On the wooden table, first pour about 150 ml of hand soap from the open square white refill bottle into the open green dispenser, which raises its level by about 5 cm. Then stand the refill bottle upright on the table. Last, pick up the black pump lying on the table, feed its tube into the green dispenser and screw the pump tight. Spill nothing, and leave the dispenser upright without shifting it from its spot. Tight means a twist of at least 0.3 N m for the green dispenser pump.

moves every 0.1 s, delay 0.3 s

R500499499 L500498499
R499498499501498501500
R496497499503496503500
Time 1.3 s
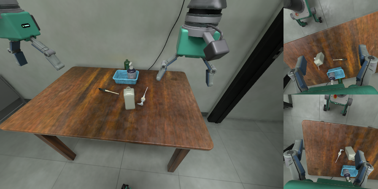C542 R530546315500600500402500519116e584464256 L423541327500600500402500519116e460457255

R491495500505492506500 L501499498
R486494501507487509500
R481492502511482513500
R477491503514478516500
R474489503516476518500
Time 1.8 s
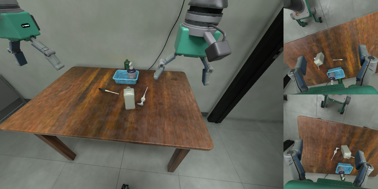C542 R527545316493600505401493510116e586464256 L423541327500600500402500519116e459457255

R472488504518475518500
R472489504521475518500e532522513
R473489505522475518500e531526517
R475490507523476517500e526527518
R477491508526478516500e521527518
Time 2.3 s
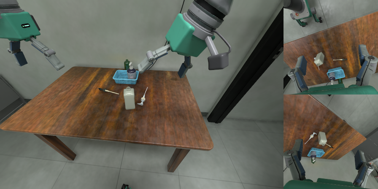C542 R513541318459588522413468463116e600469257 L423541327500600500402500519116e459457255

R480493510528480513500
R484494512530483510500
R491498516531486506500
R498501519532490501500
R505506521532494495500
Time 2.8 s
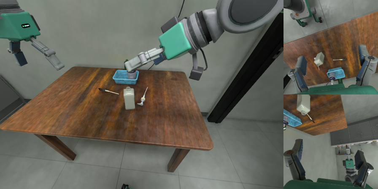C542 R500537323426559533447479418116e612482265 L423541327500600500402500519116e459457255

R513509523531498489500e429447471
R521510525529502483500e422458472
R527512527527506479500e421472477
R528512525522507478500e427484483
R525510521517507480500e440494489
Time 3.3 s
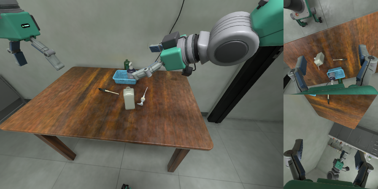C542 R503540335424541550461533414116e594469260 L423541326500600500402500519116e459457255

R519506514512506485500e460499495
R513504508508504490500e477501499
R509502504504503494500e487502501
hold
hold
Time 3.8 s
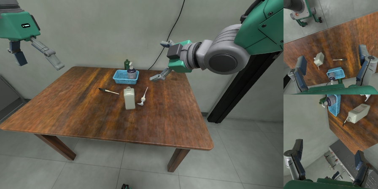C542 R515546346444543570472570435116e563461251 L423541327500600500402500519116e460458255

R501499499500500500500
hold
hold
R500500498 L501500499
R500504498e499507501 L501504499e500506502
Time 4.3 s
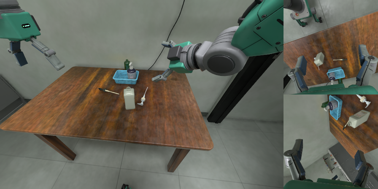C542 R516546347446543572474573437116e560461251 L423541327500600500402500519116e460457255

R501510499e500513501 L501510499e500513502
R501515499e502519501 L501515498e500519501
R501519499e501522502 L501519499e500521502
R501524498e499524504 L500524499e500522504
R500525498e498524505 L500525499e500522504
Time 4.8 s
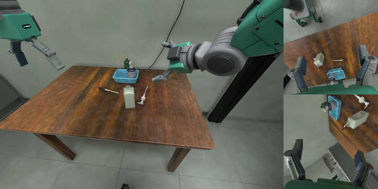C542 R516546347446544572474573437116e559460251 L423541327500600500402500519116e460456255

R500522499e500523504 L501521499e500521502
R501519499e501522502 L501518498e500521501
R501518498e501522502 L501518498e500521501
R501519498e500522502 L501519498e500521502
R501520499e500522503 L501520499e500521502
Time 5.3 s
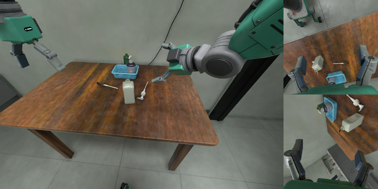C542 R516548347446544572474573437116e559461252 L423543327500600500402500519116e460458256

R501519499e501521502 L501519499e500521502
R501518499e502521502 L501518498e500521502
R500518499e501521502 L500518498e500521502
R500519498e501521502 L500518499e500521502
R501520498e501522502 L501519499e500521502
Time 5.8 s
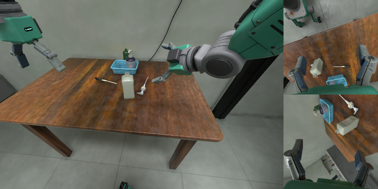C542 R516548347446543572474573437116e558460252 L423543327500600499402500519116e459456256

R501519499e501522502 L501519499e500521502
R501518499e501521502 L501518499e500521502
R501518499e501521502 L501518499e500520502
R501518499e501521502 L501518498e500520501
R501515499e503520500 L501515498e500520500
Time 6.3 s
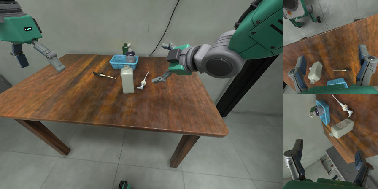C542 R516548347446543572474573437116e558460252 L423542327500600500402500519116e459456256

R500510498e504516498 L501510499e501518500
R500504498e503509499 Le500510501
Re502503501 L500499499
hold
R501499499
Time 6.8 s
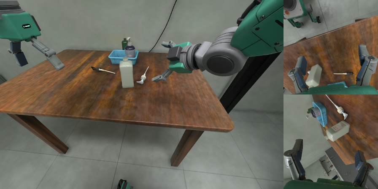C542 R516547347446543572474573437116e559461251 L423541327500600499402500519116e460457255

hold
hold
B501497502
L501499499 B504489508
B508478516
B512468523
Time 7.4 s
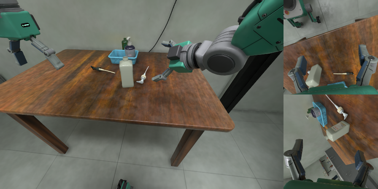C542 R516546347446543572474573437116e560461251 L423540327500600500402500519116e459457255

B516459529
B519452535
B521446540
B523442543
B525440545
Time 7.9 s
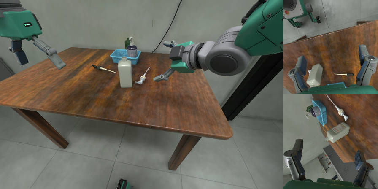C542 R518546347446543572474573437116e560461250 L425541327500600500402500519116e460458255

B526439545
B525440545
B523442543
B521447540
B519452535
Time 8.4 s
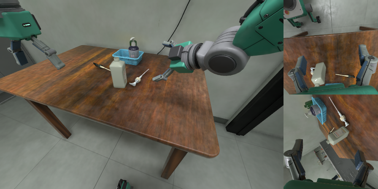C542 R517546347446543572474573437116e557461249 L424540327500600500402500519116e457457255

B516459530
B513468524
B509477517
B505487509
B501495504
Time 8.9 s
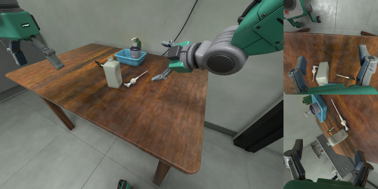C542 R516546347446543572473573437116e557461250 L423540327500600500402500519116e456457255

B500496506
B501492514
B501485523
B502479531
B502475538
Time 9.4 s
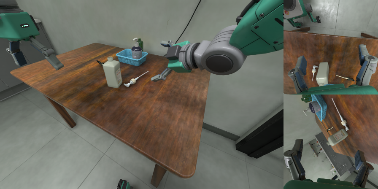C542 R516546347446544572474573437116e559461251 L423541327501600500402501519116e459457256

B503471545
B504467552
B505464559
B505461564
B506457569
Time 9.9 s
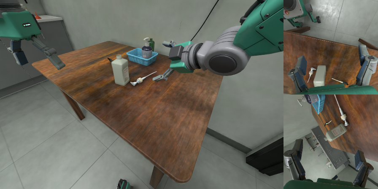C542 R517546347446543572474573437116e560461250 L424541327500600500402500519116e460458256

B506454573
B507452576
B507450579
B507449581
B507449582
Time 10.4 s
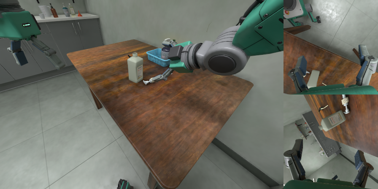C542 R517546347446544572474573437116e559461250 L424541327500600500402501519116e459457256

B508448583
B508449582
B507449580
B507451578
B507453575
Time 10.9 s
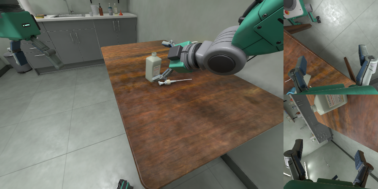C542 R516546347446544572474573437116e558461250 L424541327500600500402501519116e458457257

B506455571
B505458566
B505462561
B505465556
B504469549
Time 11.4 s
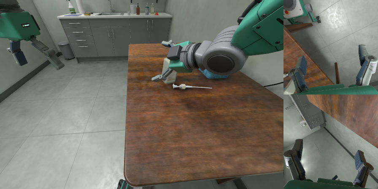C542 R516546347446544572474573437116e559461251 L423541327500600500402500519116e459457255

B503474542
B502479534
B501483527
B501488519
B501493511
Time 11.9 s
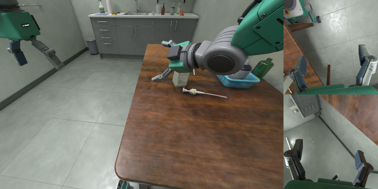C542 R516546347446543572473573437116e558461251 L423540327500600500402500519116e458457256

B498496504
B488492503
B476484507
B466476510
B462474511
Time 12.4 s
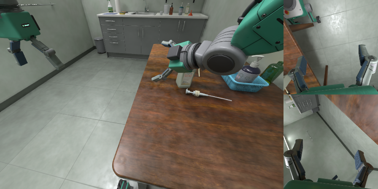C543 R516546347446544572474573437116e559461251 L423541327500600499402500519116e459457255

B466476510
B477484507
B490493502
B495492490
B492479474
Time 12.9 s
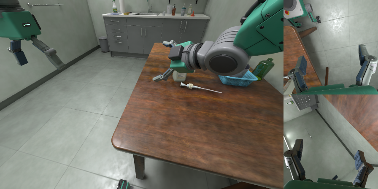C542 R517546347446543573473573437116e559461253 L424540327500600500402500519116e459458257

B487463460
B484452450
B482449447
B483453450
B487464459
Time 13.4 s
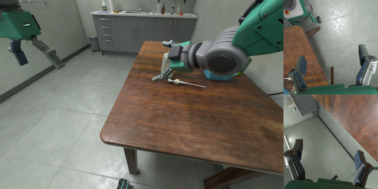C543 R517546347447544572475573437116e564461250 L424542327502600499402502519116e464457254

B491479474
B498494488
B508503488
B521506476
B533507461
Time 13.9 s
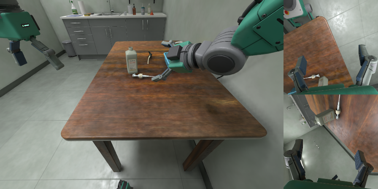C542 R515546347446543572473573437116e556461252 L422539327499600500402499519116e455457256

B544506448
B552507439
B557508433
B559509430
B557510431
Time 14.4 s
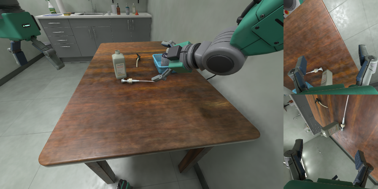C542 R516546347447544572474573437116e559461250 L423541327501600500402501519116e459457252

B553510436
B545508445
B536507456
B524505470
B511502486
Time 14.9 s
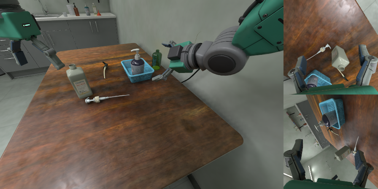C543 R517546347446544572474573437116e560461249 L424541327500600499402500519116e460457251

hold
hold
hold
R500500501
hold
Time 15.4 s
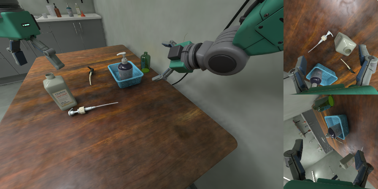C542 R517546347446543572474573437116e560461251 L424540326500600500402500519116e460457255

hold
hold
hold
R501499501502499499497 L499498501500498497500
R501500503504498497488e501503506 L497497503499496493500
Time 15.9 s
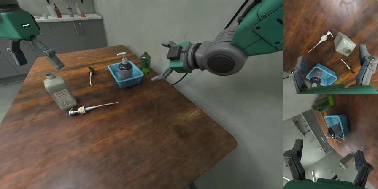C542 R516546347446543572474573437116e560461251 L423541327500600500402500519116e459457255

R501502506506498495500e502505510 L495497506497492488500
R502503509509497493475e500506512 L493497510496488484500
R503505512512495490500e497509516 L491496513494485479500
R503507515514494488494e498511518 L488496514491482475500e460505537
R503507517516494487500e498513520 L487496515488479474500e461510540
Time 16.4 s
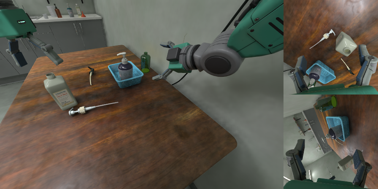C542 R516547350447541574480578441101e559462253 L422540329514599497401514510116e453456259

R504507517517495486500e499514521 L488497515486478474500e455512536
R504506517517495486500e500514520 L488497513484478475500e453514531
R504507516516495486500e501515521 L488498510483477477500e457516528
R505507517516496485500e502516521 L489501509481477478500e462517524
R505507517516496485500e503516521 L489502507480477479500e465518521
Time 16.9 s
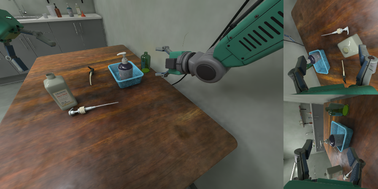C543 R518551358447532579506594465086e559467262 L415539337559581492422554468116e430459276

R504507517516497485500e504518521 L488505503479476480500e470517517
R504507516517497485500e505518520 L488507500479476482500
R505507516516497485500e505519520 L488511497479475482500
R505507517516498485500e506520519 L488514494479474483500
R504506517516499485500e506521519 L488519489481474483500
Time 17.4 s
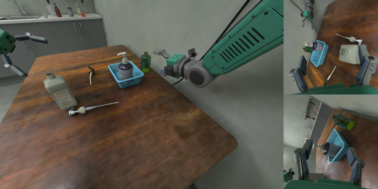C543 R520556368449523583535594496086e561475272 L408541341587549501470554421116e411467287

R504507516516499484500e507521519 L487523485483473483500
R504507516516499484500e507521518 L487526481486473483500
R504507517515499484500e508523517 L488529478489475483500
R504507517515500484500e504522515 L489527479492479485500
R504506515514501485500e493521513 L491522482494483488500
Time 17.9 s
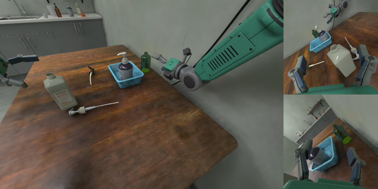C543 R522561378451512586560576524086e564485282 L401552337591524534529522407116e399472289

R503505512512501488500 L494515486497489491500
R503504510510500490500 L497509490499494494500
R502502507507500493500 L499504494499497498500
R503501504504501496500
R502499501502501498500
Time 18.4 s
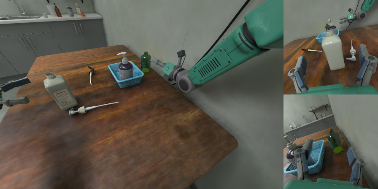C543 R523565387453502588577549540086e564495289 L396564328580508560560501420116e384480287

hold
hold
hold
hold
R501498498 L501497499
R502497498 L501496498
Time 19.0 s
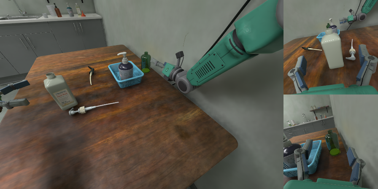C543 R524566389453500588580542542086e561498290 L395565327579508561561500421116e382481287

hold
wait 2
L503499501
L506499503501500500496
L511500506
L515502509500499500492
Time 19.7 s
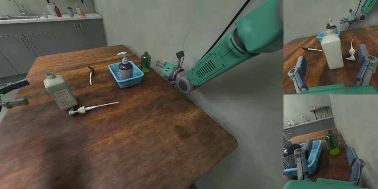C543 R524565389453500588580542542086e561498290 L396565327579508561561500421116e383481287

L519502513
L522503515500499500495
L523503516500499500500e507504511
L522503515500499500500
L520502513
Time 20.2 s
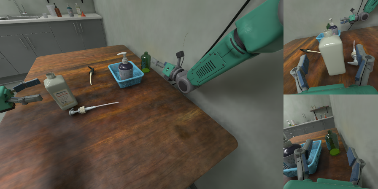C543 R524565389453500588580542542086e561498290 L403567332578507562562500422105e384481289

L516501510500499500497
L511501507
L507500504
L503499501
hold
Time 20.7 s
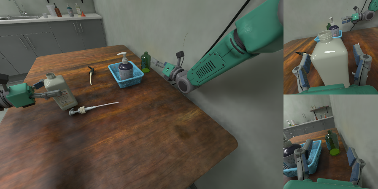C543 R524565389453500588580542542086e561498290 L413569340577507563563500422100e387482293

L501498498500500500460
L501498499500500500460
L501498499500500500468
hold
hold
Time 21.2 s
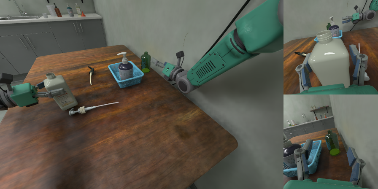C543 R524565389453500588580542542086e561498290 L414569341577507563563500423076e387482293

hold
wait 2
L501494499
L501489499
L501482499
L502476499e512485492
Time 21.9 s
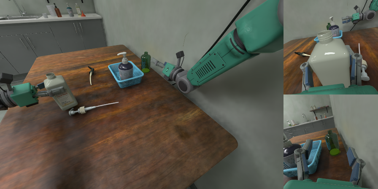C543 R524565389453500588580542542086e561498290 L414569341577507563563499423065e387482293

L504471503501500501500e516483491
R501498498 L508469508502501501500e517483490
L514471514503503501500e517488493
L519474520504503501500e516492498
L524479526504504501500e515497505
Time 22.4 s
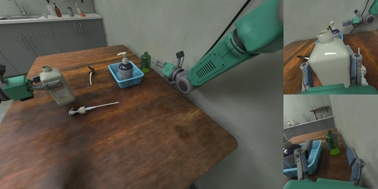C543 R524566389453500588580542542086e561498290 L415560342577508563563500423065e393475289

L527483530505505501500e514501511
L530486533505505502500e515505514
L531486535505504502500e516506516
L531487535505504502500e516508517
L531488534505504502500e516510518
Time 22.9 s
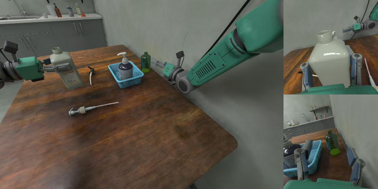C543 R524566389453500588580542542086e561498290 L426548354582505558557507418065e402470288

L531489535506503502500e517511519
L532489535506503502500e517512520
L532491535505503502500e517514520
L532492535505502502500e518515520
L532493535506501502500e519517520
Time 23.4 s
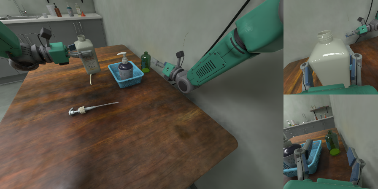C543 R524565389453500589580542542086e561497289 L442543374586503551550517415065e412473296

L532494535506500503500e520518520
L532495535505500503500e520520520
L532496535505500503500e520522520
L532498535505499503500e520525520
L532499535505498503500e520527520
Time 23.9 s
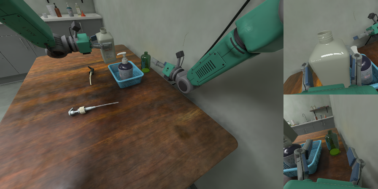C543 R524565389453500589580542542086e561497289 L460540394588502547545527415065e422481306

L532500535505498504500e521529519
L532501535505497504500e521531519
L533503534505497504500e521535518
L532504533505496504500e520539519
L529505531506496505500
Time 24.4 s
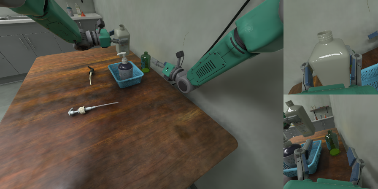C543 R524565388453500589580542542086e561497289 L477540414588503547543537417065e433493315

L526506528507497507500
L520508521509497509500
L515509514511498511500
L509510506513499513500
L504512500514500515500
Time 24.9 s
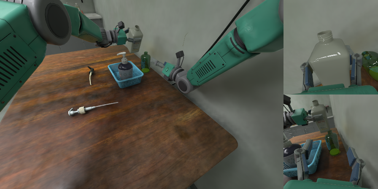C543 R524565388453500589580542542086e560497289 L494543432586507551542549423065e443512323

L501514496515501517500
L501513494515502517500
L501511494515503517500
L502511494515503517500e509505500
L502509494515503515500e509504499
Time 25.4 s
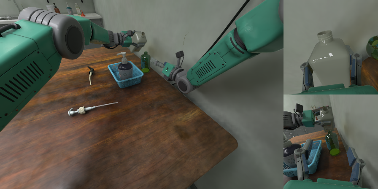C543 R524565388453500588580542542086e560497289 L499551436583515554527574438065e447518325

L503506494514503512500e507505500
L503503495511503509500
L502502496509502507500
L502499497506501505500
L502498497504501503500
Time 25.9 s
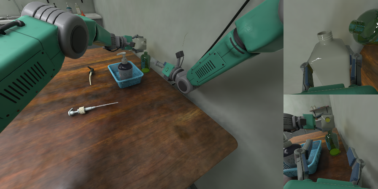C543 R524565388453500588580542542086e560497289 L499557434580523555500592461065e451517323

hold
hold
hold
hold
L500497497
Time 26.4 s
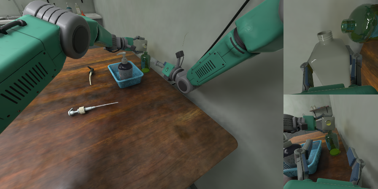C543 R524565388453500588580542542086e560497289 L500559434580524555492595470065e452517323

hold
L500496497
hold
L501497497
hold
L501497498501500501500
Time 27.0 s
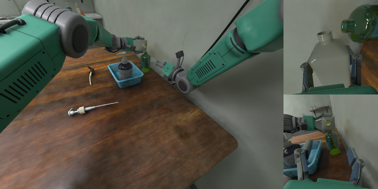C543 R524565388453500588580542542086e560497289 L500558434580524555492595470065e452516323

L501497498502500501500
L501497497503501501500
L501497497503501502500
L500496497504501503500
L501496497506501504500
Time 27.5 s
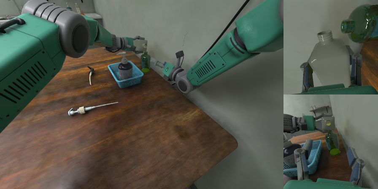C543 R524565388453500588580542542086e560497289 L500558434580524555492595471065e452516323

L502496497508502504500
L503496496508502504500
L502496496508502505500
L502496496507502505500
L501497497506502504500
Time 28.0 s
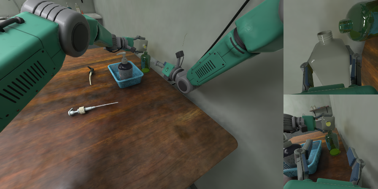C543 R524565388453500588580542542086e560497289 L501558433580523555485597481065e452515322

L501497498505501503500
L500497498504501502500
hold
L500497498502500501500
hold
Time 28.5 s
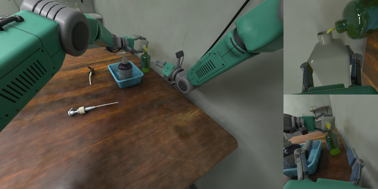C543 R524565388453500588580542542086e560497289 L501557432580522555478597492065e453514322

hold
hold
hold
hold
hold
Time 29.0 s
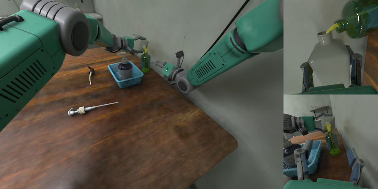C543 R524565388453500588580542542086e560497289 L501557432580522556477597494065e453514322

L501496498
L501496498501500500500
L500497498
L500498498501500501500
hold
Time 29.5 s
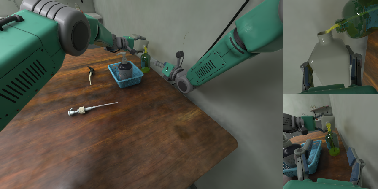C543 R524565388453500588580542542086e560497289 L501557432580522556477597494065e453514322

L501497498
hold
hold
L500497498501500500500
hold
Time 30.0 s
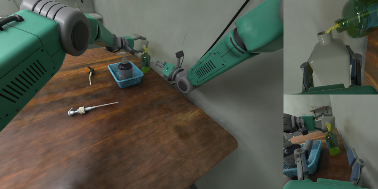C543 R524565388453500588580542542086e560497289 L501557433580522556477597495065e453514322

hold
L501497498501501501500
hold
hold
hold
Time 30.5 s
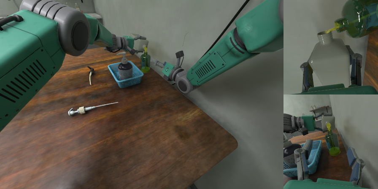C543 R524565388453500588580542542086e560497289 L501557433580522556477597496065e453514322

hold
L501497497501500500500
hold
L501497498501500501500
hold
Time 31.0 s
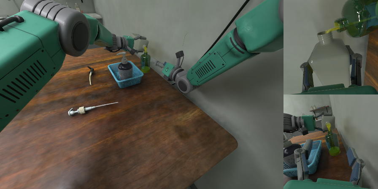C543 R524565388453500588580542542086e560497289 L501557433580522555476597496065e453515322

hold
hold
L500497498501500500500
hold
hold
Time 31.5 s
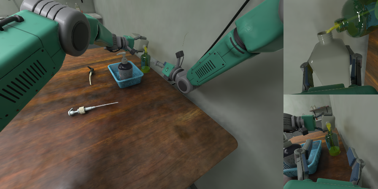C543 R524565388453500588580542542086e560497289 L501557433580522555476597497065e453514322

hold
L501497497501500501500
hold
L501497498
hold
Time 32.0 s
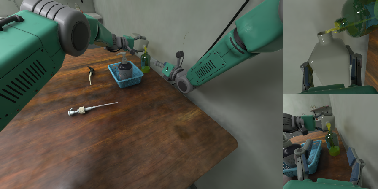C543 R524565388453500588580542542086e560497289 L501557433580522555476597497065e453514322

L500498498501500500500
hold
hold
L500497498501500501500
hold
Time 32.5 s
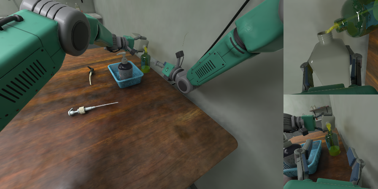C543 R524565388453500588580542542086e560497289 L501557432580521556475597498065e453514322

L501497498
hold
hold
hold
L501497498501501500500
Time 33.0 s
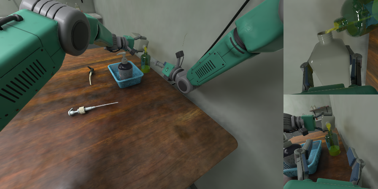C543 R524565388453500588580542542086e560497289 L501556433580522556475597499065e453514322

hold
L500497498501500501500
hold
hold
hold
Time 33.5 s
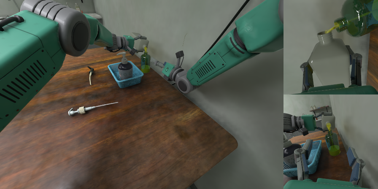C543 R524565388453500588580542542086e560497289 L502556433581521555475597500065e453515322

L501497498501500500500
hold
hold
L500497498501500501500
hold
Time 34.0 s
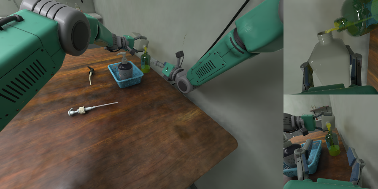C543 R524565388453500588580542542086e560497289 L502556433580521556474597500065e453514322

hold
hold
hold
hold
hold
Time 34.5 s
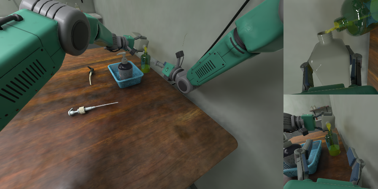C543 R524565388453500588580542542086e560497289 L501556433580522556473596501065e453514322

hold
L501498497501500500500
hold
hold
hold
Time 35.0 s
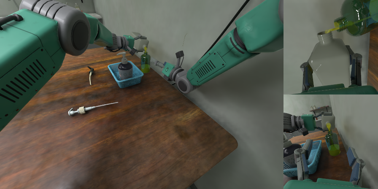C543 R524565388453500588580542542086e560497289 L501556433580521556473596501065e453514322

hold
hold
hold
L500497498
L500497498501501501500
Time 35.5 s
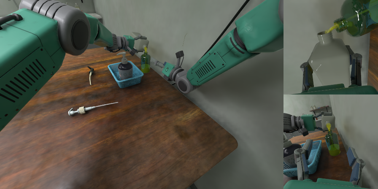C543 R524565388453500588580542542086e560497289 L502556432580521556474596502065e453514322

hold
L501497498501500501500
L501497498502500501500
hold
hold
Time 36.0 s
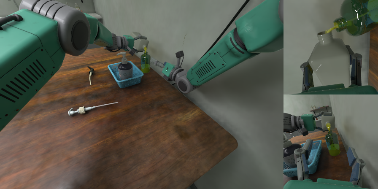C543 R524565388453500588580542542086e560497289 L501556432581521555473596503065e453514322

L501497498
L501497498501500501500
hold
hold
hold
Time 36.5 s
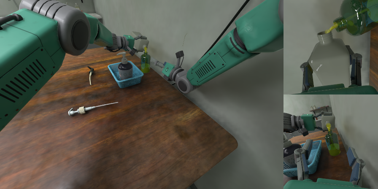C543 R524565388453500588580542542086e560497289 L502556432580521555472596504065e453514322

L501497498501500500500
hold
hold
hold
hold
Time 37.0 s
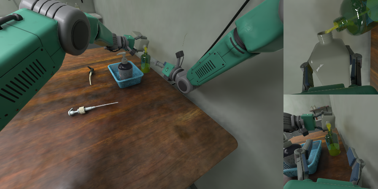C543 R524565388453500588580542542086e560497289 L502556432580521556471596505065e453514322

hold
hold
hold
hold
L500497498501501501500
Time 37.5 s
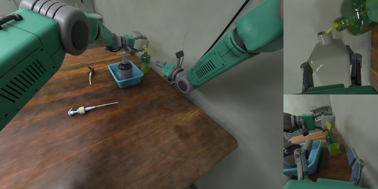C543 R524565388453500588580542542086e560497289 L502556432580521556471596505065e453514322

hold
hold
L501498497501500500500
hold
L501497498501500501500
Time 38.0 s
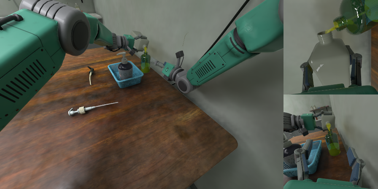C543 R524565388453500588580542542086e560497289 L502555432581521555471595506065e453514322

hold
L501497498501500501500
hold
L501497498501500500500
hold
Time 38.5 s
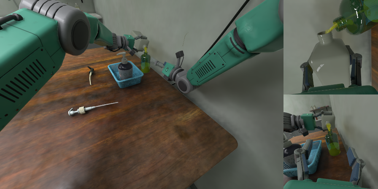C543 R524565388453500588580542542086e560497289 L502555432581521555470595507065e453514322

hold
L500498498501500501500
hold
hold
L501497497
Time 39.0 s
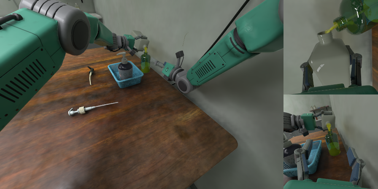C543 R524565388453500588580542542086e560497289 L502555432581521555470595508065e453514322

L501497497501501500500
hold
hold
hold
L500497498501500501500
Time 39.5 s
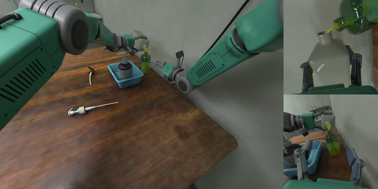C543 R524565388453500588580542542086e560497289 L502555432581521555469595509065e453513322

hold
L501497498
hold
L501497498501500500500
hold
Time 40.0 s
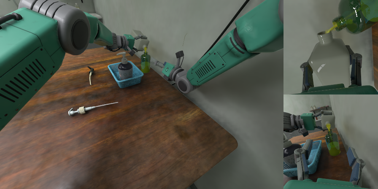C543 R524565388453500588580542542086e560497289 L502555432581521555469594510065e453514322

L500498498500500500500
L500499498499500499500
L500500498496499498500
L500501498493498496500
L499501498491497495500e502507502
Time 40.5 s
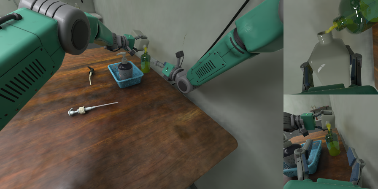C543 R524565388453500588580542542086e560497289 L502555432581521555469594510065e453514322

L498503498489497494500
L499503498489497493500
L499503499489497493500
L498502499489497494500
L498501498490497495500
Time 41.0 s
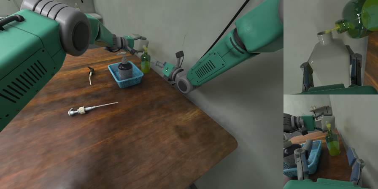C543 R524565388453500588580542542086e560497289 L501557432580522555478597493065e454514322

L499499498491498495500
L499498499492498495500
L499497499492498495500
L499496499491497494500
L499494500490497493500
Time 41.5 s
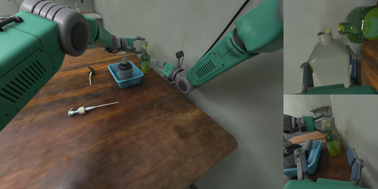C543 R524565388453500588580542542086e560497289 L500559433580524555490596474065e452515322

L498493501489497490500
L497492501487497487500
L497489502485497485500
L499486503483497482500
L498484504483497480500
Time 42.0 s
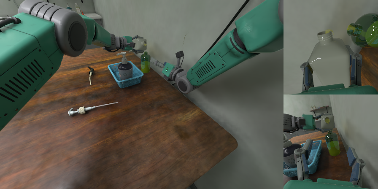C543 R524565388453500588580542542086e560497289 L499557434581522555506589455065e450515323

L494484504484496481500
L488485505485495483500e493510505
L481487507488493485500
L473492509490491487500
L463497513491488488500
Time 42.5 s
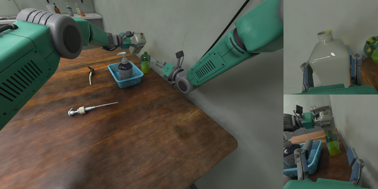C543 R524566388453500588580542542086e560497289 L497551437583511555537563431065e445519325

L456502515492486489500
L455509516490484488500
L457514517489484487500e487514505
L461518517488484486500e491519505
L467520516488485487500
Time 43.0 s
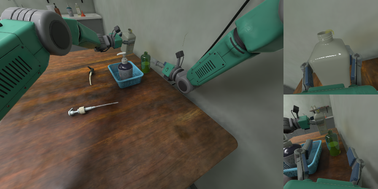C543 R524565388453500588580542542086e560497289 L478550444572503570564537433065e437518326

L474520513489487489500
L481518509492490491500
L489516505495494494500
L494514501497497497500
L499511499
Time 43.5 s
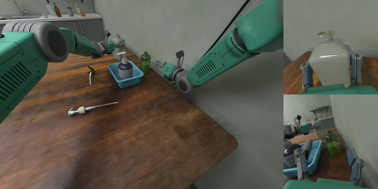C543 R524565388453500588580542542086e561497289 L459561454552506585585506448065e431524328

L501506498
L501504497
L501502497500500500500
hold
hold
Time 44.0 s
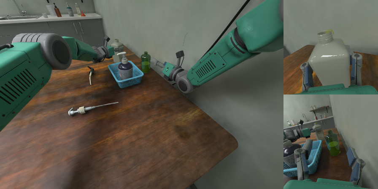C543 R524565388453500588580542542086e561497289 L457569455549507587587500451065e430531329

hold
hold
hold
hold
hold
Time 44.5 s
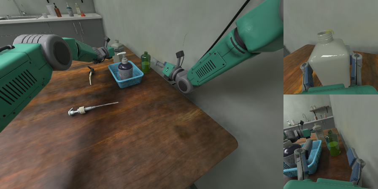C543 R524565388453500588580542542086e561497289 L457569455549507587587500451065e430531329

hold
hold
hold
hold
hold
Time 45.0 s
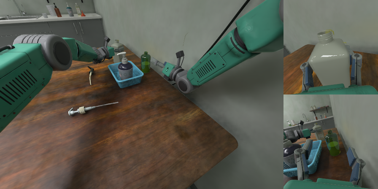C543 R524565388453500588580542542086e561497289 L457569455549507587587500451065e430531329

hold
hold
hold
hold
hold
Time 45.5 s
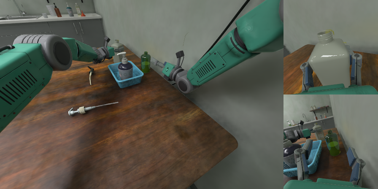C543 R524565388453500588580542542086e561497289 L457569455549507587587500451065e430532329

L501498497500500500524
hold
hold
hold
hold
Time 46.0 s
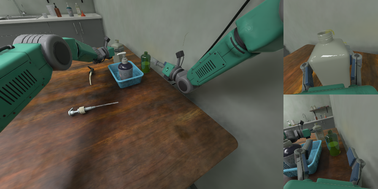C543 R524565388453500588580542542086e561497289 L457569455549507587587500451065e430531329

hold
hold
hold
L497496493
L494494487500499500505
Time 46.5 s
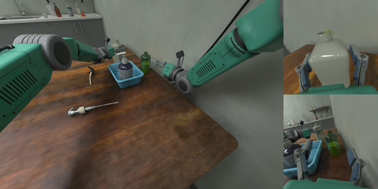C543 R524565388453500588580542542086e561497289 L457569455549507587587500451089e430531329

L491490480
L488488473498499501500e494464493
L483486469495497501500e495456488
L481485467491494502466
L481486468484489503500
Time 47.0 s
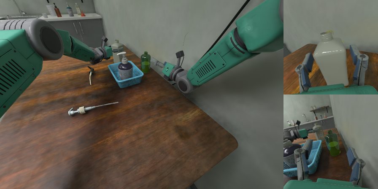C543 R524565388453500588580542542086e561497289 L454568451548507588588500452090e428523328

L482488471479486503500
R501498499 L483491475474483502500
L483496478470481502500
L481500479468481501500
L478502479468483500500e445508497
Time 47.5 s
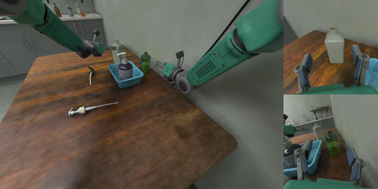C543 R524566388453500588580542542086e561498289 L443562433531533589595492470092e427495317

L474506478467485500500e455521505
L474512474464488499500e472528512
L472517473464491499500e489532517
L472519473464494500500e500539522
L475518476468497501500e505544524
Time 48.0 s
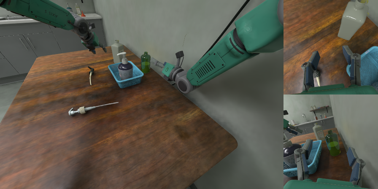C543 R524565389453500588580542542086e561498290 L431564422505579560599487509060e409490311

L478516479474498502500e510543523
L484512484481499502500
L490508489488500502500
L496503493494500501500
L499500496
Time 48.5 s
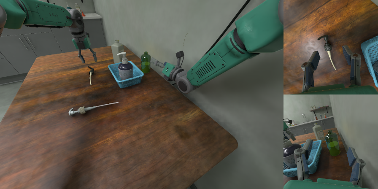C543 R524565389453500588580542542086e561497289 L418574410501600509597497522060e407507320

hold
hold
hold
L500500498
L501503498500500501497
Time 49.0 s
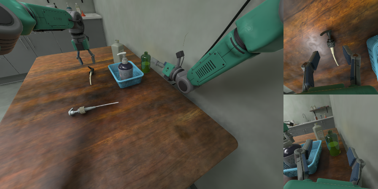C543 R524565389453500588580542542086e561497289 L416576408500600500597500522060e410513323

L501507498
L501510498500501500495
L501513498
L501517498500501500497
L501518497500502500500
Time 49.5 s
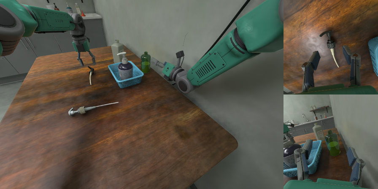C543 R524565389453500588580542542086e561497289 L416578408500600500598500522055e410514323

L502517498
L501514498500501500500
L501511498
L501507498
L501504498500500500497
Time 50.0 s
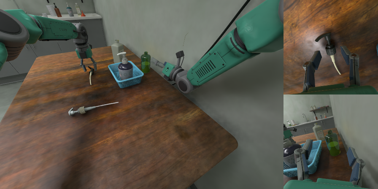C543 R524565389453500588580542542086e561497289 L416588408500600500598500520052e409518324

hold
hold
L501497498501500500467
hold
hold
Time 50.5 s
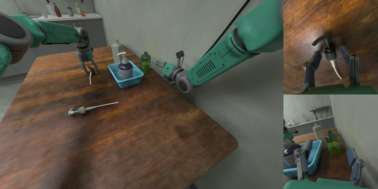C543 R524565388453500588580542542086e561497289 L416592408500600499598500519052e409520325

hold
hold
hold
L501494497
L501489497
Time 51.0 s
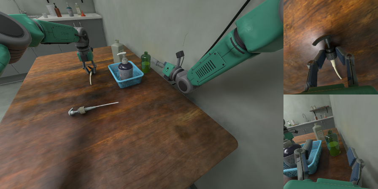C543 R524565389453500588580542542086e561497289 L416592408500600500598500519028e409520324

L503481498501501500500
L506474499503501499500
L512466500507502497500
L519461502511503495500
L528458503516505493500
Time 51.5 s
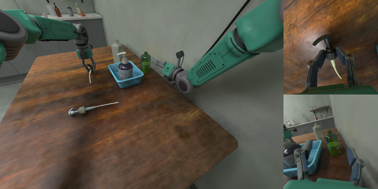C543 R524565388453500588580542542086e561497289 L417587408500600501598499518028e409518324

L534458504521507492500
L540458505525510492500
L543458506527512493500
L545460507527514494500
L545461506527516495500
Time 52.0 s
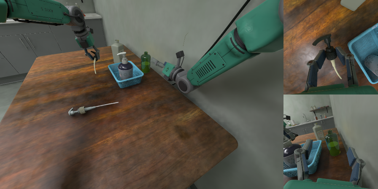C543 R524565389453500588580542542086e561497289 L431566411512595529599485507028e401501315

L545463506527518495500
L546464506526520496500e496503500
L545468506524522496500e494515508
L546470505522524495500
L544474505520525494500
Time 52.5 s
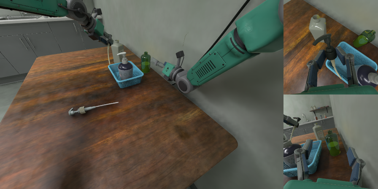C543 R524565389453500588580542542086e561497290 L455546415535568564593481468028e396492307

L541476505519525493500
L538479505517524490500
L536482504515523488500
L534486503513522486500
L535488503512522485500
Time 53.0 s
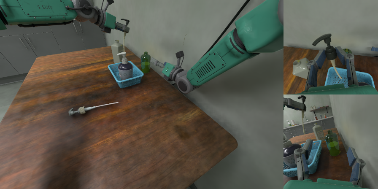C543 R524566389453500589580542542086e561498289 L479531418570538561568494427028e392508315

L532494503510519485500
L526501502507515486500
Re499504502 L517507500504510489500e539529508
L510510499502506493500e527522503
L505510499e517514502
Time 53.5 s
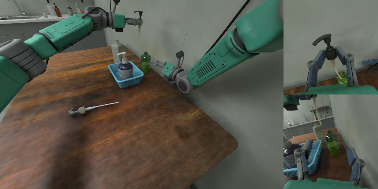C543 R524566389454500589580542542086e561497289 L497525420594507534534499406028e407536327

L503506498e511509502
L502503497
hold
hold
L500498498501500500500
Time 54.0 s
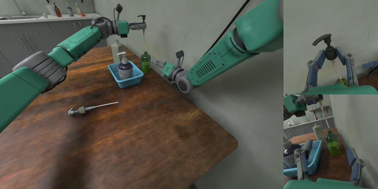C543 R524565388453500588580542542086e560497289 L501529421596498526526499404028e418546329

hold
hold
L501499498500501500500
L501501498500502500500
L501504498500502500500
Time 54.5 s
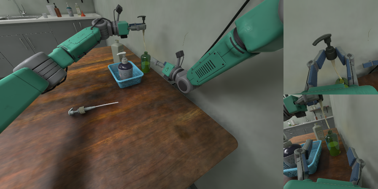C543 R524565388453500588580542542086e560497289 L501530421596498527527500404028e418547329

L502508497500503500500
L503514496500503500500
L505518495
L506521495500501500500
L506522495
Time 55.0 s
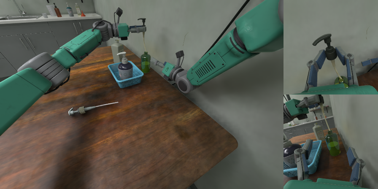C543 R524565389453500588580542542086e560497289 L501533421597498522522500403028e421547329

L506523495
L505524495
L504523495
L503521496
L502518497
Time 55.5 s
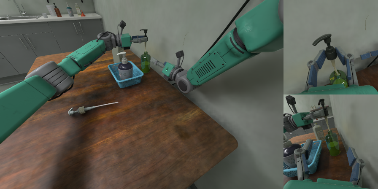C543 R524565389453500588580542542086e560497289 L504546419598498521521500402028e421554328

L501515498
L501510498
L500505498
L500502498
hold
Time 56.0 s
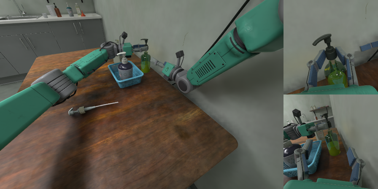C543 R524565388453500588580542542086e560497289 L505557419598498521521500402028e422561327

hold
hold
hold
hold
L500499498
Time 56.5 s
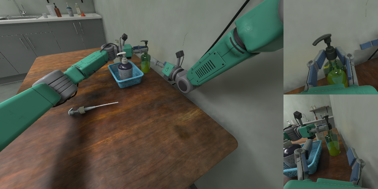C543 R524565389453500588580542542086e560497289 L505559419598498521521500402028e423562327

L500500498
L501502498
L501502498
L501502498
L501502498
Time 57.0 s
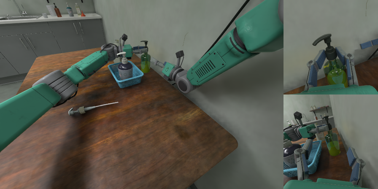C543 R524565389453500588580542542086e560497289 L505559419598498521521500402028e423562327

L501502498
L500502498
L500503497
L501503497
L501502498
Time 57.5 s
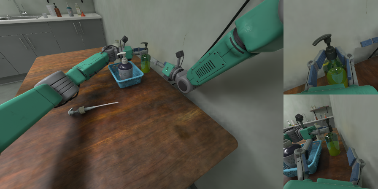C543 R524565389453500588580542542086e560497289 L505562419598498521521500402028e424563327

L501501498
L501498498
hold
hold
hold
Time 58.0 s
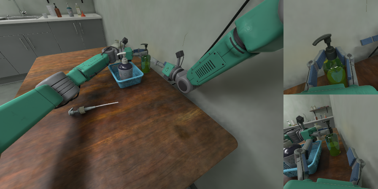C543 R524565389453500588580542542086e560497289 L505563419598498521521500402028e424563327

hold
hold
hold
hold
L500498498500500500540
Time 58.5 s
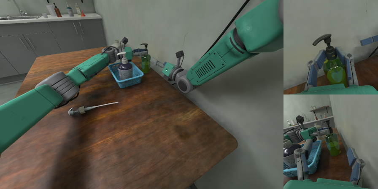C543 R524565389453500588580542542086e560497289 L505563419598498521521500402028e424563327

L500498498500500500540
L501498498501499500540
L501498497501499500539
L500498497500500500500
hold
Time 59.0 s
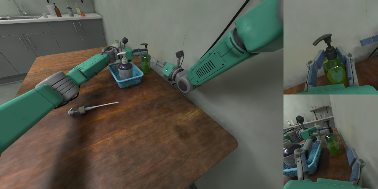C543 R524565389453500588580542542086e560497289 L505563419598498521521500402039e424563327

hold
R499500501500500499500 L501497498500500502500
R498502503e506508505 L501497498499499505500
R496504507501499497500e511513508 L500496497498498510500
R495507511502499495500e505517509 L500495497497497514500
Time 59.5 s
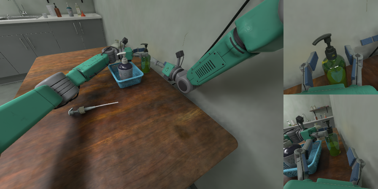C543 R524565389453500588580542542086e560497289 L505563419598498522522500402069e424564327

R491511515502498494500 L500494497495495518500
R489513518502498493500 L500495498493494522500
R488513520502498492500 L500495498492492524500
R488513521503498492497 L501495497492490524500
R488512520503498492500e496532511 L501495498492487522500
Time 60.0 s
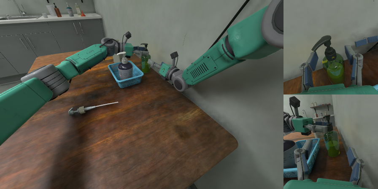C543 R521569394452502588582536544086e561503292 L505562419595519526526500403070e417556328

R489511520503499492496e503532510 L501496498491485520500
R490508520504499492500e500533509 L502496497491482517500
R490506520504499492500e494533507 L502497497491480514500
R489504519504499492500 L501497497492477510500
R490504518505499493500 L502497498494475507500
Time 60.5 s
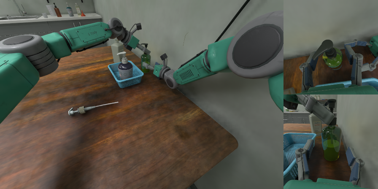C543 R513577408449505586585519549082e558518297 L505561419569562538549499413070e418533328

R492503514504499494500 L502498498496474505500
R494502511503499495500 L502499498497473503500
R496500507502499496500 L502499497498472502500
R497500503502500498500 L502499498499472501500
R499498501501500499500 L502499498500473500500
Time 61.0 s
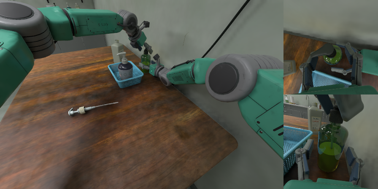C543 R508581418448505585585504552082e554534299 L506561418538575554582500443070e427517326

R499498499500500499471 L502500498500473500496
L502500499500475500500
L502500499500476500484
R501498497 L501501499501478500500
L501500498501481500493
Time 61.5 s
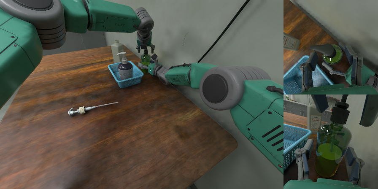C543 R506582420447506585585500553082e553540300 L506561418507576564600500490069e442509323

L501499498500485501500
L501500498500488501497
L500500498501492500500
L500499498501495500472
hold
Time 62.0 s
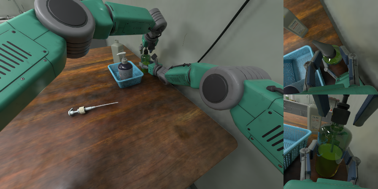C543 R506581420447506585585500553063e553540300 L507562419484576563597500525044e458514320

hold
L500499497
hold
hold
hold
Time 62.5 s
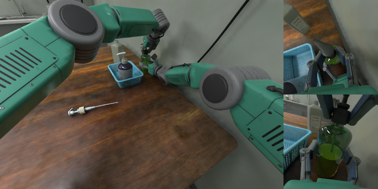C543 R506581420447506585585500553063e553540300 L507562419480576562595499532028e463517320

hold
hold
R501498497
hold
hold
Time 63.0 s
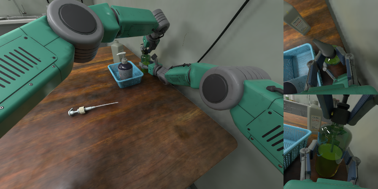C543 R506581420447505585585500553063e553540300 L507562419480576562595499532028e463517320

hold
hold
hold
hold
hold
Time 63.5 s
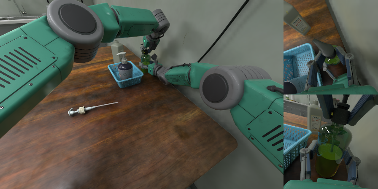C543 R506581420447506585585500553063e553540300 L507562419480576562595499532028e463517320

L500499498500508500500
L499499498500517500500
R500499497 L498500499499525500500
L498499499499530501500
L499499499500533501500
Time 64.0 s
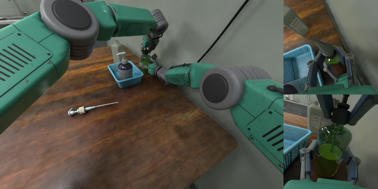C543 R506581420447505585585500553063e552540300 L507562419485576564597499524028e460516320

R500498497500500501500 L499499499500534501500
L499499499500535501500
L499499499500535500500
L499499499501534500500
L499499499501532500500
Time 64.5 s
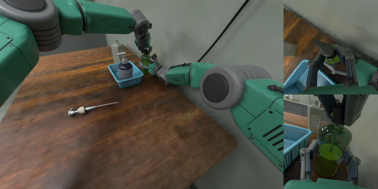C543 R506581420447506585585500553063e553540300 L506562419522576561594499466028e437511324

L500499500501527500500
L500499499501521500514
L500499499501512500500
hold
hold
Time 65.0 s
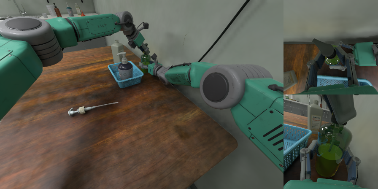C543 R506581420447506585585500553063e553539300 L506562419552576539560499420028e428524328

hold
hold
L501498498500498501500
L501498498500489501500
L501497497500480500500
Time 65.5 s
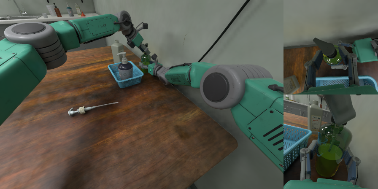C543 R506581420447506585585500553063e553539300 L506563419555575536555500416042e429526328

L501497498500471500500
L502498498500465500500
L503498497500461500500
L501498498500459500500
L501498499500458501500
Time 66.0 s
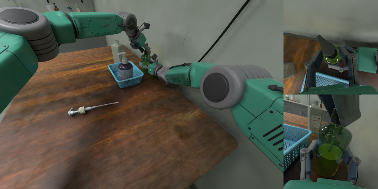C543 R506581420447506585585500553063e553540300 L506563419539576552580500440042e428519327

L501498499500458501497
L502498498500463500500
L502498497500471500474
L501499497500483501500
L500499497500493501500
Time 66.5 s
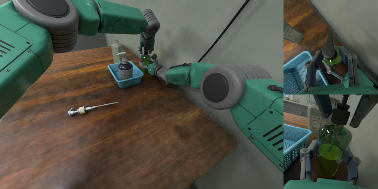C543 R506581420447505585585500553063e553540300 L506562419493576565599500511042e450511322

hold
hold
hold
hold
hold
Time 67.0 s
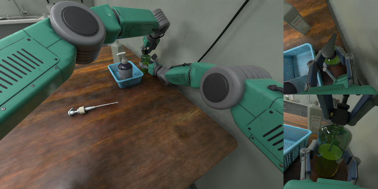C543 R506581420447506585585500553063e553540300 L507562419479576561595500532028e464518319

L499500497
hold
L499500498500500500500
L499500498
hold
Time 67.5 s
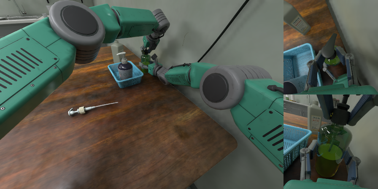C543 R506581420447505585585500553063e553540300 L507562419479576562595500532028e463518320

hold
hold
hold
hold
hold
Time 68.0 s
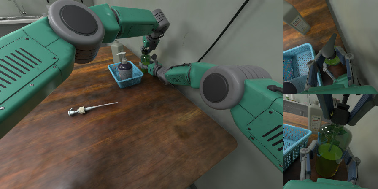C543 R506581420447506585585500553063e553540300 L506562419480576562595499532028e463518320

hold
L499500498500508501500
L499500498500516501500
L498500498500524500500
L498500498500529500500e460488507
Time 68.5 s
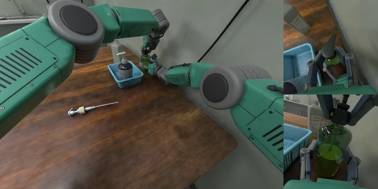C543 R506581420447506585585500553063e552540300 L506562419480576562595500531028e463518320

L498500498500532501500
L499500498500533501500
L499500499499533501500
L498500499499533501500
L499500499500532501500
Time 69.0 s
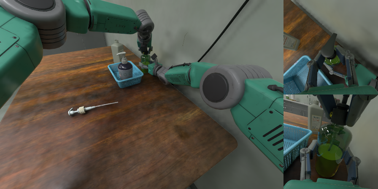C543 R506581420447506585585499553063e552539300 L506562419513575564598500481028e443509323

L498500499501531501500
L499500499501526500500
L499500499501520500514
L499500498501511501500
hold
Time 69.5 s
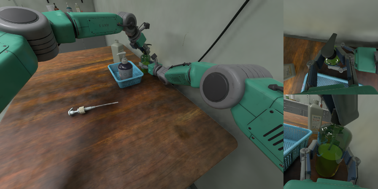C543 R506581420447506585585499553063e553539300 L506562419546576546571499430028e428519327

hold
L499499499500500500500
hold
L501498498500498500500
L501498498500490501500
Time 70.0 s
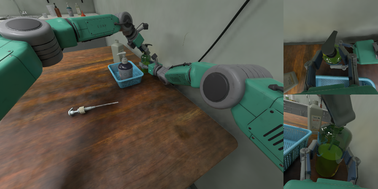C543 R506581420447506585585500553063e553539300 L506563419552576540561500421042e428524328

L501498498500481501500
L502497498500472500500
L502498498500465500500
L502498498500462500500
L501498498500461500500
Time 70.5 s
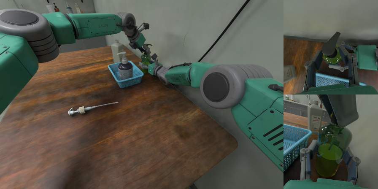C543 R506581420447506585585500553063e553539300 L506563419543576549575500434042e428520327

L501498498500460500500
L502498498500461501497
L502499498500466501500
L501499498500473500474
L500499497500484500500
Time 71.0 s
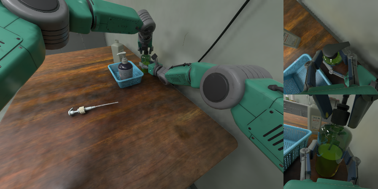C543 R506581420447506585585500553063e553540300 L506563419501576565600499499042e445509322

L500499497
hold
L499499497500501500500
L499499497500508501500
L499500498500517501500
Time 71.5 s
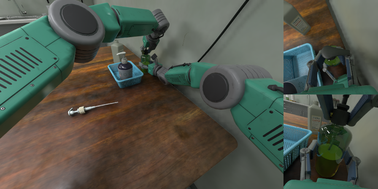C543 R506581420447505585585500553063e552540300 L506562419480576562595500532028e463517319

L498500498499527500500
L498500498499534500500
L498500497500537501500
L499500497500538501500
L499500498500539501500
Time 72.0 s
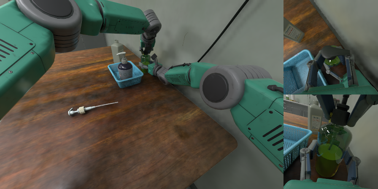C543 R506581420447506585585499553063e552540300 L506563419499576565600499502028e451511321

L498499498500539501500
L498499499500538501500
L498499499500536501500
L499499499501531501500
L499499499501524500540
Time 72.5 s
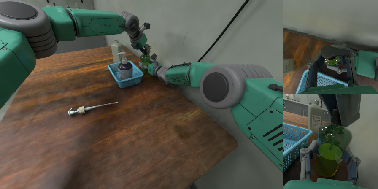C543 R505581420447506585585499553063e553539300 L506563419542576550577500436028e429516326

L499499499501514500540
L499499498501505500540
L498499498501501500540
L498499499501500501540
L501498498
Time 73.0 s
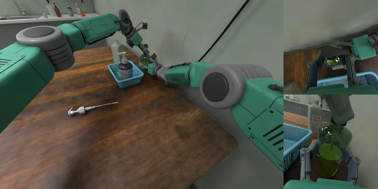C543 R505581420447506585585500553063e553539300 L506563419559576528544499410028e435528328

L501498497500500500500
hold
L500498498500499500500
L501498498500490500500
L501497497501479500500
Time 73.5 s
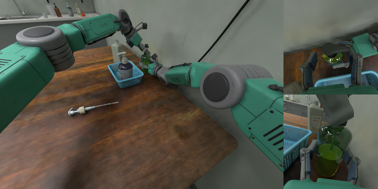C543 R506581420447506585585500553063e553539300 L505563419559576528543500410069e435528328

L501497497501470500500e488470494
L502498497500464500500e507458489
L502499497499462500490
L501499498500461500500
L501499498500459500476
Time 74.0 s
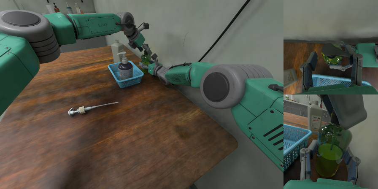C543 R506581420447506585585500553063e553539300 L506563419546576547571500430069e429521327

L501498499500456501500
L501497499500456501491
L502497498500462500500
L502498497500473500477
L501500496500486500500
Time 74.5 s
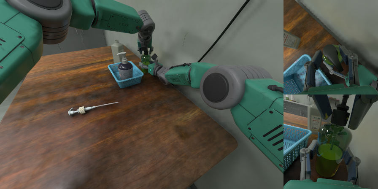C543 R506581420447505585585500553063e553540300 L506563419501576565600500499041e448506320

hold
hold
L499500497500502501500
L499500497500510501500
L499500498499520500500
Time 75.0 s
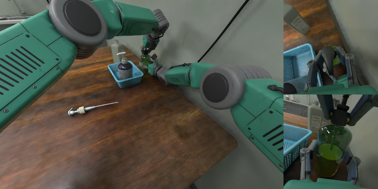C543 R506581420447505585585500553063e553540300 L506562419480576562595499531028e465515318

L498501498499529500500
L498501497499535501500
L498500497499538501500
L499500497499539501500
L498500498499539501500
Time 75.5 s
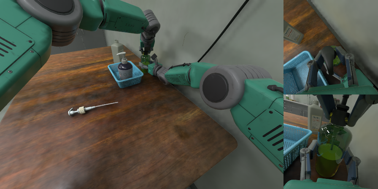C543 R506581420447506585585499553063e552540300 L506562419501575566600499498028e453507319

L498500498500538501500
L498500499500537500500
L498500499500536500500
L498500499500530501500
L498500499501521500534
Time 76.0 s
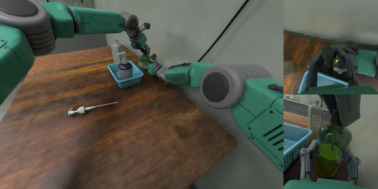C543 R505581420447506585585499553063e553539300 L506563419543576549575500433028e430514325

L499500498501511500500
hold
hold
hold
hold
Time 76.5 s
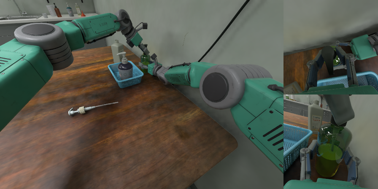C543 R506581420447506585585500553063e553539300 L506563419559576528543500410027e435527328

hold
hold
L500498498500497500509
L500497498500487500500
L501497497500476500500e487478497
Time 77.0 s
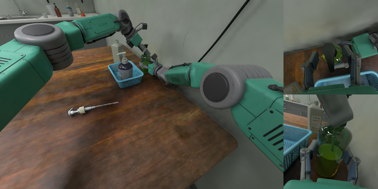C543 R506581420447506585585500553063e553539300 L506563419559576528543500410062e435527328

L501498496500468500500
L501498497500463500500
L502499498500461500500
L502499498500460500500e544473486
L502498498500458500500
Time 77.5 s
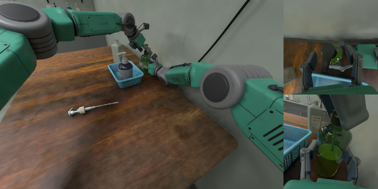C543 R506581420447506585585500553063e553539300 L506563419544576548574500433071e429517326

L501497499500455501500
L502498498500458501479
L503498497500465500500
L502499497500477500460
L501500497500490500460
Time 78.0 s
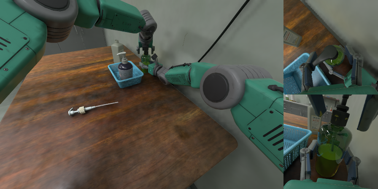C543 R506581420447506585585500553063e553540300 L506563419497576565600500504071e452505319

L499499497500497500460
L499499497500499500473
hold
hold
hold
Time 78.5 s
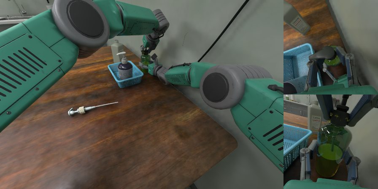C543 R506581420447506585585500553063e553539300 L506563419480576562595499532028e466514317

hold
L499499497500510501500
L499500497500520501500
L498500498499528500500
L498500498499534501500
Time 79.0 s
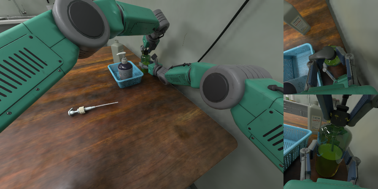C543 R506581420447505585585500553063e553540300 L506563419480576562595500530028e466515317

L498500498499538501500
L498500497499539501500
L499500498499539501500
L498499498500538500500
L498499499500538500500
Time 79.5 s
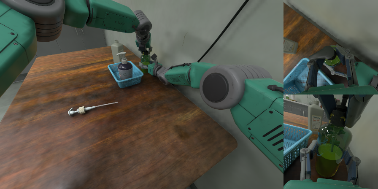C543 R506581420447506585585499553063e552540300 L506563419519576562596500472028e444505320

L498499499500537500500
L499499500500532500500
L499499499501525500514
L499499498501514500500
hold
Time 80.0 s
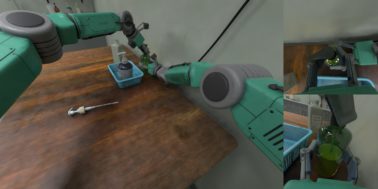C543 R506581420447507585585499553063e553539300 L506563419554576535555500417028e430521327

hold
hold
hold
L500497497500499500500
L500497498500489500500
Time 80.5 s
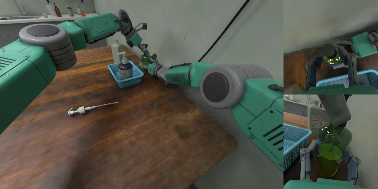C543 R506581420447506585585500553063e553539300 L506563419559576526540500408042e437527328

L500497498501478500500
L500498496501470500500
L501498496500465500500e502465491
L502498497500463500500
L502498498500461500500
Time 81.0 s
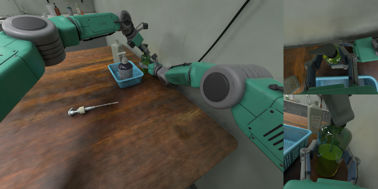C543 R506581420447506585585500553063e553539300 L506563419552576539559500419042e431523328

L502499498500459500500
L502498499500456500500
L502497499500454500497
L502498498500458500500
L502499497500467500474
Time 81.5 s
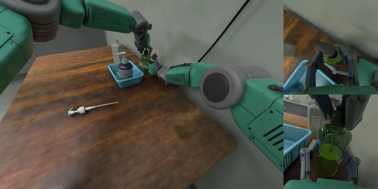C543 R506581420447506585585500553063e553540300 L506563419514576563598500478042e442505321

L501499497500481501500
L500499496
L499499496500499500500
L499500497500501500500
L499500497500508500500
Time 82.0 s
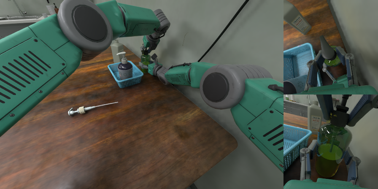C543 R506581420447505585585501553063e552539300 L506562419477576561594500534028e467516317

L499500497499518500500
L498500497499528500500
L498500497499534500500
L499500497499538501500
L499500497499540501500
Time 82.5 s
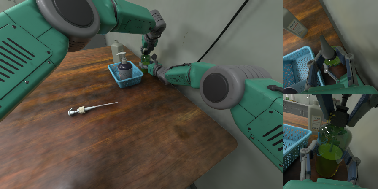C543 R506581420447505585585500553063e552540300 L506563419486576564598500522028e462510318

L499500497499540501500
L498500498500540501500
L498500499500539500500
L498499499500538500500
L498499499500533500500
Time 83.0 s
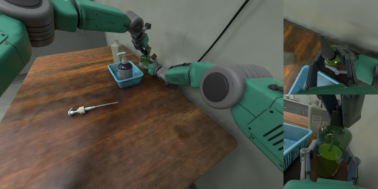C543 R506581420447506585585499553063e553539300 L506563419534576555585500448028e436508323

L499499499500526500514
L499499498501516500500
L499499498501506500500
L498499498
L500498497500499500500
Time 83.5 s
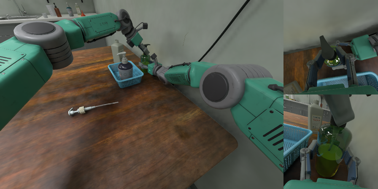C543 R505581420447507585585500553063e553539299 L506563419559576527542500409028e435526328

L501498497500490500500
L501498497500479500500
L500498497501470500500e484472495
L501498497501466500500
L502498497500463500500
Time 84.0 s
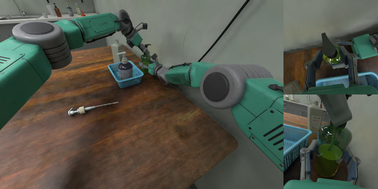C543 R506581420447506585585500553063e553539300 L506563419556576532549500413042e434526328

L502499497499461500500
L502498498500460500500
L501497499500456500500
L501497499500453500497
L502498498500458501500
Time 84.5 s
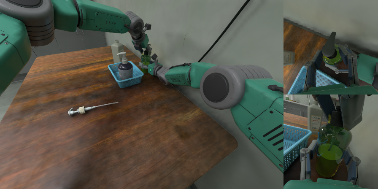C543 R506581420447506585585500553063e553540300 L506563419525576560592500462042e436507323

L503499497500467501474
L502499496500480500500
L501500496500492500500
hold
hold
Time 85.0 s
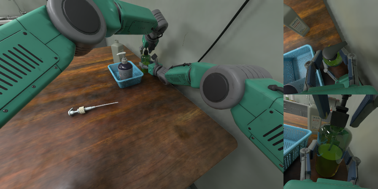C543 R506581420447506585585500553063e553540300 L506563419480576562595500531042e464513317

hold
hold
hold
L499499497500500500490
L499499498500507500500
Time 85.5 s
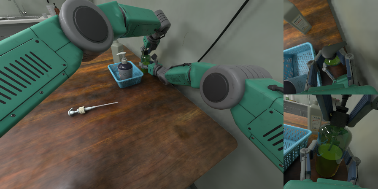C543 R506581420447506585585500553063e553540300 L506563419477576561594500534028e468517317

L499499498500516500500
L498499498500525500500
L498499498499533500500
L498500498499537500500e455490509
L499500498500537501500
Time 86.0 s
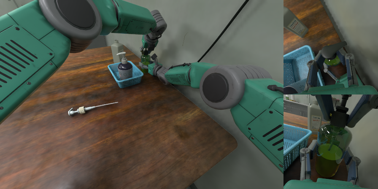C543 R506581420447506585585500553063e552540300 L506563419488576564598500519028e462511318

L499499498500535501500
L499499498500532500500
L498499499500528500500
L499499498500524501500
L499499498500521501500
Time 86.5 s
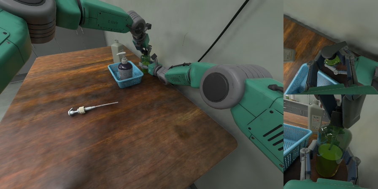C543 R506581420447506585585499553063e552539300 L506563419529576558590500455028e438506322

L499499498500519500500
L499499499501517500500
L499499499501516500500
L499499499500515500500
L499499499500513500500
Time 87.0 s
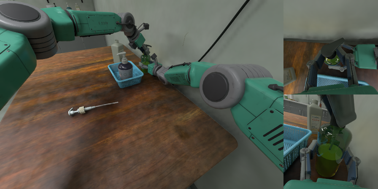C543 R506581420448507585585500552063e553539300 L506563419549576543566499425029e429517326

L500498499500511501500
R502498497 L499498499500510501500
L499498498501507500500
L499498497501504500500
hold
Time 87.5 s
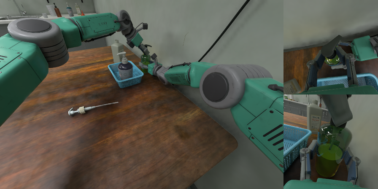C543 R506581420448506585586500552063e553539300 L506563419557576530547499412028e433524328

hold
hold
hold
hold
hold
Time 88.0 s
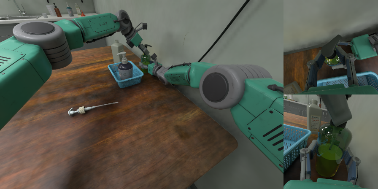C543 R506581420448506585586500552063e553539300 L506563419559576528544499410028e434526328

hold
hold
hold
hold
R502498496501499501518 L499499498500501501532
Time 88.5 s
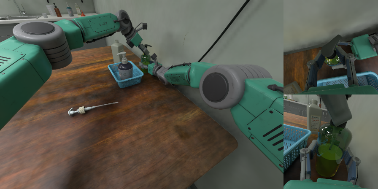C543 R506581420448506585586500552063e553539300 L506563419559576528544499410028e434526328

hold
hold
hold
hold
hold
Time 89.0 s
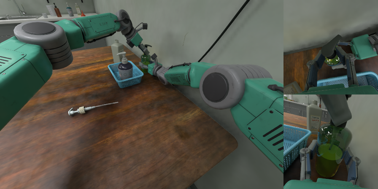C543 R506581420448506586586500552063e553539300 L506563419559576528544499410028e435526328

R500498497500499500500
R501497496 L499496496
R503496493499500501500 L496493495
R505495489499501503500 L492488494
R506494485498501505500 L489483492
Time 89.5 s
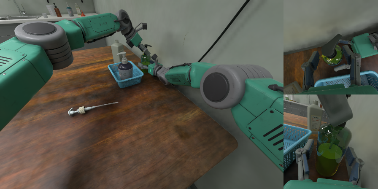C543 R506582420447505585585500553081e553539300 L506563419559576528543500410060e435526328

R509494482496501507500 L485477489
R511492478495501508503 L481473486500500500503
R513490475495501508500e513472497 L478469484
R513488474496502509500e514474496 L477467482500501500507
R514486473496502510500 L477466480
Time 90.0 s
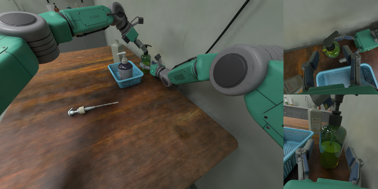C543 R509580414448505585586508551081e555529299 L501557416558576528543500410060e427521327

R514484472496501510500 L478467479
R515481473497502510500 L481469481500500500500
R515481473497502510500 L484475484500500500503
R513482476498501509500 L488482489
R511484480498501507500e514485494 L493488492
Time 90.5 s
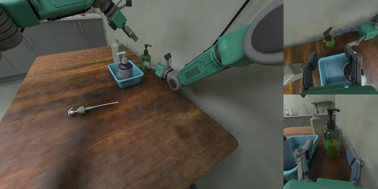C543 R517573399451503587584529546084e561511296 L487538406559576528543500410067e410511322

R508489485499501505500e511491496 L498493495
R506491490499501504500
R503495495
hold
hold
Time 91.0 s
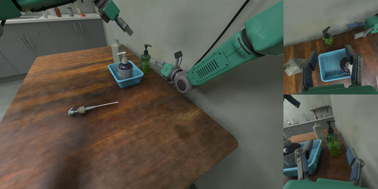C543 R523566389453500588581541542084e568499291 L482531402559576528543500410070e403507319

hold
hold
R501499499 L501498499
R501499500 L502498499
hold
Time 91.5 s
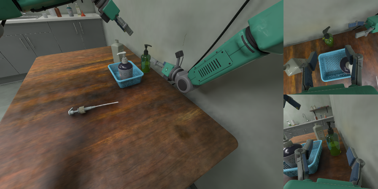C543 R523565388453500589580543542084e569498290 L482531402559576528543500410070e403507318

hold
hold
hold
hold
hold
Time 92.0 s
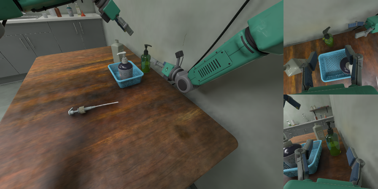C543 R523565388453500589580543542084e569498290 L483531403559576528543500410070e404507319

hold
hold
hold
hold
hold
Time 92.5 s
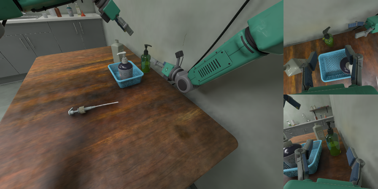C543 R523565388453500589580543542084e569498290 L483531403559576528543500410070e403507319

hold
hold
hold
hold
hold
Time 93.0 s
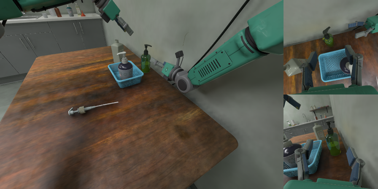C543 R523565388453500589580542542084e569498290 L483531403559576528543500410070e403507319

hold
hold
hold
hold
hold
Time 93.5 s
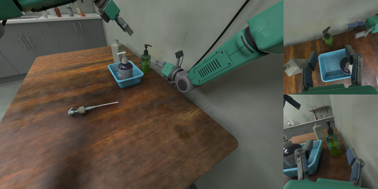C543 R523565388453500589580542542084e569498290 L483531403559576528543500410070e403507319

done
